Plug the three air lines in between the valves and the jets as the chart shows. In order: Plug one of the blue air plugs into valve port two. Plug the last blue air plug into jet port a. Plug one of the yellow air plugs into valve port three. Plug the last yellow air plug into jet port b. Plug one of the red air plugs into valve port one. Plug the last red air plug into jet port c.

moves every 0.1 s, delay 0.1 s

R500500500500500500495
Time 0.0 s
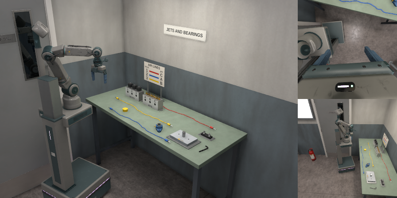C524 R406686750500600500585500447110e317629746

R501504506
R502510516500499500489
R505518531
R507526544500498500489
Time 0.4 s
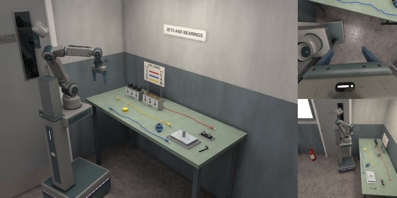C524 R406689754500600500585500447095e317629747

R509532553501498500500
R509535557501497499490
R509536557502496499500
R509538557502495499489
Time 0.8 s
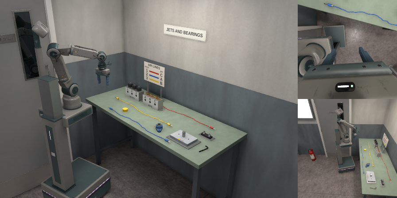C524 R410702775500600500587500450074e324625753

R509539557502494499500
R509540558503492499490
R509541557504490499500
R509542555504488498491
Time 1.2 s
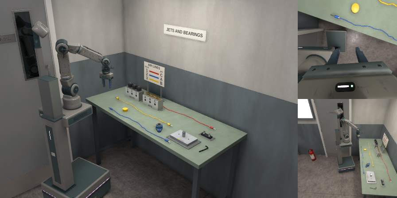C524 R413718798501600503591501458053e336621767

R509544553505485498500
R508546551506481498495
R508547544508477498500
R508546534509473498500
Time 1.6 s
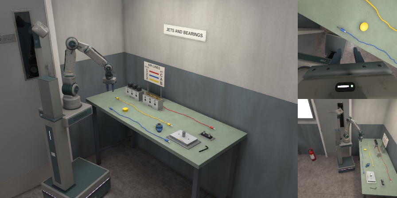C524 R416736819501600509598500480039e347621795

R506541521510470499500
R504535510511468500500
R502531504511468501500
R502531501510469502500
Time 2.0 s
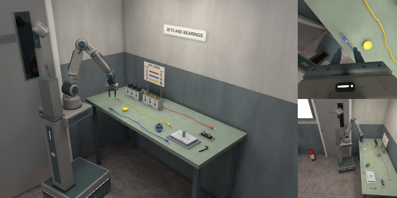C524 R418753826495598521598501521039e362627811

R500534501509471503500
R499537502508473503500
R497538504506478503500
R496538506504483502500
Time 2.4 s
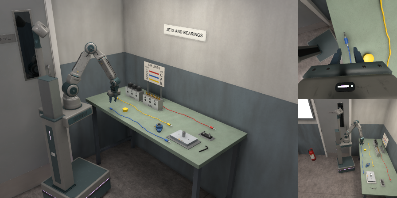C524 R418767826480594528582500557039e379635815

R494534507503489501500
R495528506
R496518504
R498508502500500500500
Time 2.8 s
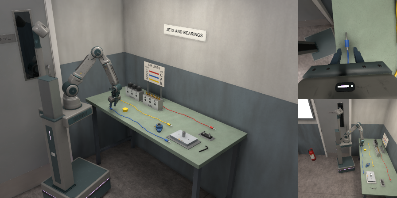C524 R416780829475593528574500567039e391645818

hold
hold
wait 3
R500501500
R500503500
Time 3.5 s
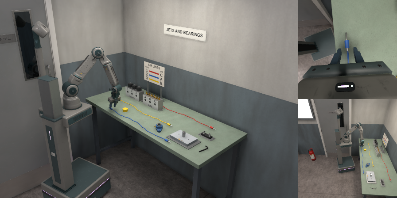C524 R415781829475593528574500567039e393646818

R500505500500499500500e505502497
R500506500e506503495
R500506499e506503494
R499505500e505502494
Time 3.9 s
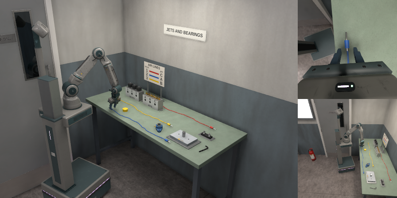C524 R415783829475593528574500568039e394647817

R498504502e505501494
R497504503e504500495
R497504503499500500500e504501495
R497504503e504501495
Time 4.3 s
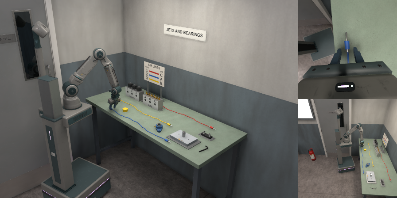C524 R415785830475593528574500568039e396648815

R497504503e504501495
R497504503e504502495
R497504503e504502494
R497504503e504502494
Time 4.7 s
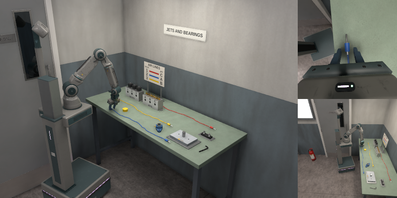C524 R413786831475593527574500568039e398648813

R497504503e504502495
R497504503e505502495
R497504504e505502495
R497504503e505502495
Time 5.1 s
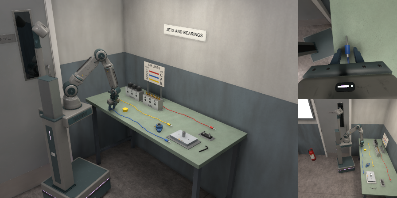C524 R412788832474593527574501568039e399649811

R500500500e500500500
hold
hold
hold
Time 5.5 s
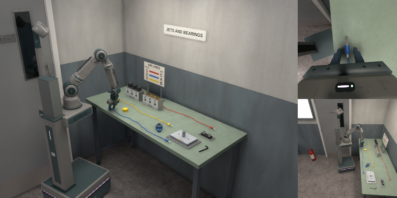C524 R412788832474593527574501568039e400649811

hold
hold
R500500500500500500461
hold
Re502499495
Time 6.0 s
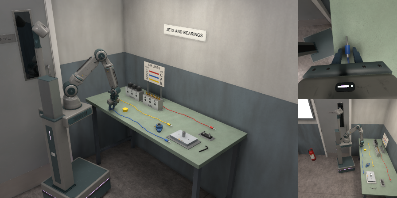C524 R412788832474593527574501568019e400649811

hold
hold
hold
R500488500
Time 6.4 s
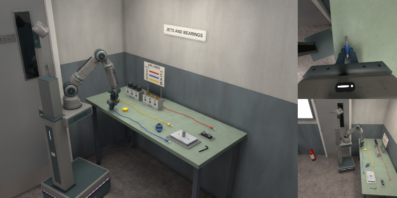C524 R412788832474593527574501568015e400649809

R500476501
R501463503500502500500
R503456506500505500500
R506450511500509500500
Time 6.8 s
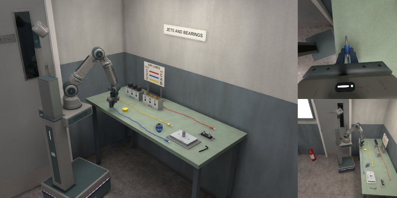C524 R412780833475593527574500567015e394643809

R508446515500513500500
R511443520500516500500
R513440522500518500500
R513439524500519501500
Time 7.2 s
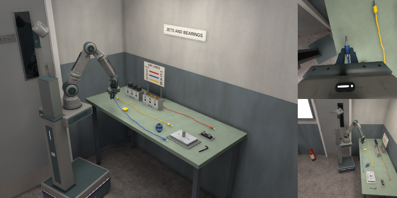C524 R416758839480593531584500554015e378632806

R513438524501519501500
R513438523501519500500
R514438523500520500500
R514439524500521500500
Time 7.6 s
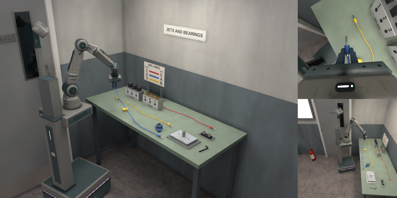C524 R422734848489593536595500530015e362625801

R515441527500522501500
R517445530500525500500
R519452533500528500500
R519472535501530500500
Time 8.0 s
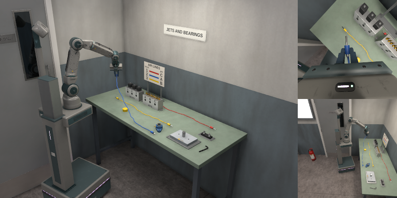C524 R428710859500593537600500500015e355622799

R519496534501531501500
R517525530501528500500e509508528
R514545526500524500500
R509558520500518500500
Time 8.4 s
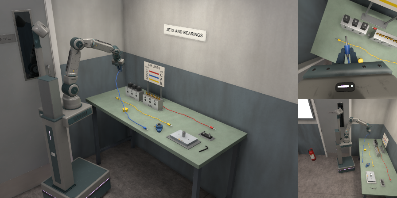C524 R436706872515593535592500460015e356624805

R507561514500515500500
R507562511501513500500
R506561512501512500500
R506560512500511500500
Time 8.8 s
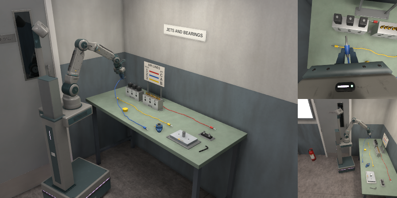C524 R439729879523593530580500440015e362629818

R506556511500510500500
R506546509500508500500
R505538508500506500500
R505532508500505500500
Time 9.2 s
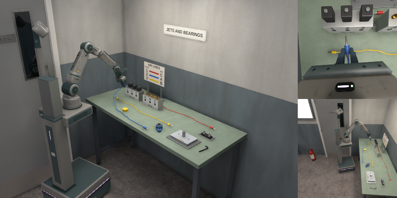C524 R441752883526593527571500430015e370638830

R506532508500504500500
R507531508500503500500
R507530508
R506527508
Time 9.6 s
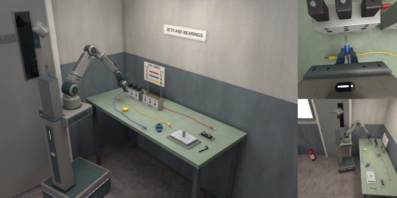C524 R444765886528593525567500426015e376646838

R506522507
R504512504
R501504502
R500500500
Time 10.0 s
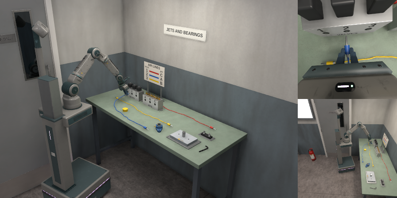C524 R446774889528593525567500425015e381653841

hold
hold
hold
hold
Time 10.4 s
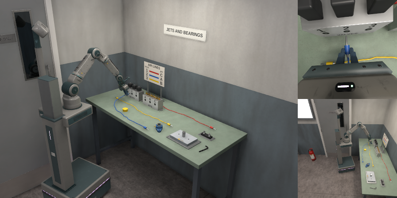C524 R446774889528593525567500425015e381653841

R501500500
R502502501
R503503501
R503504501
R504504500
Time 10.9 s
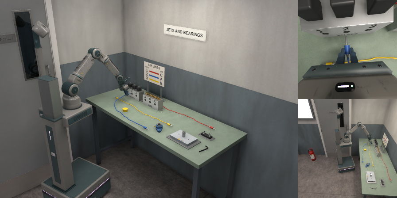C524 R447775889528593525567500425015e382653842

R504504500
R504502502500499500500
R504501503
R504500504
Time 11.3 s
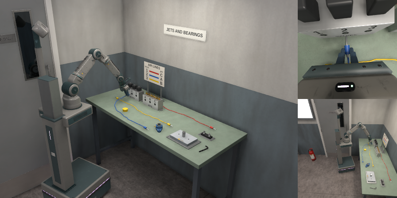C524 R448776890528593525567500426015e383655842

R504500504
R504500504
R504500504
R505500504
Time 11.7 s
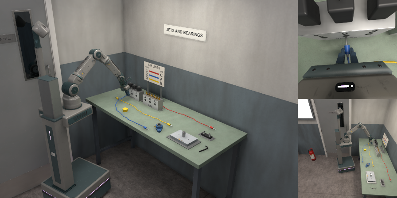C524 R450777891528593525567500426015e384656843

R505499504
R505499504
R505500503
R505499504
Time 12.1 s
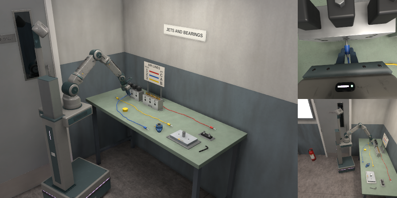C524 R452777893528593525567500426015e384658844

R506499505
R506499505
R506500505
R507500506
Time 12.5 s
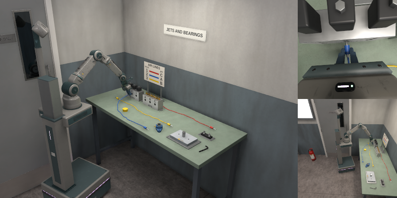C524 R453777894527593525568500426015e385659845

R508500507
R509500508
R510500508
R509500507
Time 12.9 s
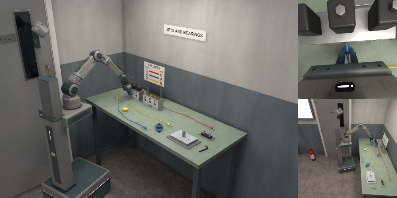C524 R454777895527593525567500426015e385660846

R508500507
R509500507
R510500508
R512500510
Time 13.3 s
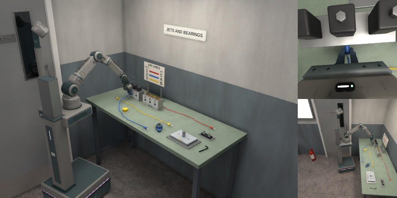C524 R455777896527593524567500426015e385662846

R514500511
R515500513
R502502502500500500500
hold
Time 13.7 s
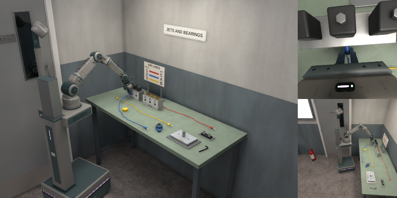C524 R455777896525594523567500426016e385663847

hold
R502502501
hold
hold
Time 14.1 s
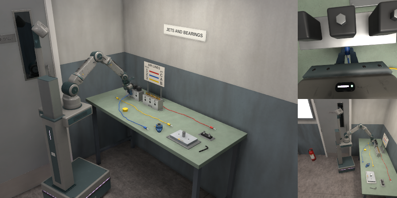C524 R455777897525594523567500426015e385662847

hold
R500502499
R498502498
R498502497
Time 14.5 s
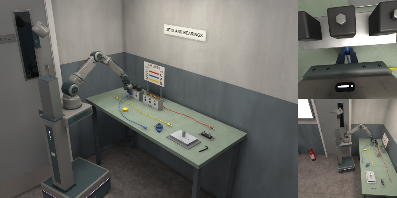C524 R455777897525594523567500426015e385662847

hold
hold
R498502498499500501523
R499502498
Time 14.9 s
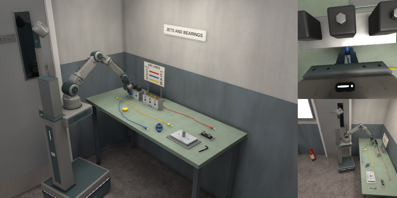C524 R455777896526594524567500426018e385662847

R500500500
R499498500
R495489496
R492479491
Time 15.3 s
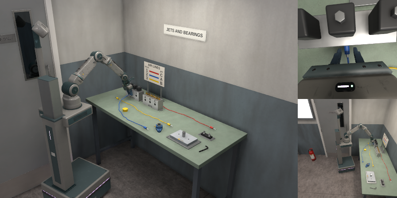C524 R455777896525594523567500426038e385662847

R490469482500502500500
R490467472500506500500
R497472459500512500500
R505480448500517500500
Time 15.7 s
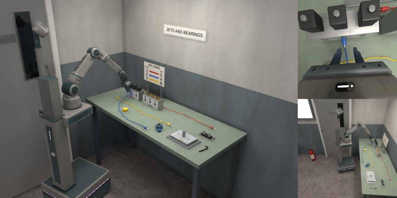C524 R451765888526594522563500423038e380652842

R514490440500521500500
R517495437500524500500
R519497435500525500500
R519497436499525500500
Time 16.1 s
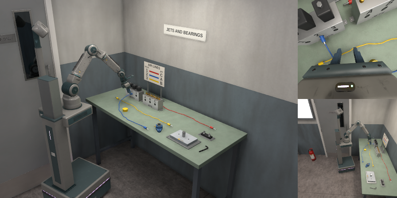C524 R456761864532594513538500407038e377645835

R519498435499525500500
R519500436499524499500
R519500435500523499500
R519502435500523500500e513505496
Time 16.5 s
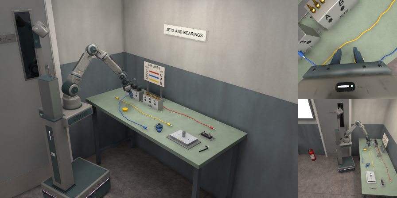C524 R464760838535594501505500400038e378643831

R519503435499522500500
R519504436499521500500
R519505436499521499500
R519506435500520499500
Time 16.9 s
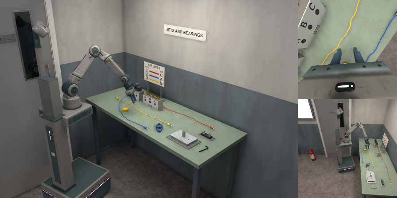C524 R471761811534593490474499403038e385646829

R519508436499519500500
R519509436500519500500
R519510436499518500500
R518510436499518499500
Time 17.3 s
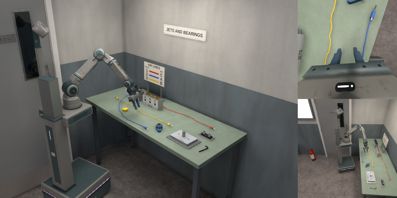C524 R478764785531593481449499414038e396651823

R518512439499517499500
R517513442500516499500
R515515451500513500500
R513516460500510500500
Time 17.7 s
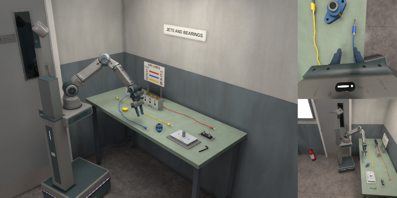C524 R485769761526593474431499428038e408660816

R512521470500507500500
R511524475500505499500
R509525482500503499500
R506521489499502499500
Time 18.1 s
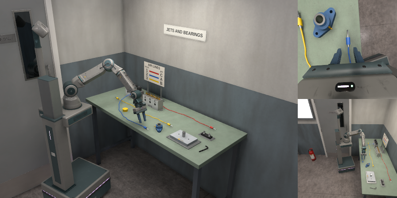C524 R489778749524593472424499435038e417670808

R503512496
R501505499500500500500
hold
hold
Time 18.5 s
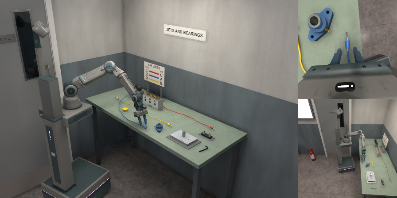C524 R491782747524593471424499435038e420675806

hold
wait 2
R502504497500501500497
R505508495500501500495
R506511493500501500500
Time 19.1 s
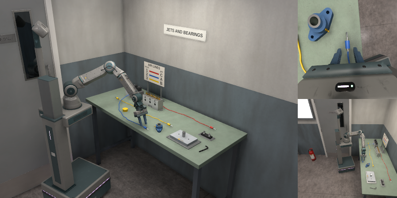C524 R491783747524593471423499436035e420675806

R506510493500501499495
R505508493
R504507494
R503505496
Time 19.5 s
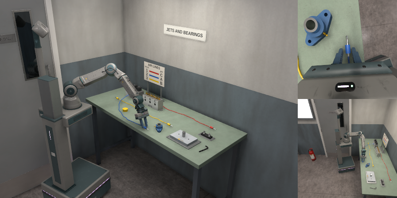C524 R493787744524593471423500437028e422679803

hold
hold
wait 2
R500501500500500500472
hold
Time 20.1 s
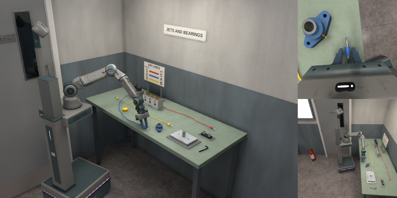C524 R494788743524593471423500437028e423680803

hold
hold
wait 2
R501490502
R500480506500498500500e493487506
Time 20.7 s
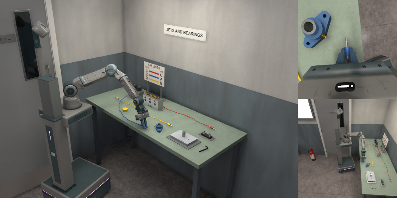C524 R494788743523593470422499437015e423681803

R498473519500492500500e487477510
R495475534500485500500e483470511
R494480551500478500500e479466511
R493486560500474500500e478466509
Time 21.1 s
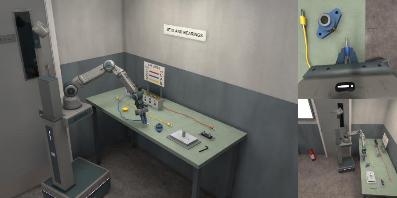C524 R493778752528593474432500427015e419672806

R493489565500472500500e478469506
R493489566501471500500e480472503
R492490566501471500500
R492490565500471500500
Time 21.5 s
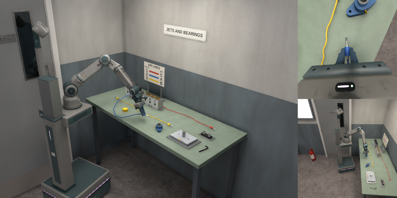C524 R490773778535593487465500406015e410660809

R492491565500471500500
R491493566500471500500
R490495565501471500500
R490497563500471500500
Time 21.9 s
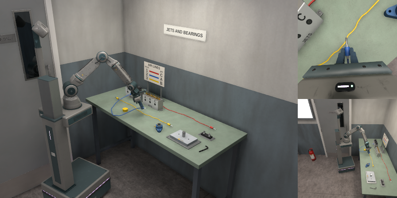C524 R487770804538593501505500400015e404653809

R489501560500471500500
R489504560500471500500
R489507556501473500500
R491508551501475500500
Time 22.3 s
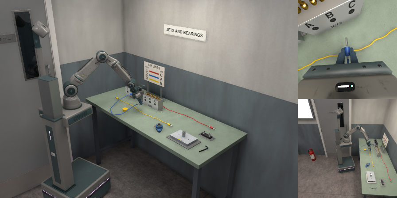C524 R483771829534593516544500410015e403652809

R495508542501481500500
R499508535500486500500
R502507528500492500500
R504506522500495500500
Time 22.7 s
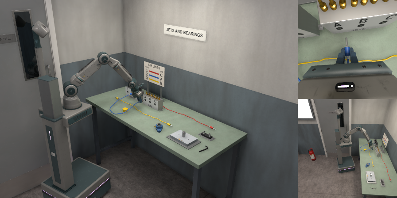C524 R482775846528593524565500424015e406655811

R504503513
hold
hold
hold
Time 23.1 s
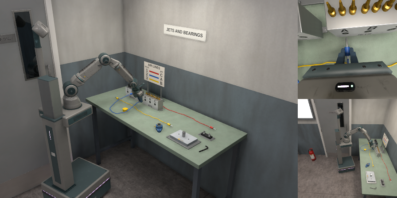C524 R483776850528593525567500426015e407659814

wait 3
R500500501
R501501502
R502501503
R502502503
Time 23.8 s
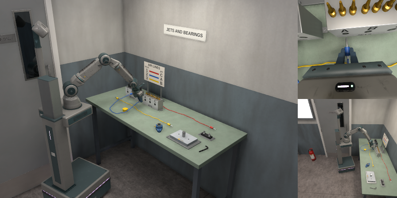C524 R483776851528593525567500426015e407659814

R502501503500500499500
R503501504
R504500504
R505500504
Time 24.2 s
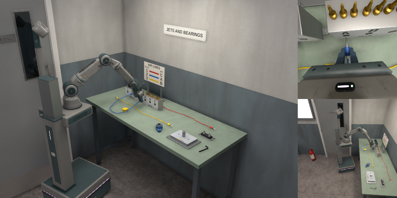C524 R484777852528592525567500426015e408660815

R504500503
R504500504
R504499504
R505499504
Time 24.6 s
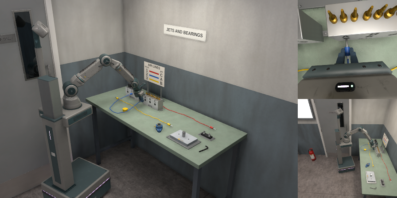C524 R486777854528593525567500426015e408661816

R505499504
R505499504
R505499504
R506499505
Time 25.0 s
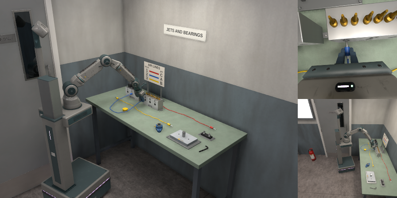C524 R487777855528593525567500426015e409663818

R507499506
R507499506
R507499506
R508499507
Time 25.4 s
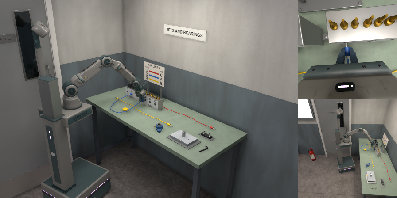C524 R488777856527593525567500426015e409664819

R509499508
R511499509
R512499510
R513499512
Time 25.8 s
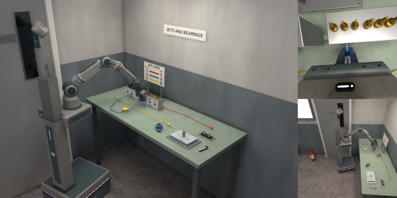C524 R489777856526593524567500426015e409665820

R512499511
R510499510
R511499510
R513499511
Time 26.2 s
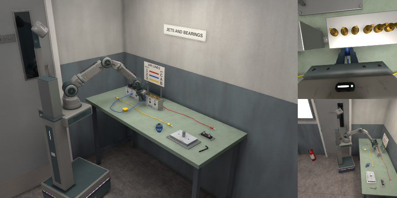C524 R490777858526593524567500426015e410667821

R515499514
R502502502500500499500
R502501501502500498500
R501500501502500498500
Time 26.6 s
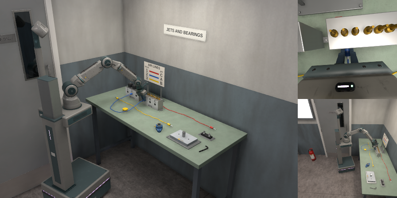C524 R491777858526594523567500426015e410667822

R501500502
hold
R501500502
R501499501501500498500
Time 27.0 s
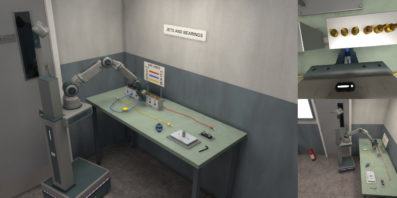C524 R491777858526593524567500426015e410666821

R500499500502500498500
R498499499
hold
R498499498
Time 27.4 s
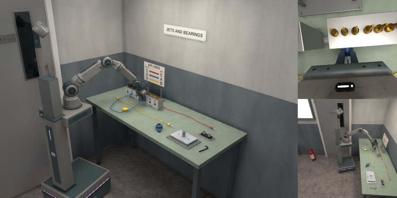C524 R491777858528593525567500426015e409666820

hold
hold
R498499499501500499523
hold
R499498499
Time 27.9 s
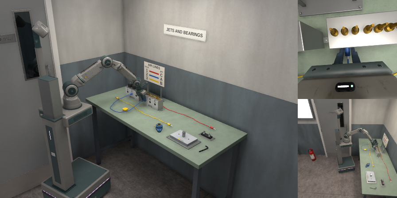C524 R490777858528593525567500426037e409666820

R500498499500500500500
R496490497
R490480493
R485467486500503500500
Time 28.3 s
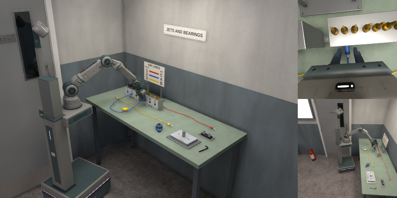C524 R489774857528593525567500426038e409664819

R482462479500508500500
R482463474500517501500
R483468471500525501500
R486474470500530501500
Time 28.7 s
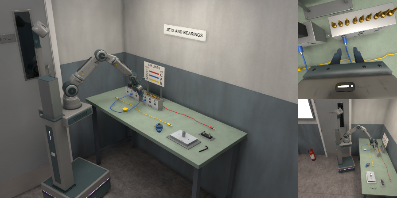C524 R483760848532593521554500416038e399651817

R487477469500532500500
R487478468500531501500
R488478469500529501500
R490483475500523501500
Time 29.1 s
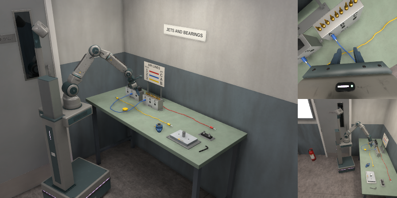C524 R477750836537593506514501401038e386643822

R493488482500516500500
R497494490499508500500
hold
R500500500
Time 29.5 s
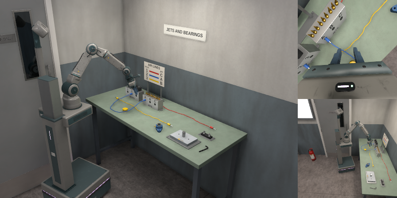C524 R475745829538592499495501400038e380640825

R500501500500500500500
hold
R500498500
R500494500e499496503
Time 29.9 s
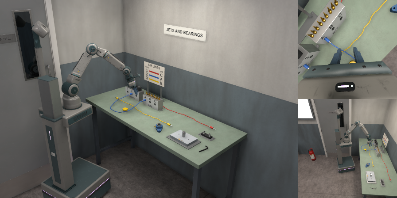C524 R475745829538593498495500400038e380641826

R500491500e500492503
R500494501
hold
hold
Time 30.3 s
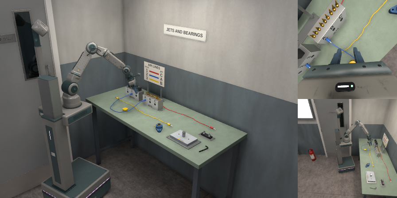C524 R475743829538592498495500400038e379638827

R500499500
hold
hold
B500500499
B500500497
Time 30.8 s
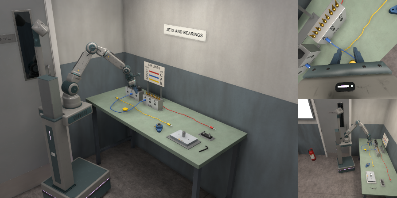C524 R475743830538592498495500400038e379638827

B500500492
B501500487
B502500481
B503500477
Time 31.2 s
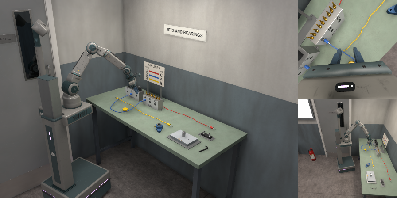C524 R476743826538592497493500400038e380638826

R500500499 B503500472
B503500467
R500500499 B503500463
B504500458
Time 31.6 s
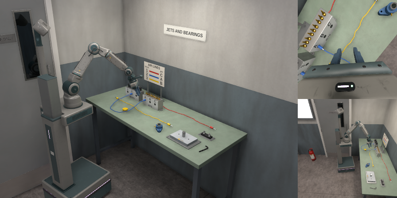C524 R481743815538592494485500401038e385638823

B505500454
B505500450
B505500446
R500500499 B505500442
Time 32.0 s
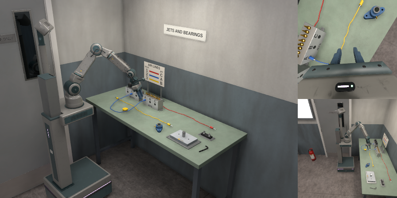C524 R486743796537592490472500404038e392638816

B506500437
B507500434
B507500430
B507499427
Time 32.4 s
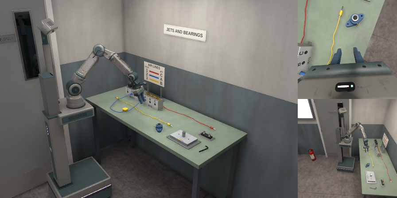C524 R490743770534592483456500410038e400638807

R500500499 B507499423
B508499420
B508499418
B509499416
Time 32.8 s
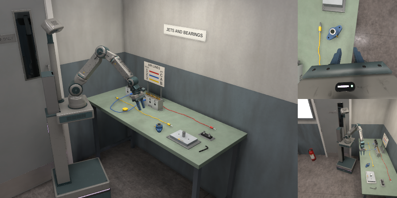C524 R487743737530593476437500422038e408638793

B509499414
B509499411
B508499409
B509499407
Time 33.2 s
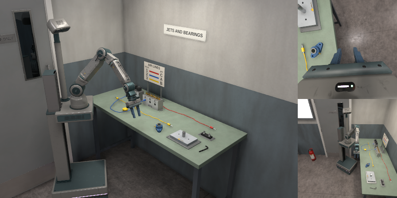C524 R477743703523593470421500439038e413638776

B509499407
B509499406
B509499405
B509499404
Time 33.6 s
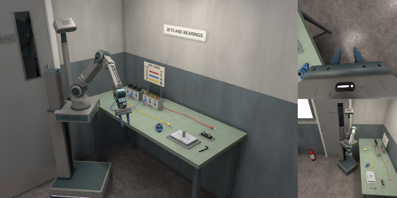C524 R457743670515593465408500462038e413638757

B509499404
B509499405
R499499500 B509499405
B509499406
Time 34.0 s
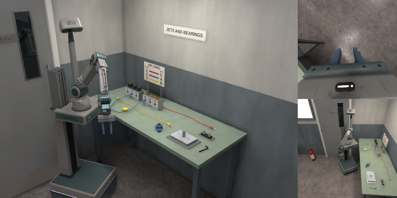C524 R427743642505593462401500487038e409638738

B509499407
B509499408
B509499409
B509499411
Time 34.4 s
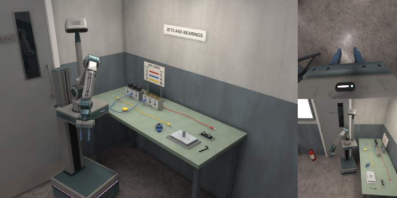C524 R393743624495593462401500513038e400638721

B509499413
B508499416
B508499418
R500500500 B507499421
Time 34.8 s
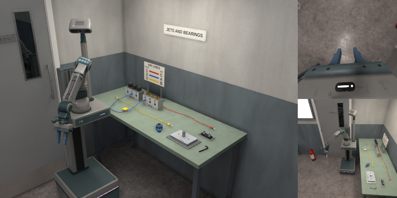C524 R358743615486593465407500537038e387638708

B507499423
B507499426
B507499429
B507499433
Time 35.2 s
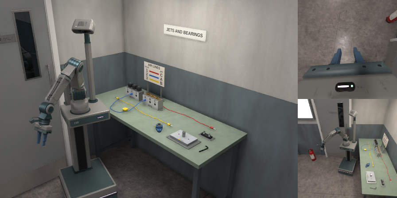C524 R326743614479593468417500556038e374638699

B506499437
B505499441
R501500500 B505499445
B505499449
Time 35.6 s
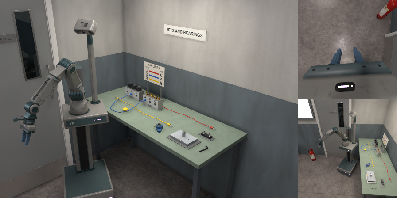C524 R300743619474593472428500569038e362638694

B505499453
B504499457
B503499461
B503499466
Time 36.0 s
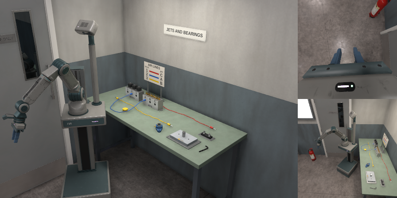C524 R282743625471593476437500578038e352638691

R501500500 B503499471
B502499476
B501499481
B501499486
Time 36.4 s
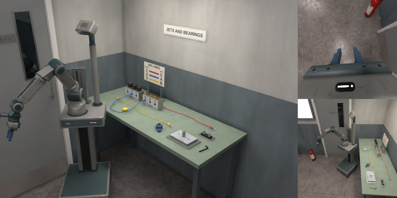C524 R271743630469593478444500583038e346638690

R501499500 B501499490
R501500499
B501499501
B503499507
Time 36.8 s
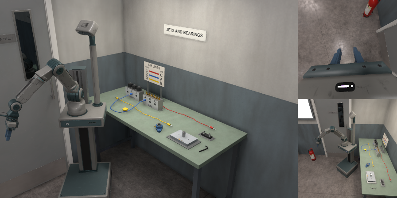C524 R268743632468593479446500584038e344638690

B506499514
B509499523
R501500499 B512500532
B515500539
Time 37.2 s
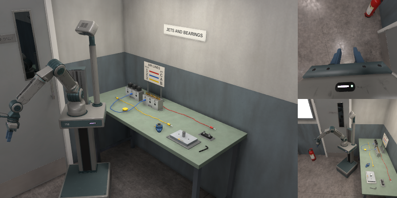C524 R273743627469592478443500582038e346638688

R501500499 B518500546
B520500552
B522501560
R501500500 B525501567
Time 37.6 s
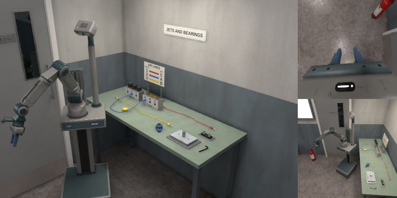C524 R289743611472593475434500576038e354638681

B528502572
B530502577
R501500499 B531503584
B533503587
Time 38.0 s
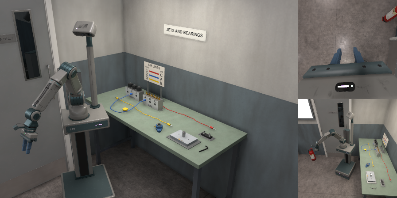C524 R318743591476593470422500563038e370638672

B535504591
B537504592
B538505594
B539505594
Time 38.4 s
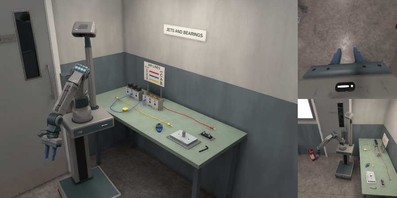C524 R362743574484593466410500543038e392639664

B540505595
B540505594
B540505595
B541505594
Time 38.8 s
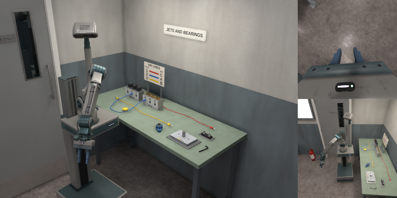C524 R413743567493593463402500518038e419639662

B541505593
B540505591
B539505589
B539505586
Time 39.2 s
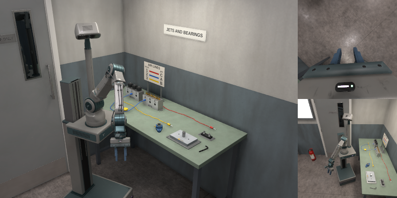C524 R466743574503593462400500492038e447639667

B538505583
B537504581
B536504578
B534504575
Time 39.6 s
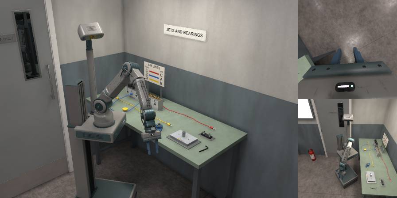C524 R512743591512593464405500468038e471639678

B532504573
B530504568
B529503561
B527503555
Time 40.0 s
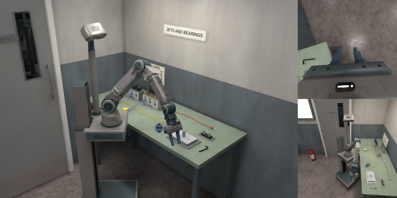C524 R547743616520593468414500448038e489639692

R499500499 B524503549
B521502545
B519502538
B516502533
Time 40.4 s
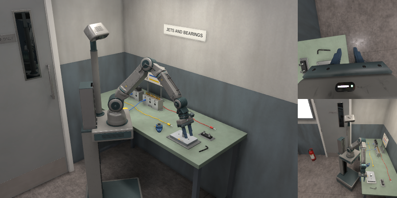C524 R569743638524592471423500436038e501639705

B514502528
B511502523
R499499499 B508502517
B505502511
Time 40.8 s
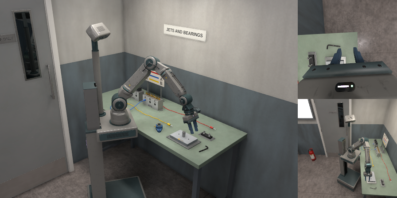C524 R579743651527592473429500430038e507638713

hold
R499500499
hold
hold
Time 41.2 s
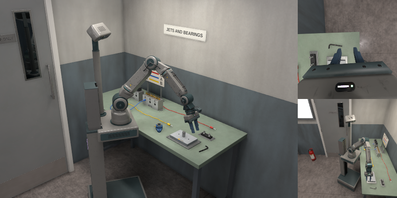C524 R581743652527592473429500429038e508638714

hold
R496502510 B500500500
R492505521
R487508536
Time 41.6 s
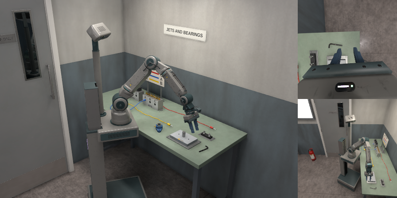C524 R580743655527593474429500429038e507638715

R483510545500501500500
R480512553
R478513557
R478514559500501501500
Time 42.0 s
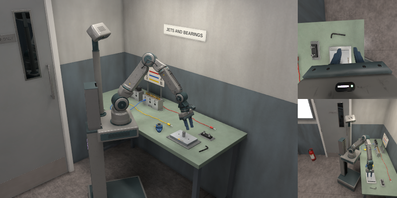C524 R573747673527592473429501430038e502635724

R477514558
R478514558
R477514558
R478514558
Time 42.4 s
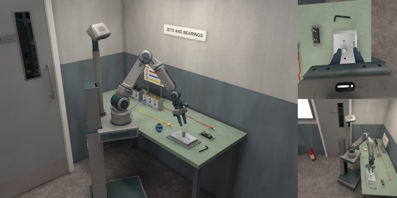C524 R564753697527592473428500430038e495634739

R478514559500501501500
R478514559
R477514558e474512542
R477514557501501501500e472514540
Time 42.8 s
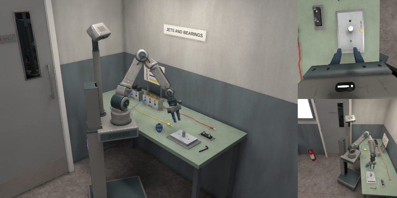C524 R556758720526592472428500431038e487637756

R478513558e470515539
R478513558e469517536
R478513558e468517534
R479513553e470518529
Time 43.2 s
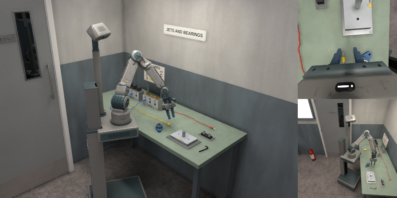C524 R547763744526593473427500432038e475643772

R482511547500501500500e473517524
R487508536
R491505525
R495503512
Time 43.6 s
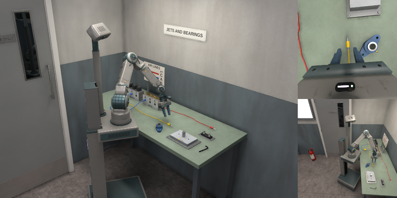C524 R541767761526592472427500432038e464650783

R498501504
hold
hold
hold
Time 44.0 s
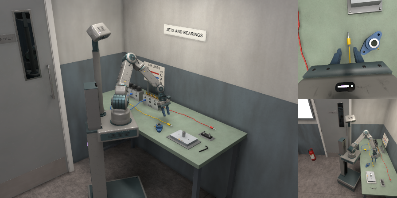C524 R540768763526593472427500432038e462651784

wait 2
R501509497
R502518495
R503526493500500501500
R503527493
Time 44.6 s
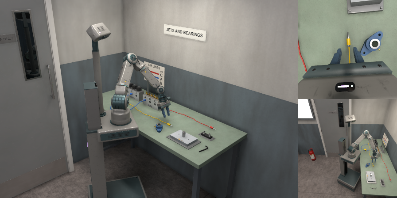C524 R540771762526593473426500432038e465653785

R503524494
R502519496
R501511498
hold
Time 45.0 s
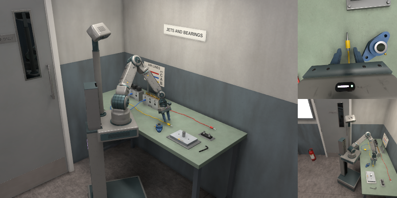C524 R541781760525593472427500432038e472657786

hold
hold
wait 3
R502504497500501500497
R505509494
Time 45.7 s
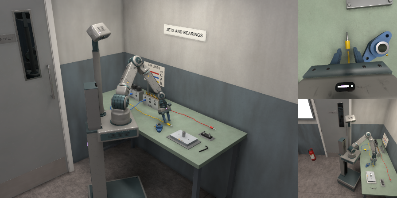C524 R541782760525593473427500432038e473658786

R507511492
R507510492500500499493
R505508493
R505507494
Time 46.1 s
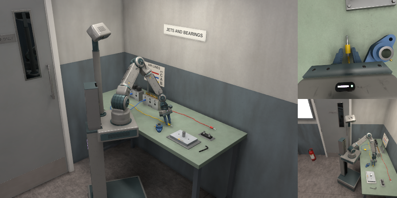C524 R544786757525593472426500433028e478660786

R503505497
hold
hold
hold
hold
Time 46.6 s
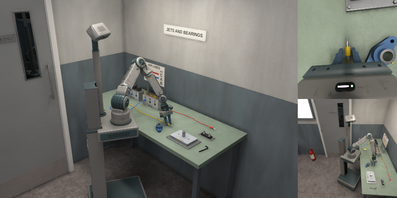C524 R545787756525593472426500433028e480661785

R501503499500500500472
hold
hold
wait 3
R501491500
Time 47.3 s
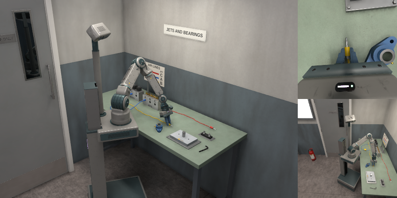C524 R545787756525593472426500433015e480661785

R502478499
R504464497
R507456494500499500500
R514453490500498500500
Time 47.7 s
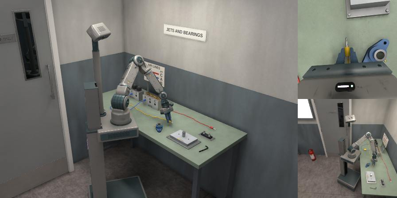C524 R546777755525593472426500433015e477656783

R520453486500498500500
R527450482500498500500
R532447479500497500500
R534446477500497500500
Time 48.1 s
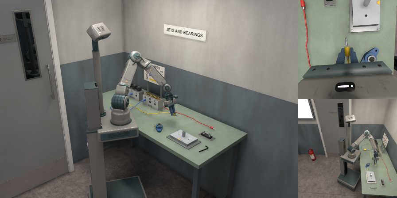C524 R554757749526593473428500430015e473646776

R535446476500497500500
R534446476500497500500e506486479
R534445476500497499500e508488480
R534445477500497499500
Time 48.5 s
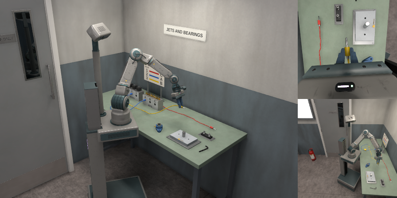C524 R568736740527593475431500427015e475638765

R535445477500497499500
R535446477500496500500
R534445477500496500500
R534444477499497500500
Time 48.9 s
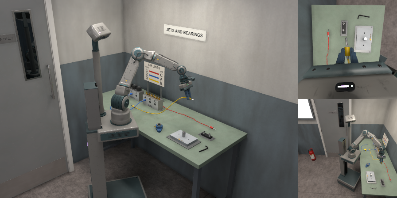C524 R582713731528593476435500424015e480634757

R534444477500497499500
R534444477500497499500
R531444478500496499500
R519443485500494500500
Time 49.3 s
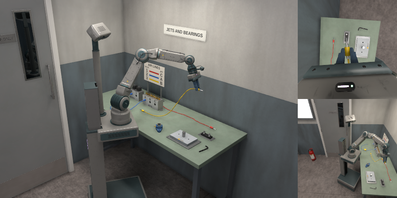C524 R595691722530593477438500421015e489634748

R503447496500492500500
R476465513500491499500e473484495
R455487528500491499500
R442503538500491500500
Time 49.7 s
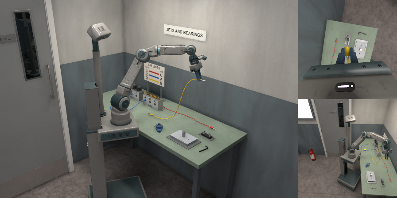C524 R593674722532593481447501415015e490632742

R441507537500491501500
R443510534500492501500
R444509533500492501500e454479450
R443509535500492501500e468484432
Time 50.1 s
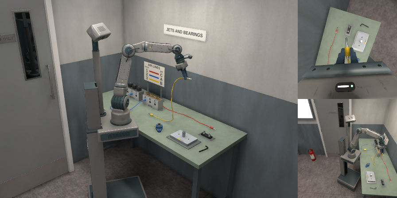C524 R570676737535592484458501409015e464621736

R443508536500492501500e485491420
R443508536500492501500
R443506536500492500500
R441506537500492500500
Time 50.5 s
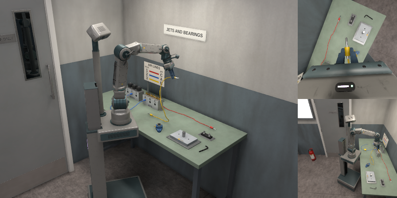C524 R547680752536593488468500405015e456617707

R441506537500492500500
R441507537500492500500e501502486
R442508537500491501500e502501493
R442509538500491501500e502500501
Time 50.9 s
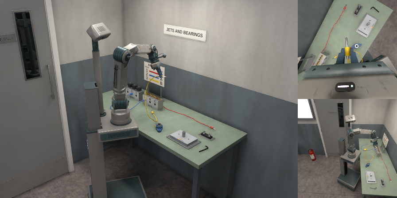C524 R524682767538592493479501402015e456619695

R443510538500491501500
R443512539500491501500
R444513539500491501500
R446515540500491500500
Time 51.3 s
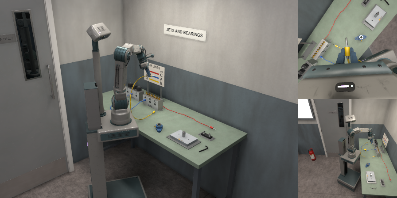C524 R501687782538593497492500400015e456618698

R448518542500490500500
R450521543500489501500
R452523543500489501500
R455525543501489501500
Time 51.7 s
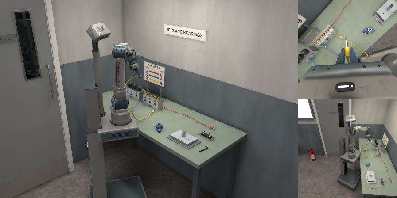C524 R480694799538593502506500400015e452617710

R459527543501488500500
R463530543500488500500
R467533543500488500500
R472537544501488501500e477511545
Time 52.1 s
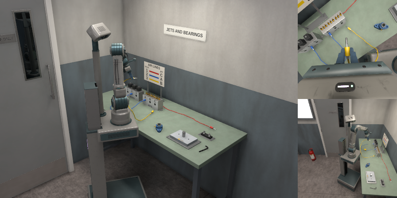C524 R464706816537592508522499402015e445618726

R476540544501487501500
R482542543501487500500
R487545542500487500500
R492547542500487500500
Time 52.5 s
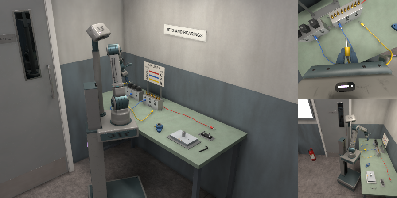C524 R455723833535592514538500408015e436623745

R493548541501487500500
R494548541501487500500
R494548541501488501500
R497545539501489501500
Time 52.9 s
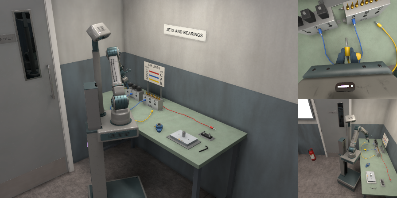C524 R452742850532593520554499416015e432633764

R499541536501490500500
R501534529501492500500
R503530525501494500500
R504527522500496500500
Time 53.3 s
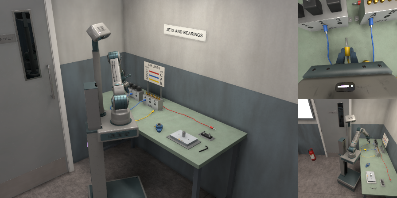C524 R451758863529593524564500423015e432646779

R505526521500497500500
R506526520500498500500
R507526519501498500500
R507524517
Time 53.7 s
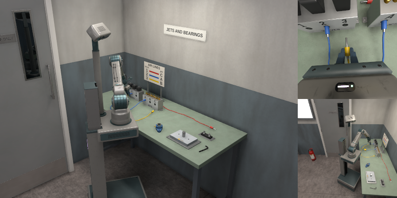C524 R453770871528593525567500426015e434656788

R506520515
R504512509
hold
hold
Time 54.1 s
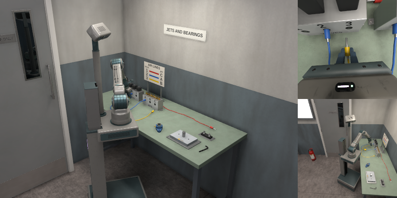C524 R455777876528593526568500427015e435664793

hold
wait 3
R502499500
R504500501
R506500501
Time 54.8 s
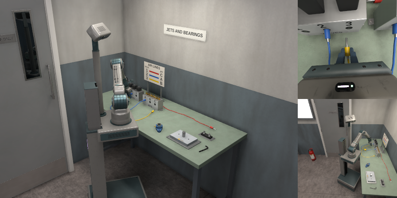C524 R455777876528592526568500427015e435664793

R506500501
R506500502
R506500502499500500500
R506501502
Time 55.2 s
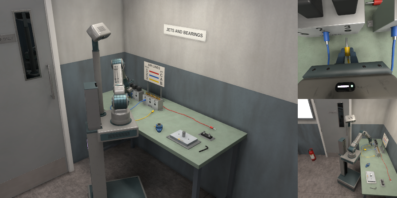C524 R457777877528592526568500427015e437664794

R506500502
R506501501
R506500501
R506500502
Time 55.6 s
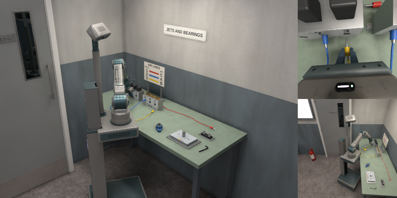C524 R460777878528593525568500427015e439665795

R505500503
R504500503
R504500504
R504499504
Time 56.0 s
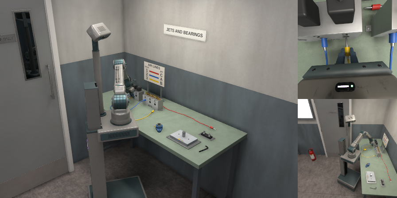C524 R462777878528593525568500427015e440666795

R505500504
R505500504
R505500504
R504500503
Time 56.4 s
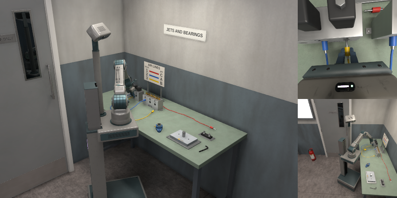C524 R463777880528593525568500427015e442667796

R505500504
R506500505
R507500506
R507500506
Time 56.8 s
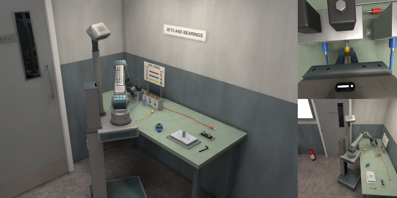C524 R464777881527593525568499427015e443668796

R507500506
R508500507501500500500
R509500508
R511500509
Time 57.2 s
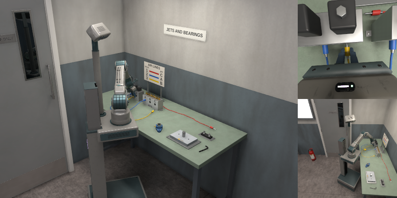C524 R465777882527593524568499426015e444669797

R512500511
R511500510
R510500508501500499500
R511500509
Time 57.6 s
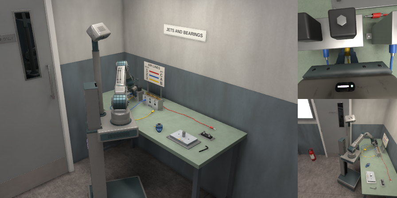C524 R467777884527593524568500426015e446670798

R512500510
R514500512
R515500513
R502502502500500500500 B500500500
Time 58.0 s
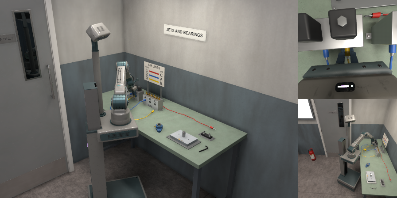C524 R467777884526594523567499426015e446672798

R501502502
hold
hold
R503502502
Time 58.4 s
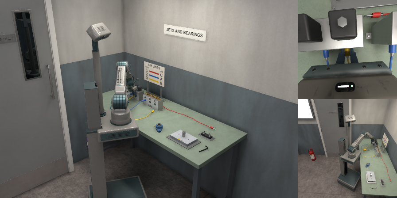C524 R467777884526594522567499426015e447671798

R502502502
hold
R500502501
R498502499
R498502498
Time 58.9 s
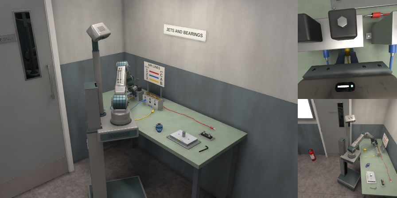C524 R467777884526594522567499426015e446671798

hold
hold
R498502499499500500523
hold
R499500500
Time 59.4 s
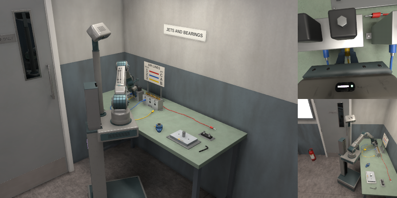C524 R467777884527594522567499426027e446671798

R501497499
R498489496
R494480491
R492471482500499500500
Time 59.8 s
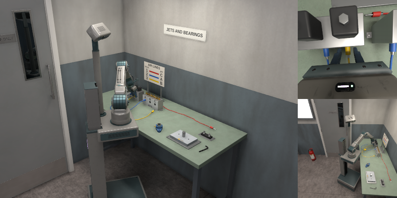C524 R466776883526594522567498426038e445670797

R495467472500498500500
R506475461501496500500
R520487452501494500500
R531499447500493500500
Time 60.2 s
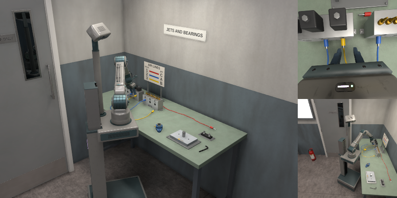C524 R465765873526594524569499428038e444656789

R535503447500492500500
R536506447500493500500
R537506446500493500500
R537506446500493500500
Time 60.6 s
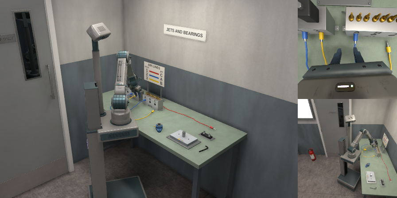C524 R478765852523593527576500435038e451644778

R537506446500494500500
R537506447501494500500
R536507448500494499500
R534511454500495499500
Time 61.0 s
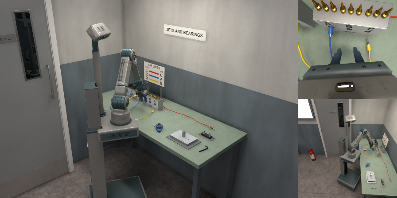C524 R492767830521593530582500443038e462637769

R530515463500496500500
R525522474500497500500
R520526484500498500500
R512526495
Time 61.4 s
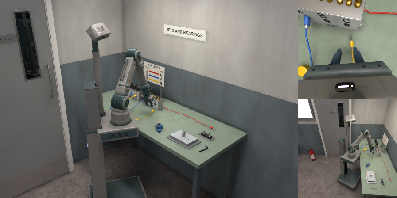C524 R505773814519593531585500448038e472637766

R507522502
R503513503
R501505501
hold
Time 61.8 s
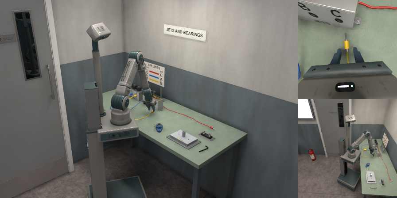C524 R508782814519593531586500449038e476644772

hold
hold
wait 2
R501504501500500500497
R501508503500500500495
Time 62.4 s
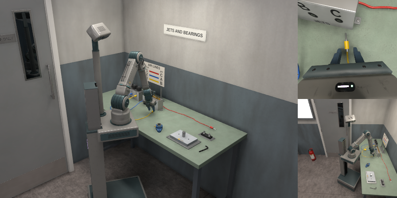C524 R508782814519593532586500449038e475644772

R501510505
R501509505501500500495
R502508505
R503507505
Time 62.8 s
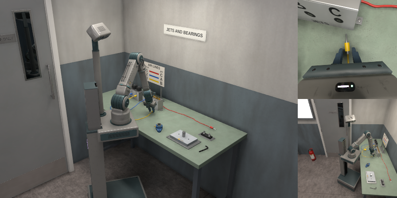C524 R509786815519593532586500449028e476647775

R503504504
R501502501
hold
hold
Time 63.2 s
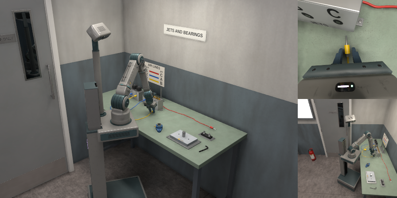C524 R510787817519593532586500449028e477649777

hold
R500500500500500500472
hold
hold
hold
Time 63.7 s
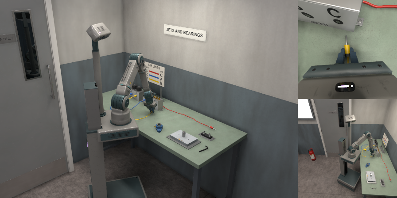C524 R509787817519593532586500449016e477649777

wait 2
R500488500
R497475500500501500500
R489461503500504500500
R479458508500508500500
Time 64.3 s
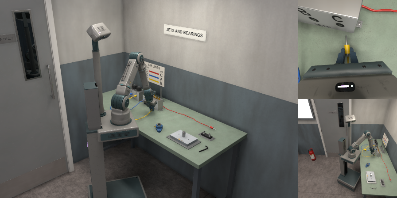C524 R509781817519593532585500448015e476645774

R468469521500512500500
R462487531500516500500
R467504537500516500500
R479512536500512500500
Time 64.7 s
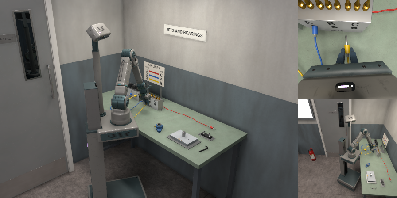C524 R496771826525593528574500433015e461638771

R494514529500507500500
R504511522500504500500
R505506513
hold
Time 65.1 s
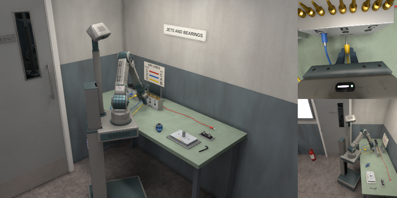C524 R494776837528593525568500426015e453646780

hold
hold
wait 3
R501500500
R503500502
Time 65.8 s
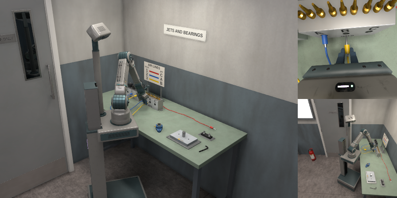C524 R494776838528593525568500426015e453647781

R505500503
R505500504
R505500504
R505500505
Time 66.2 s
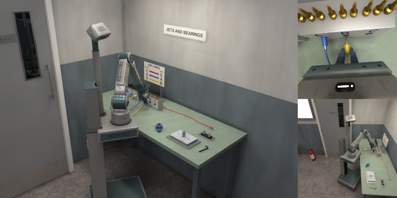C524 R496776838528593525568500426015e455647782

R507500506
R508501506
R505500504
R505500505
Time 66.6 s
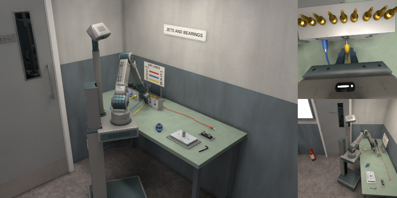C524 R497776840528593525568500426016e456648782

R507500506
R507500506
R507500506e508502501
R508500507
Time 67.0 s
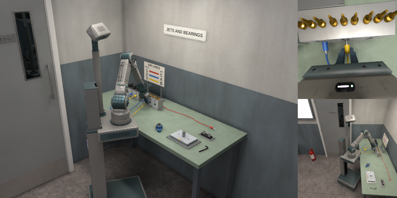C524 R499776841527593525568500426016e458648782

R509500508
R510500509
R510500509
R510500509
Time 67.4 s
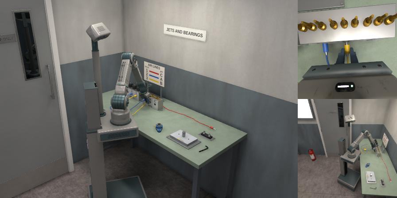C524 R500776842527593524568500426016e461649782

R509500509
R510500509
R510500509
R512500510
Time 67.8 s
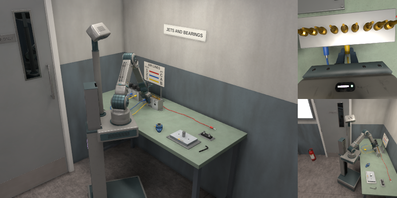C524 R501776843526594524568500426016e462650782

R513500512
R515500514
R502502502500500500500
hold
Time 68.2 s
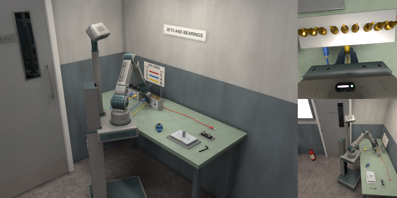C524 R501776844526594522567499426016e464650783

hold
hold
R502502501500500500500
hold
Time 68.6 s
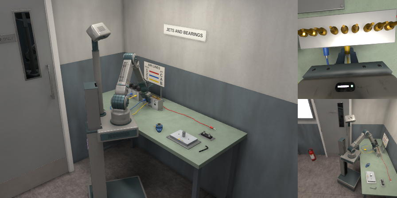C524 R501776844525594523568499426015e464650782

hold
R501502500
R499502499
R498502498
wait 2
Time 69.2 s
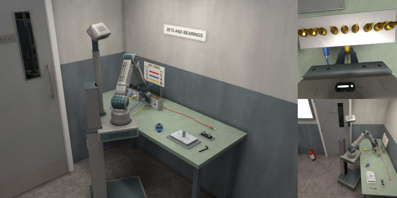C524 R501776844526594523567499426015e463649782

R498502498500500500523
R499502499
hold
R500497499
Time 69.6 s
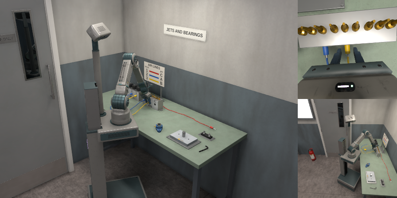C524 R501777843526594523568499426038e463650782

R496489495
R492480491
R490470484500502500500
R492464475500505500500
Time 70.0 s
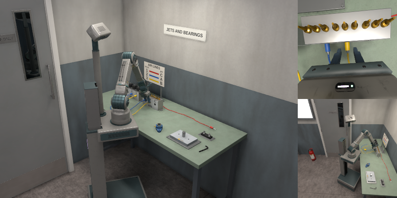C524 R499771841526594523568500426038e461646780

R499464464500510500500
R507468455500514500500
R516474448500518500500
R522478444500520499500
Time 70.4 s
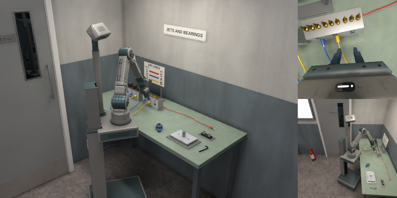C524 R499757826529594519556500417038e456635767

R525481442500521499500
R525481443500520499500
R525480443500519499500
R524480443499517499500
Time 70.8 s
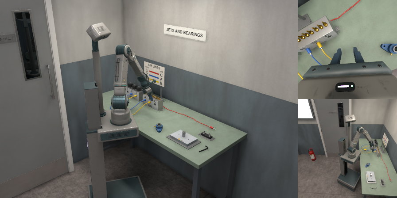C524 R509749804535593511530500405038e453627754

R522481446499516499500
R520484452500514500500
R516488464500511500500
R512491475500508499500
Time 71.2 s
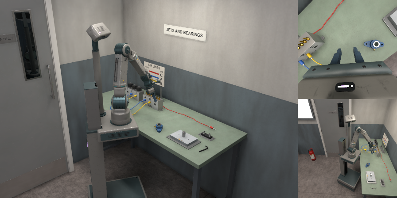C524 R517742783536593504510500400038e453621741

R506496488
R501498496
R500500500499500500500
hold
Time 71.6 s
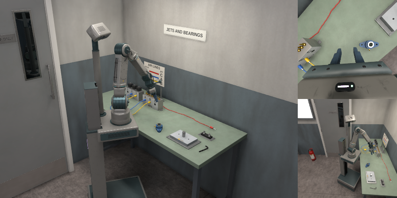C524 R519740778538593502505500400038e453620736

hold
R501500499 B501500505
B503500516
B507500532
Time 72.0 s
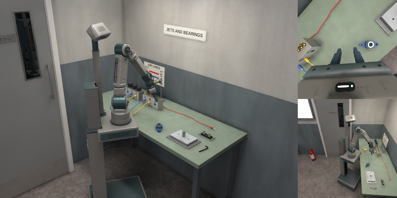C524 R519740778537593501505499400038e453620737

R499500501 B511501549
B515501563
R499500501 B517501572
B518501576
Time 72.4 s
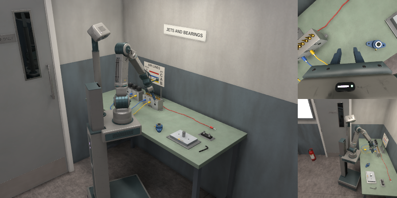C524 R512740791537593507519499402038e453620740

B518501576
B517501573
B515501564
B512501551
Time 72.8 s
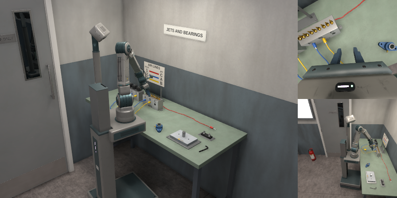C524 R500740809535593514539499408038e453620746

B508501535
R501500500 B504500517
R501499499
R501499499
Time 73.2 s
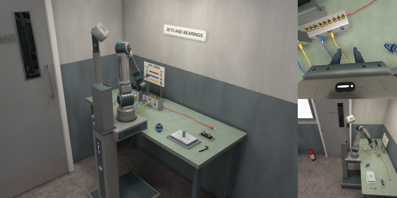C524 R494740815533593517547499412038e452620750

hold
hold
hold
R510502495500503500500
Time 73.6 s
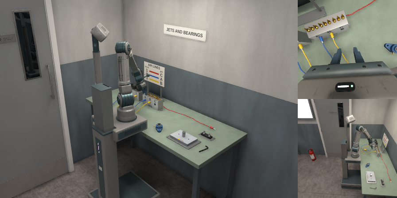C524 R494740815533593517547499412038e452620749

R522505489500507500500
R537509482500512500500
R547511478500516500500
R555512474500519500500
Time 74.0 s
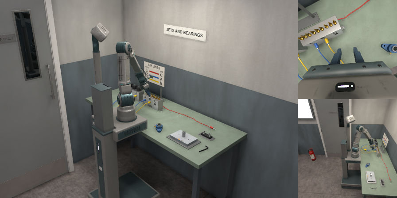C524 R504742810535593513536499407038e454620752

R559513473500519500500
R560513472500519500500
R560513472500519500500
R559513471500519500500
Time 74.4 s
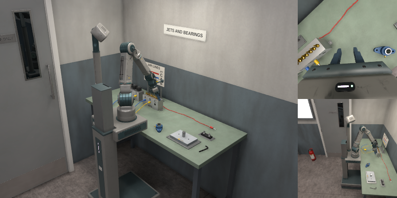C524 R528748799537593503510499401038e461624761

R559513471500519500500
R560513472500518499500
R560512472500518499500
R560512472500518500500
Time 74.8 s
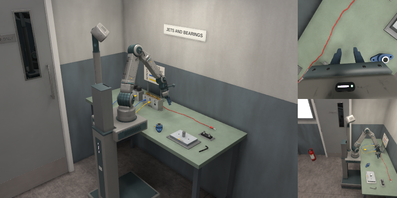C524 R551753787537593494484499401038e475629769

R559512471500517500500
R560513472501517499500
R560513472500516499500
R560513472500516500500
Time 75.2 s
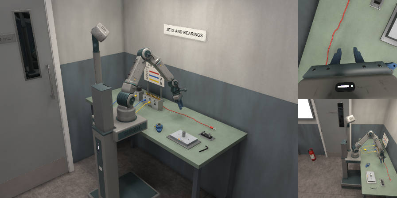C524 R575758775534593485461500408038e493638773

R559513471500515500500
R559512471500515499500
R559512472500514499500
R557513473500513499500
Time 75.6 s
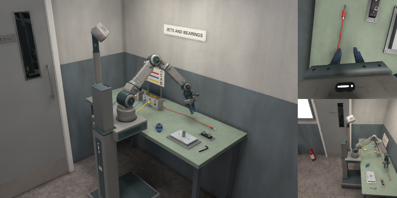C524 R599764763530593478442499418038e511650773

R554515473501513500500
R545516477501511500500
R536518481500508499500
R528522485500505499500
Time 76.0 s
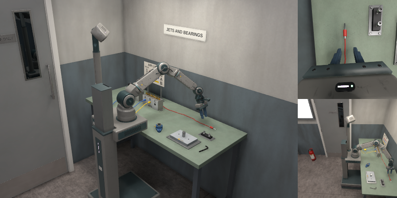C524 R619770753526593474429499429038e528666769

R523524486500504499500
R517525489
R510521493
R504513497
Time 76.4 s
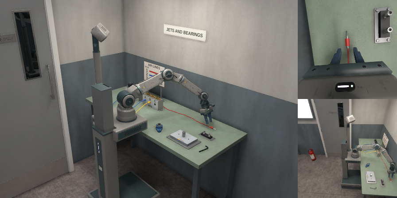C524 R627780748525593472426500433038e536678765

hold
hold
hold
hold
hold
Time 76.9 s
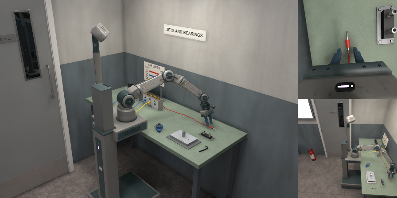C524 R628782748525593473426500432038e538681765

hold
R502504497500501500497
R504508494500502500495
R505510492
R506509493500501500495
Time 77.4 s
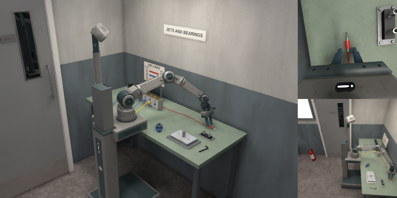C524 R629784746525593472425500434033e539682764

R505509493
R505508494
hold
hold
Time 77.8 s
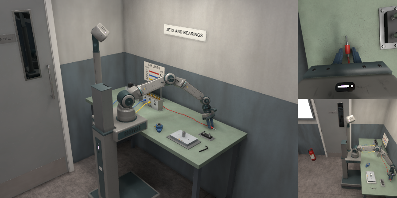C524 R631788744525593472425500434028e541686762

hold
R500500500
hold
R500500500500500500472
hold
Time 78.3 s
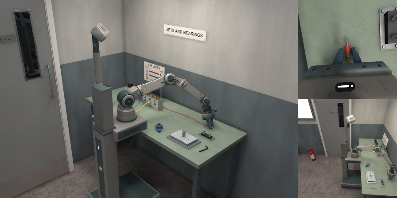C524 R631788744525593472425500434028e541686762

hold
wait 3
R500488500
R500475499
R498461496
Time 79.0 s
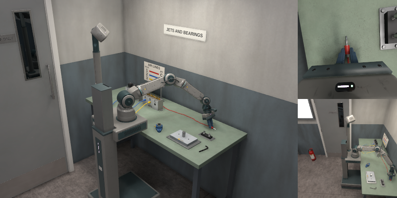C524 R631787744525593472425500434015e541686762

R496455492499499500500
R494451486499498500500
R491449480500497500500
R487446472500497500500
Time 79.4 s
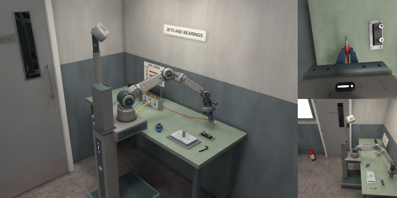C524 R630769741525592472426500433015e537673760

R486443467500497500500
R485442466500496501500
R485442466500496501500
R485442465500496500500
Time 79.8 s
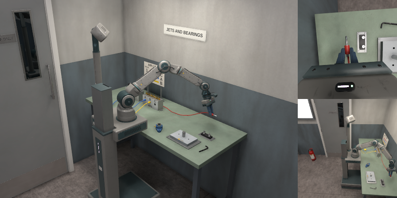C524 R625747729527593473429500429015e529656753

R485442465499496500500
R485442466499496500500
R485442466500496500500
R485442465500497500500
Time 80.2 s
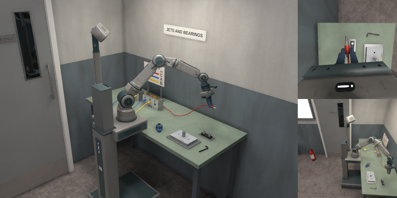C524 R619724715528592474433500425015e519642744

R485442465500496500500
R482442469500496500500
R476443476500495500500
R464450493499493501500
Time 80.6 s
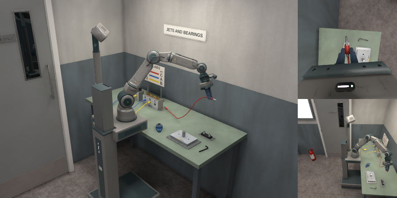C524 R612700702530592476438500422015e509633735

R454461512499491501500
R448477531500490500500
R447488541500490500500
R447495546500491501500
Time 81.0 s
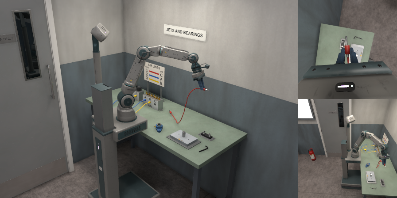C524 R596684704533592479447500415015e489622731

R449497547500491501500
R448497547500491501500
R448497547500491501500
R448496547500491501500
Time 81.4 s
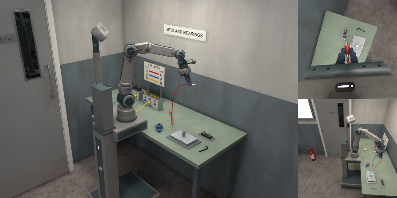C524 R575682723535592484458499409015e466617725

R449497547500491501500
R449496547500491500500
R448497547501491500500
R448497547501491501500
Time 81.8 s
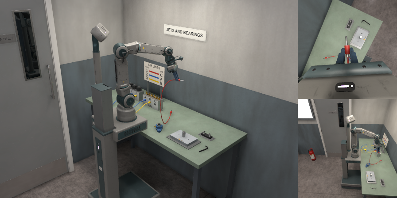C524 R554680742536592488470499405015e451617716

R449498547500491501500
R450500549500491501500
R450502549500491501500
R450504549500490501500
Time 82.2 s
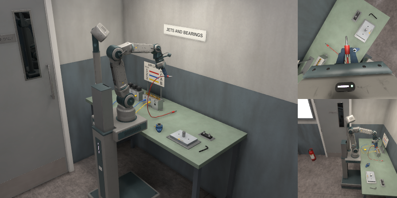C524 R534679761538592493483499402015e442619709

R451506550500490501500
R452509551501490501500
R453511551501490501500
R453514551501490500500
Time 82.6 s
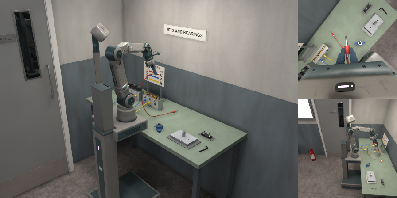C524 R514682780538592498496499400015e441619709

R454516551500491500500
R457518550500491501500
R460519549500490501500
R462522548501490501500
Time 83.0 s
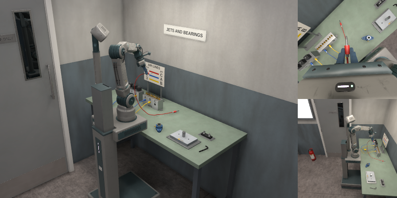C524 R496688800538592502509499400015e446618716

R462524548501491501500
R463526548501491501500
R465528547500491501500
R467530546501491500500
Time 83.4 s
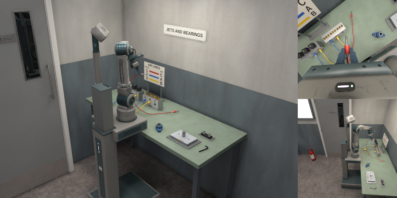C524 R480697820537593507522499402015e455617730

R468532546501491500500
R469533546501491501500
R470535545500491501500
R472537545500491500500
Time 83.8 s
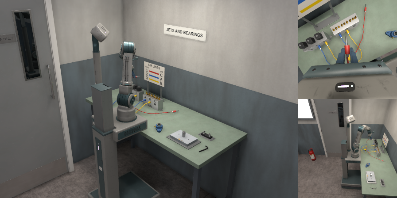C524 R467710838536593512533499406015e463620751

R473539544501491500500
R474539544501492501500
R474539544501492501500
R474539544500492500500
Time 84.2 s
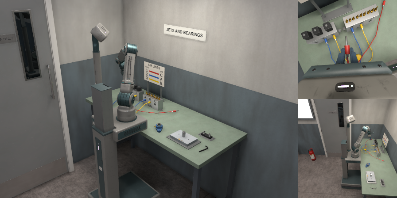C524 R456726856534593516544499410015e466630773

R474539544500491500500
R474539544501491500500
R476538544501491500500
R477538543501492500500
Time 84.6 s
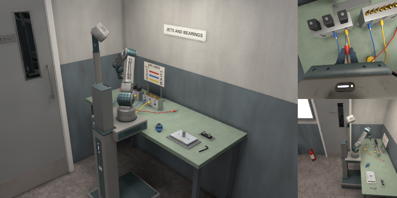C524 R445742873532593519554499416015e462644792

R479536540500493500500
R484532533501494500500
R489527527501496500500
R494525523501497501500
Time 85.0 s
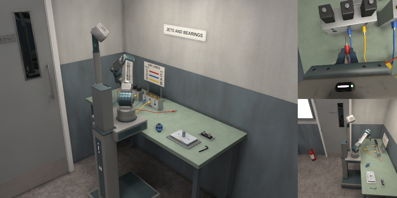C524 R436757888530593522562499422015e456661805

R496526521500497501500
R498528520
R499528518
R501526515
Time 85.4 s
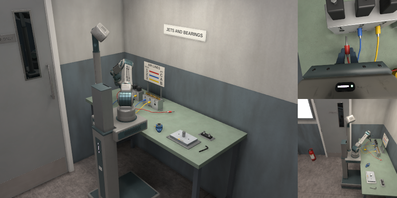C524 R434767897528593524566499425015e453673812

R503522511501499500500
R502513506e501513505
Re502506503
hold
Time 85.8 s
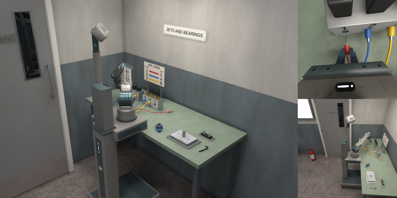C524 R435777902528593524566500425015e452682815

hold
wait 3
R501500500
R503501502
R504502503
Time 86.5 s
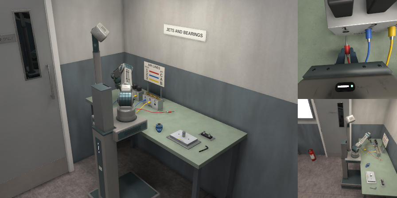C524 R435777902528593525566500425015e452683815

R505502503
R504502503
R505501504
R505500504
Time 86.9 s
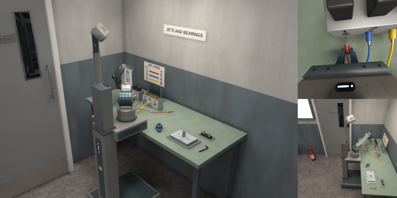C524 R436778903528593525566500425015e453684816

R505499504
R504499503
R505500504
R505500504
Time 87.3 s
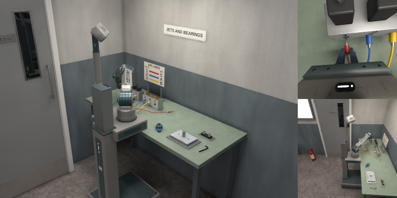C524 R438777905528593525566500425015e454685816

R505500504
R505500504
R506500505
R507500505
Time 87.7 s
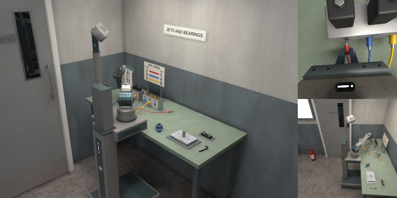C524 R439777906528593524566500425015e454687816

R508500506
R510500508501501499500
R509500507
R509500507
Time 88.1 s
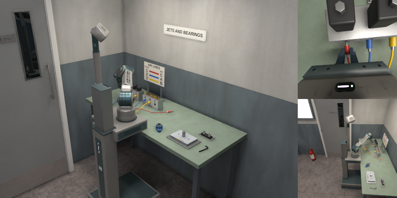C524 R440777907527593523566500425015e454688817

R511501509
R513501510
R514501511
R515501512
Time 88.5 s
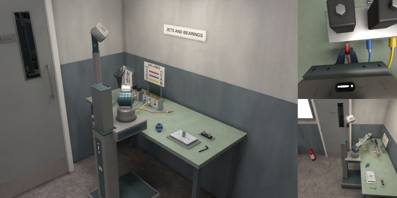C524 R441777908527594523566499425015e454689817

R515501512
R514501511
R513501510
R514501511
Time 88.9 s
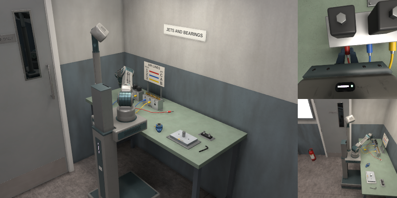C524 R443777909527594523566499425015e455691818

R516501513
R517501514
R501502502500500500500 B500500500
hold
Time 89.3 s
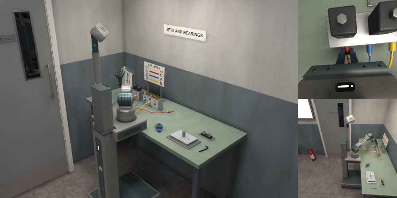C524 R443777909527594522566498425015e454693818

hold
hold
hold
R502502502
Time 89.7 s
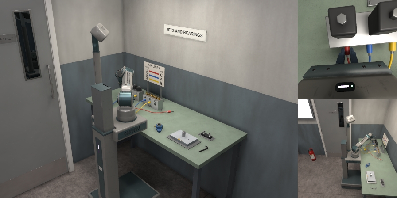C524 R443777909527594522566499425015e455692818

hold
R500502501
R498502499
hold
hold
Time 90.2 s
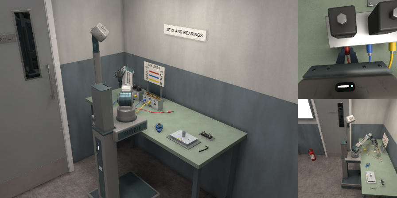C524 R443777909527594522566499425015e454691818

R498502499500500500523
hold
R499501500
R500497500
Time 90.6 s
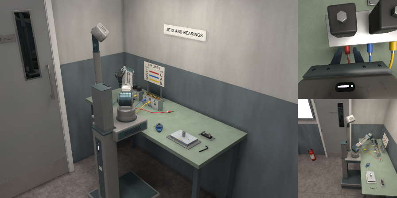C524 R442778909527594522566499425038e454691818

R498489496
R493479491
R490466484500501500500
R492459476500502500500
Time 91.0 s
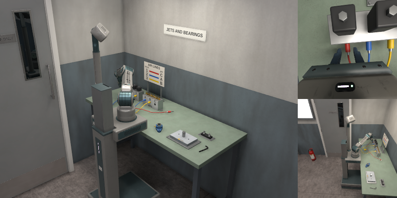C524 R441774908527594522566499425038e454687817

R501457468500504500500
R511459462500505500500
R521461456500507500500e522446470
R526463452500508500500
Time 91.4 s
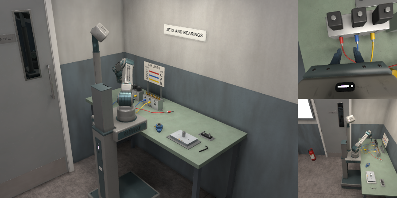C524 R441758896528594521563499422038e457667809

R530463450499508500500
R531464450499508500500
R532465450500508499500
R534468450500509499500
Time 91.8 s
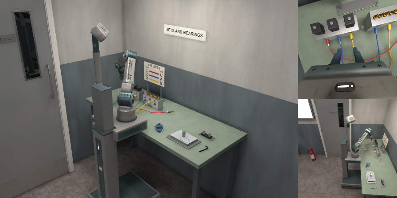C524 R452742877530594519554499416038e465646793

R537473450500509500500
R541480450499509500500e512470455
R546488451499509500500e511476458
R549495454500509499500e508480462
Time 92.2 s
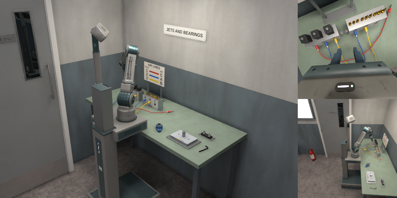C524 R466731857532593516544500410038e469631774

R552504457500509499500
R554512461500508499500
R555520465499507500500
R554525469499507500500
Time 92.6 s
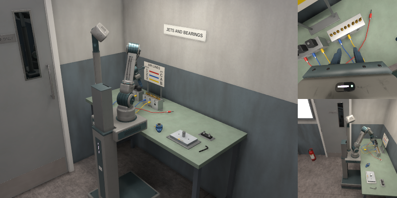C524 R486732839535593512533500406038e472625761

R553530471500507500500
R553533473500506500500
R553535475500505500500
R551535478500505499500
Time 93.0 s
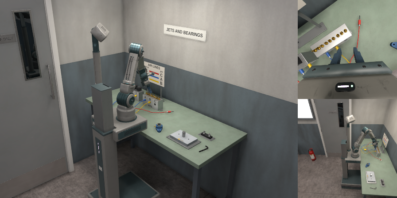C524 R508743827536593508524500403038e478626760

R544535481500505499500
R537532485500504499500e523515514
R531530489500503500500e521516514
R527529491501502500500e518516516
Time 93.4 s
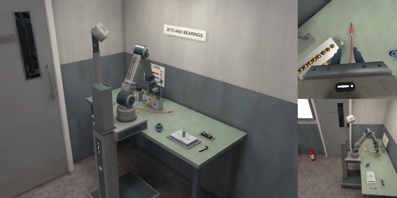C524 R526757819537593506518499402038e487631765

R523530494501502500500
R521531495
R520532497500501500500
R517532498
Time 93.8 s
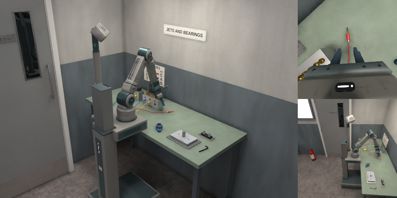C524 R536770816537593505515500401038e494638772

R513529500
R509524500
R505514501
R502505500
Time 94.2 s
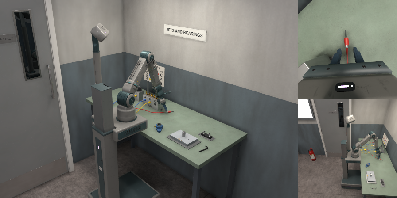C524 R541781815537593505515500401038e497646781

hold
hold
hold
hold
hold
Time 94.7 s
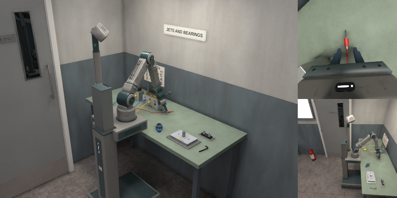C524 R542783815537593505515500401038e497647782

R505504501500501500497
R510507502500501500495
R512510503
R512509503500499499495
R510508502
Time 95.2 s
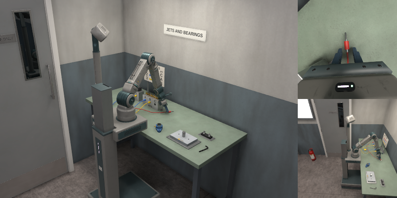C524 R545785816537593505514500401033e499650783

R508507502500500500500
R505504501
R502502500
hold
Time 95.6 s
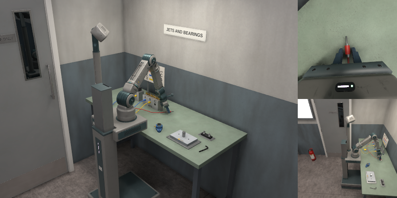C524 R548788817537593505514500401028e501653785

hold
hold
R500500500500500500472
hold
hold
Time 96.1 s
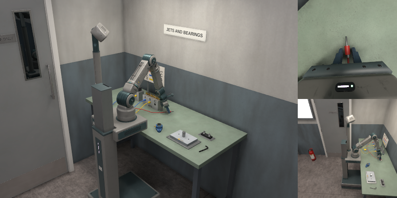C524 R548788817537593505514500401028e501653785

hold
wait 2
R500488499
R499475498
R495462496500499500500
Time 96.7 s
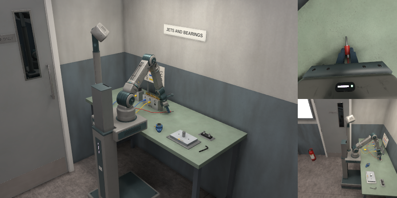C524 R548787817537593505514500401016e501652784

R489457493500498500500e493469466
R480453488500497500500e485464462
R473451483500497500500e477462459
R468449479500496500500e470462455
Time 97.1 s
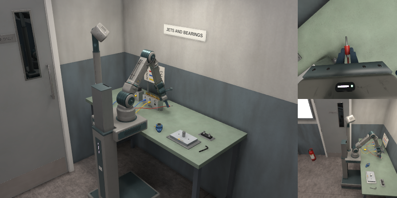C524 R544770814537593506516500401016e498640771

R465448478500496500500e465464451
R463448477499495500500
R463447477499495500500
R462448478499495500500
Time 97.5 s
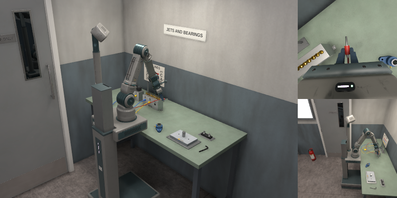C524 R531749806537592509522500402016e484625752

R461449478499495501500
R457452480499492501500
R454461486500489501500
R457489501500485500500
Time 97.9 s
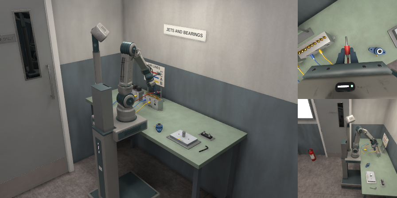C524 R515729798536593511530500405016e460617732

R467520517500483500500
R483544528499484501500
R494553531500486501500
R498555530501488501500
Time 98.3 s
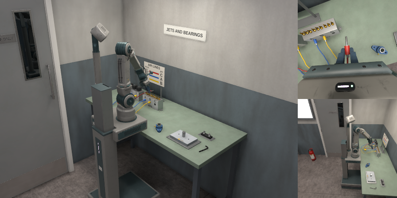C524 R502732802533592518549499413016e458617731

R499554529501490500500
R500548526501492500500
R501540522501494500500
R503533517501496500500
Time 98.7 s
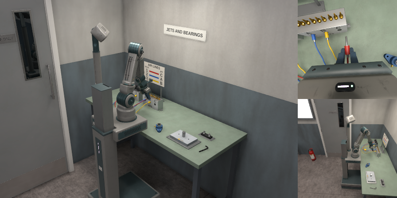C524 R501754813530593523561500421016e477623754

R504531515501497500500
R505531515500497500500
R506530514
R506527512500499500500
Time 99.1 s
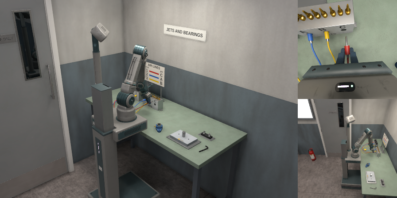C524 R502767819528593524565500424016e485632768

R504522509501499500500
R503513505
hold
R500500500
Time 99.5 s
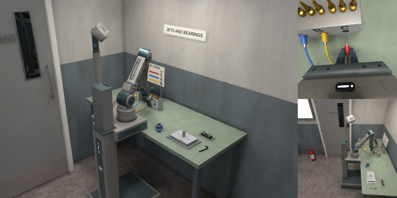C524 R504776823528593525566500425016e493639775

hold
hold
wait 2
R501500500
R502500502
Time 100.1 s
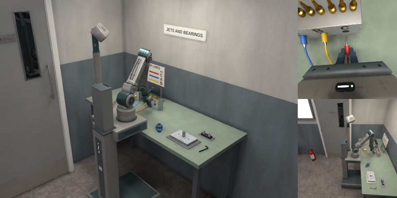C524 R504776823528593525566500425016e493639775

R504501503
R504501504
R504501503
R504500504
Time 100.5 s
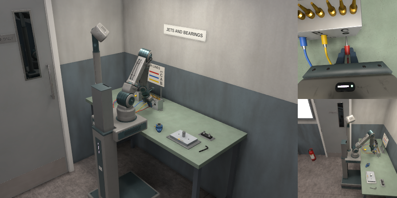C524 R505777824528593525566500425016e493640776

R504500504
R504499504
R504499503
R505499504
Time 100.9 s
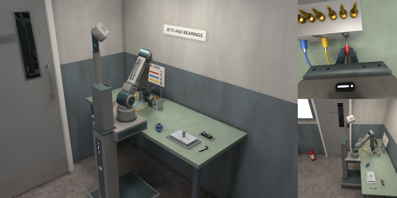C524 R507777826528593525566500425016e494640776

R505500504
R505501504
R504500503
R505500504
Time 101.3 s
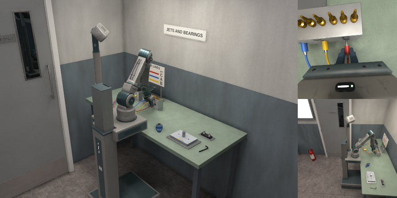C524 R509777827528593525566500425016e494641776

R506500505e496501504
R506500506500500500500e496501504
R507500506
R507500507
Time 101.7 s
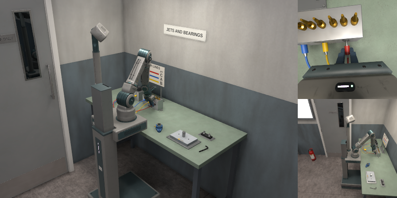C524 R510777828527593524566500425016e493641777

R509500507
R509500508
R511500510
R512500510
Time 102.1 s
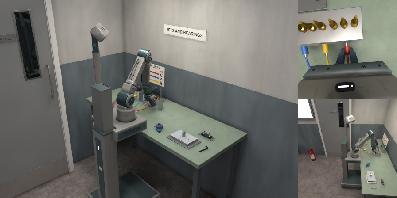C524 R510777829527593524567500425016e492641778

R512501511
R512501511
R513501512501501498500
R514501512
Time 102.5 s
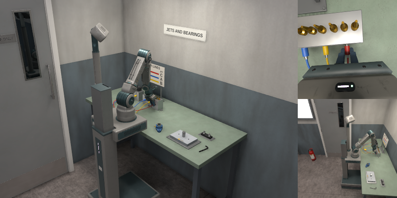C524 R512777830526593524567500425016e492641778

R514500512
R514500513
R515500513
R517500515
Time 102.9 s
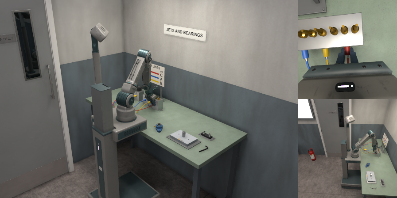C524 R513777831526594523566500425015e492642779

R502502502500500500500
hold
hold
hold
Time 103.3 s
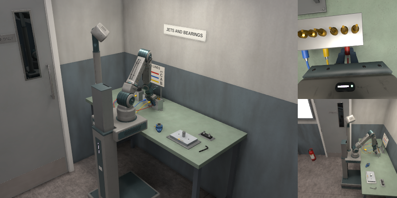C524 R513777831526594523566500425015e492641778

hold
R503502502
R502502502
R500502500
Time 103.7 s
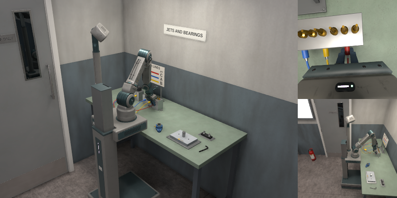C524 R513777831526594523566500425015e493642778

R498502499
hold
hold
R499502499500500501523
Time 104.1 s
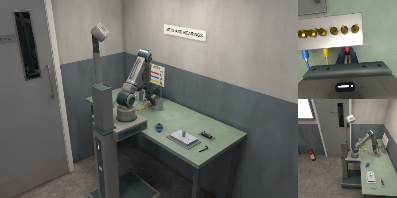C524 R513777831526594523566500425015e492641778

hold
R500501500
R500498500
R496490496
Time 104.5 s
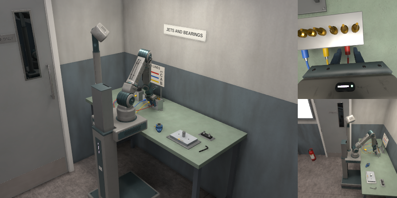C524 R512777831526594523566500425038e493642778

R491480491499500500500
R486468486499499500500
R481462482498497501500
R476457478495493504500
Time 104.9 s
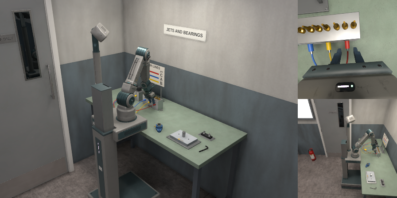C524 R508768827525594523567500426038e489636773

R471456476492489507500e503476446
R467455473490486509500e503480445
R464455472489484509500e495482450
R464457473489485508500e485484458
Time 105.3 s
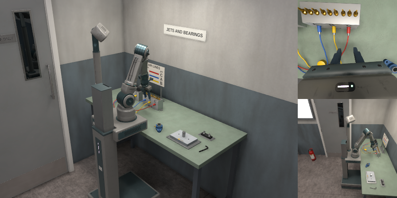C524 R497750818513598516577500437038e487626753

R467461476489487507500
R475471482491490506500
R482480488494493504500
R491490493
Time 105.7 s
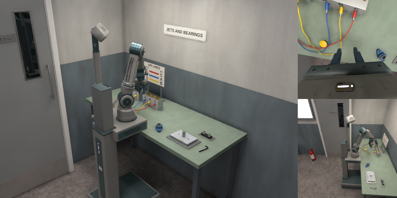C524 R485735809503600506587500451038e479620739

hold
hold
hold
hold
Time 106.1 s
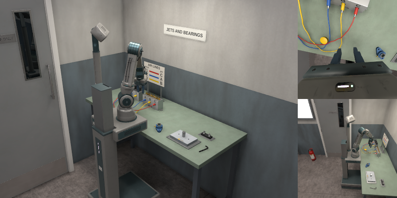C524 R483733808502600504588500452038e475619737

hold
hold
hold
hold
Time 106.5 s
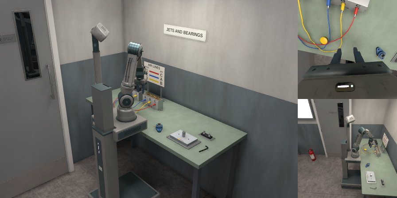C524 R483733808502600504588500452038e476619737

hold
hold
hold
hold
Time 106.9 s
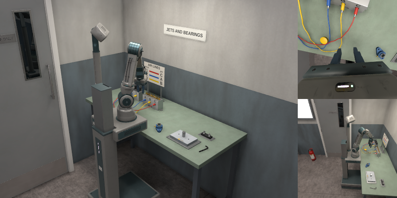C524 R483733808502600504588500452038e476619737

done
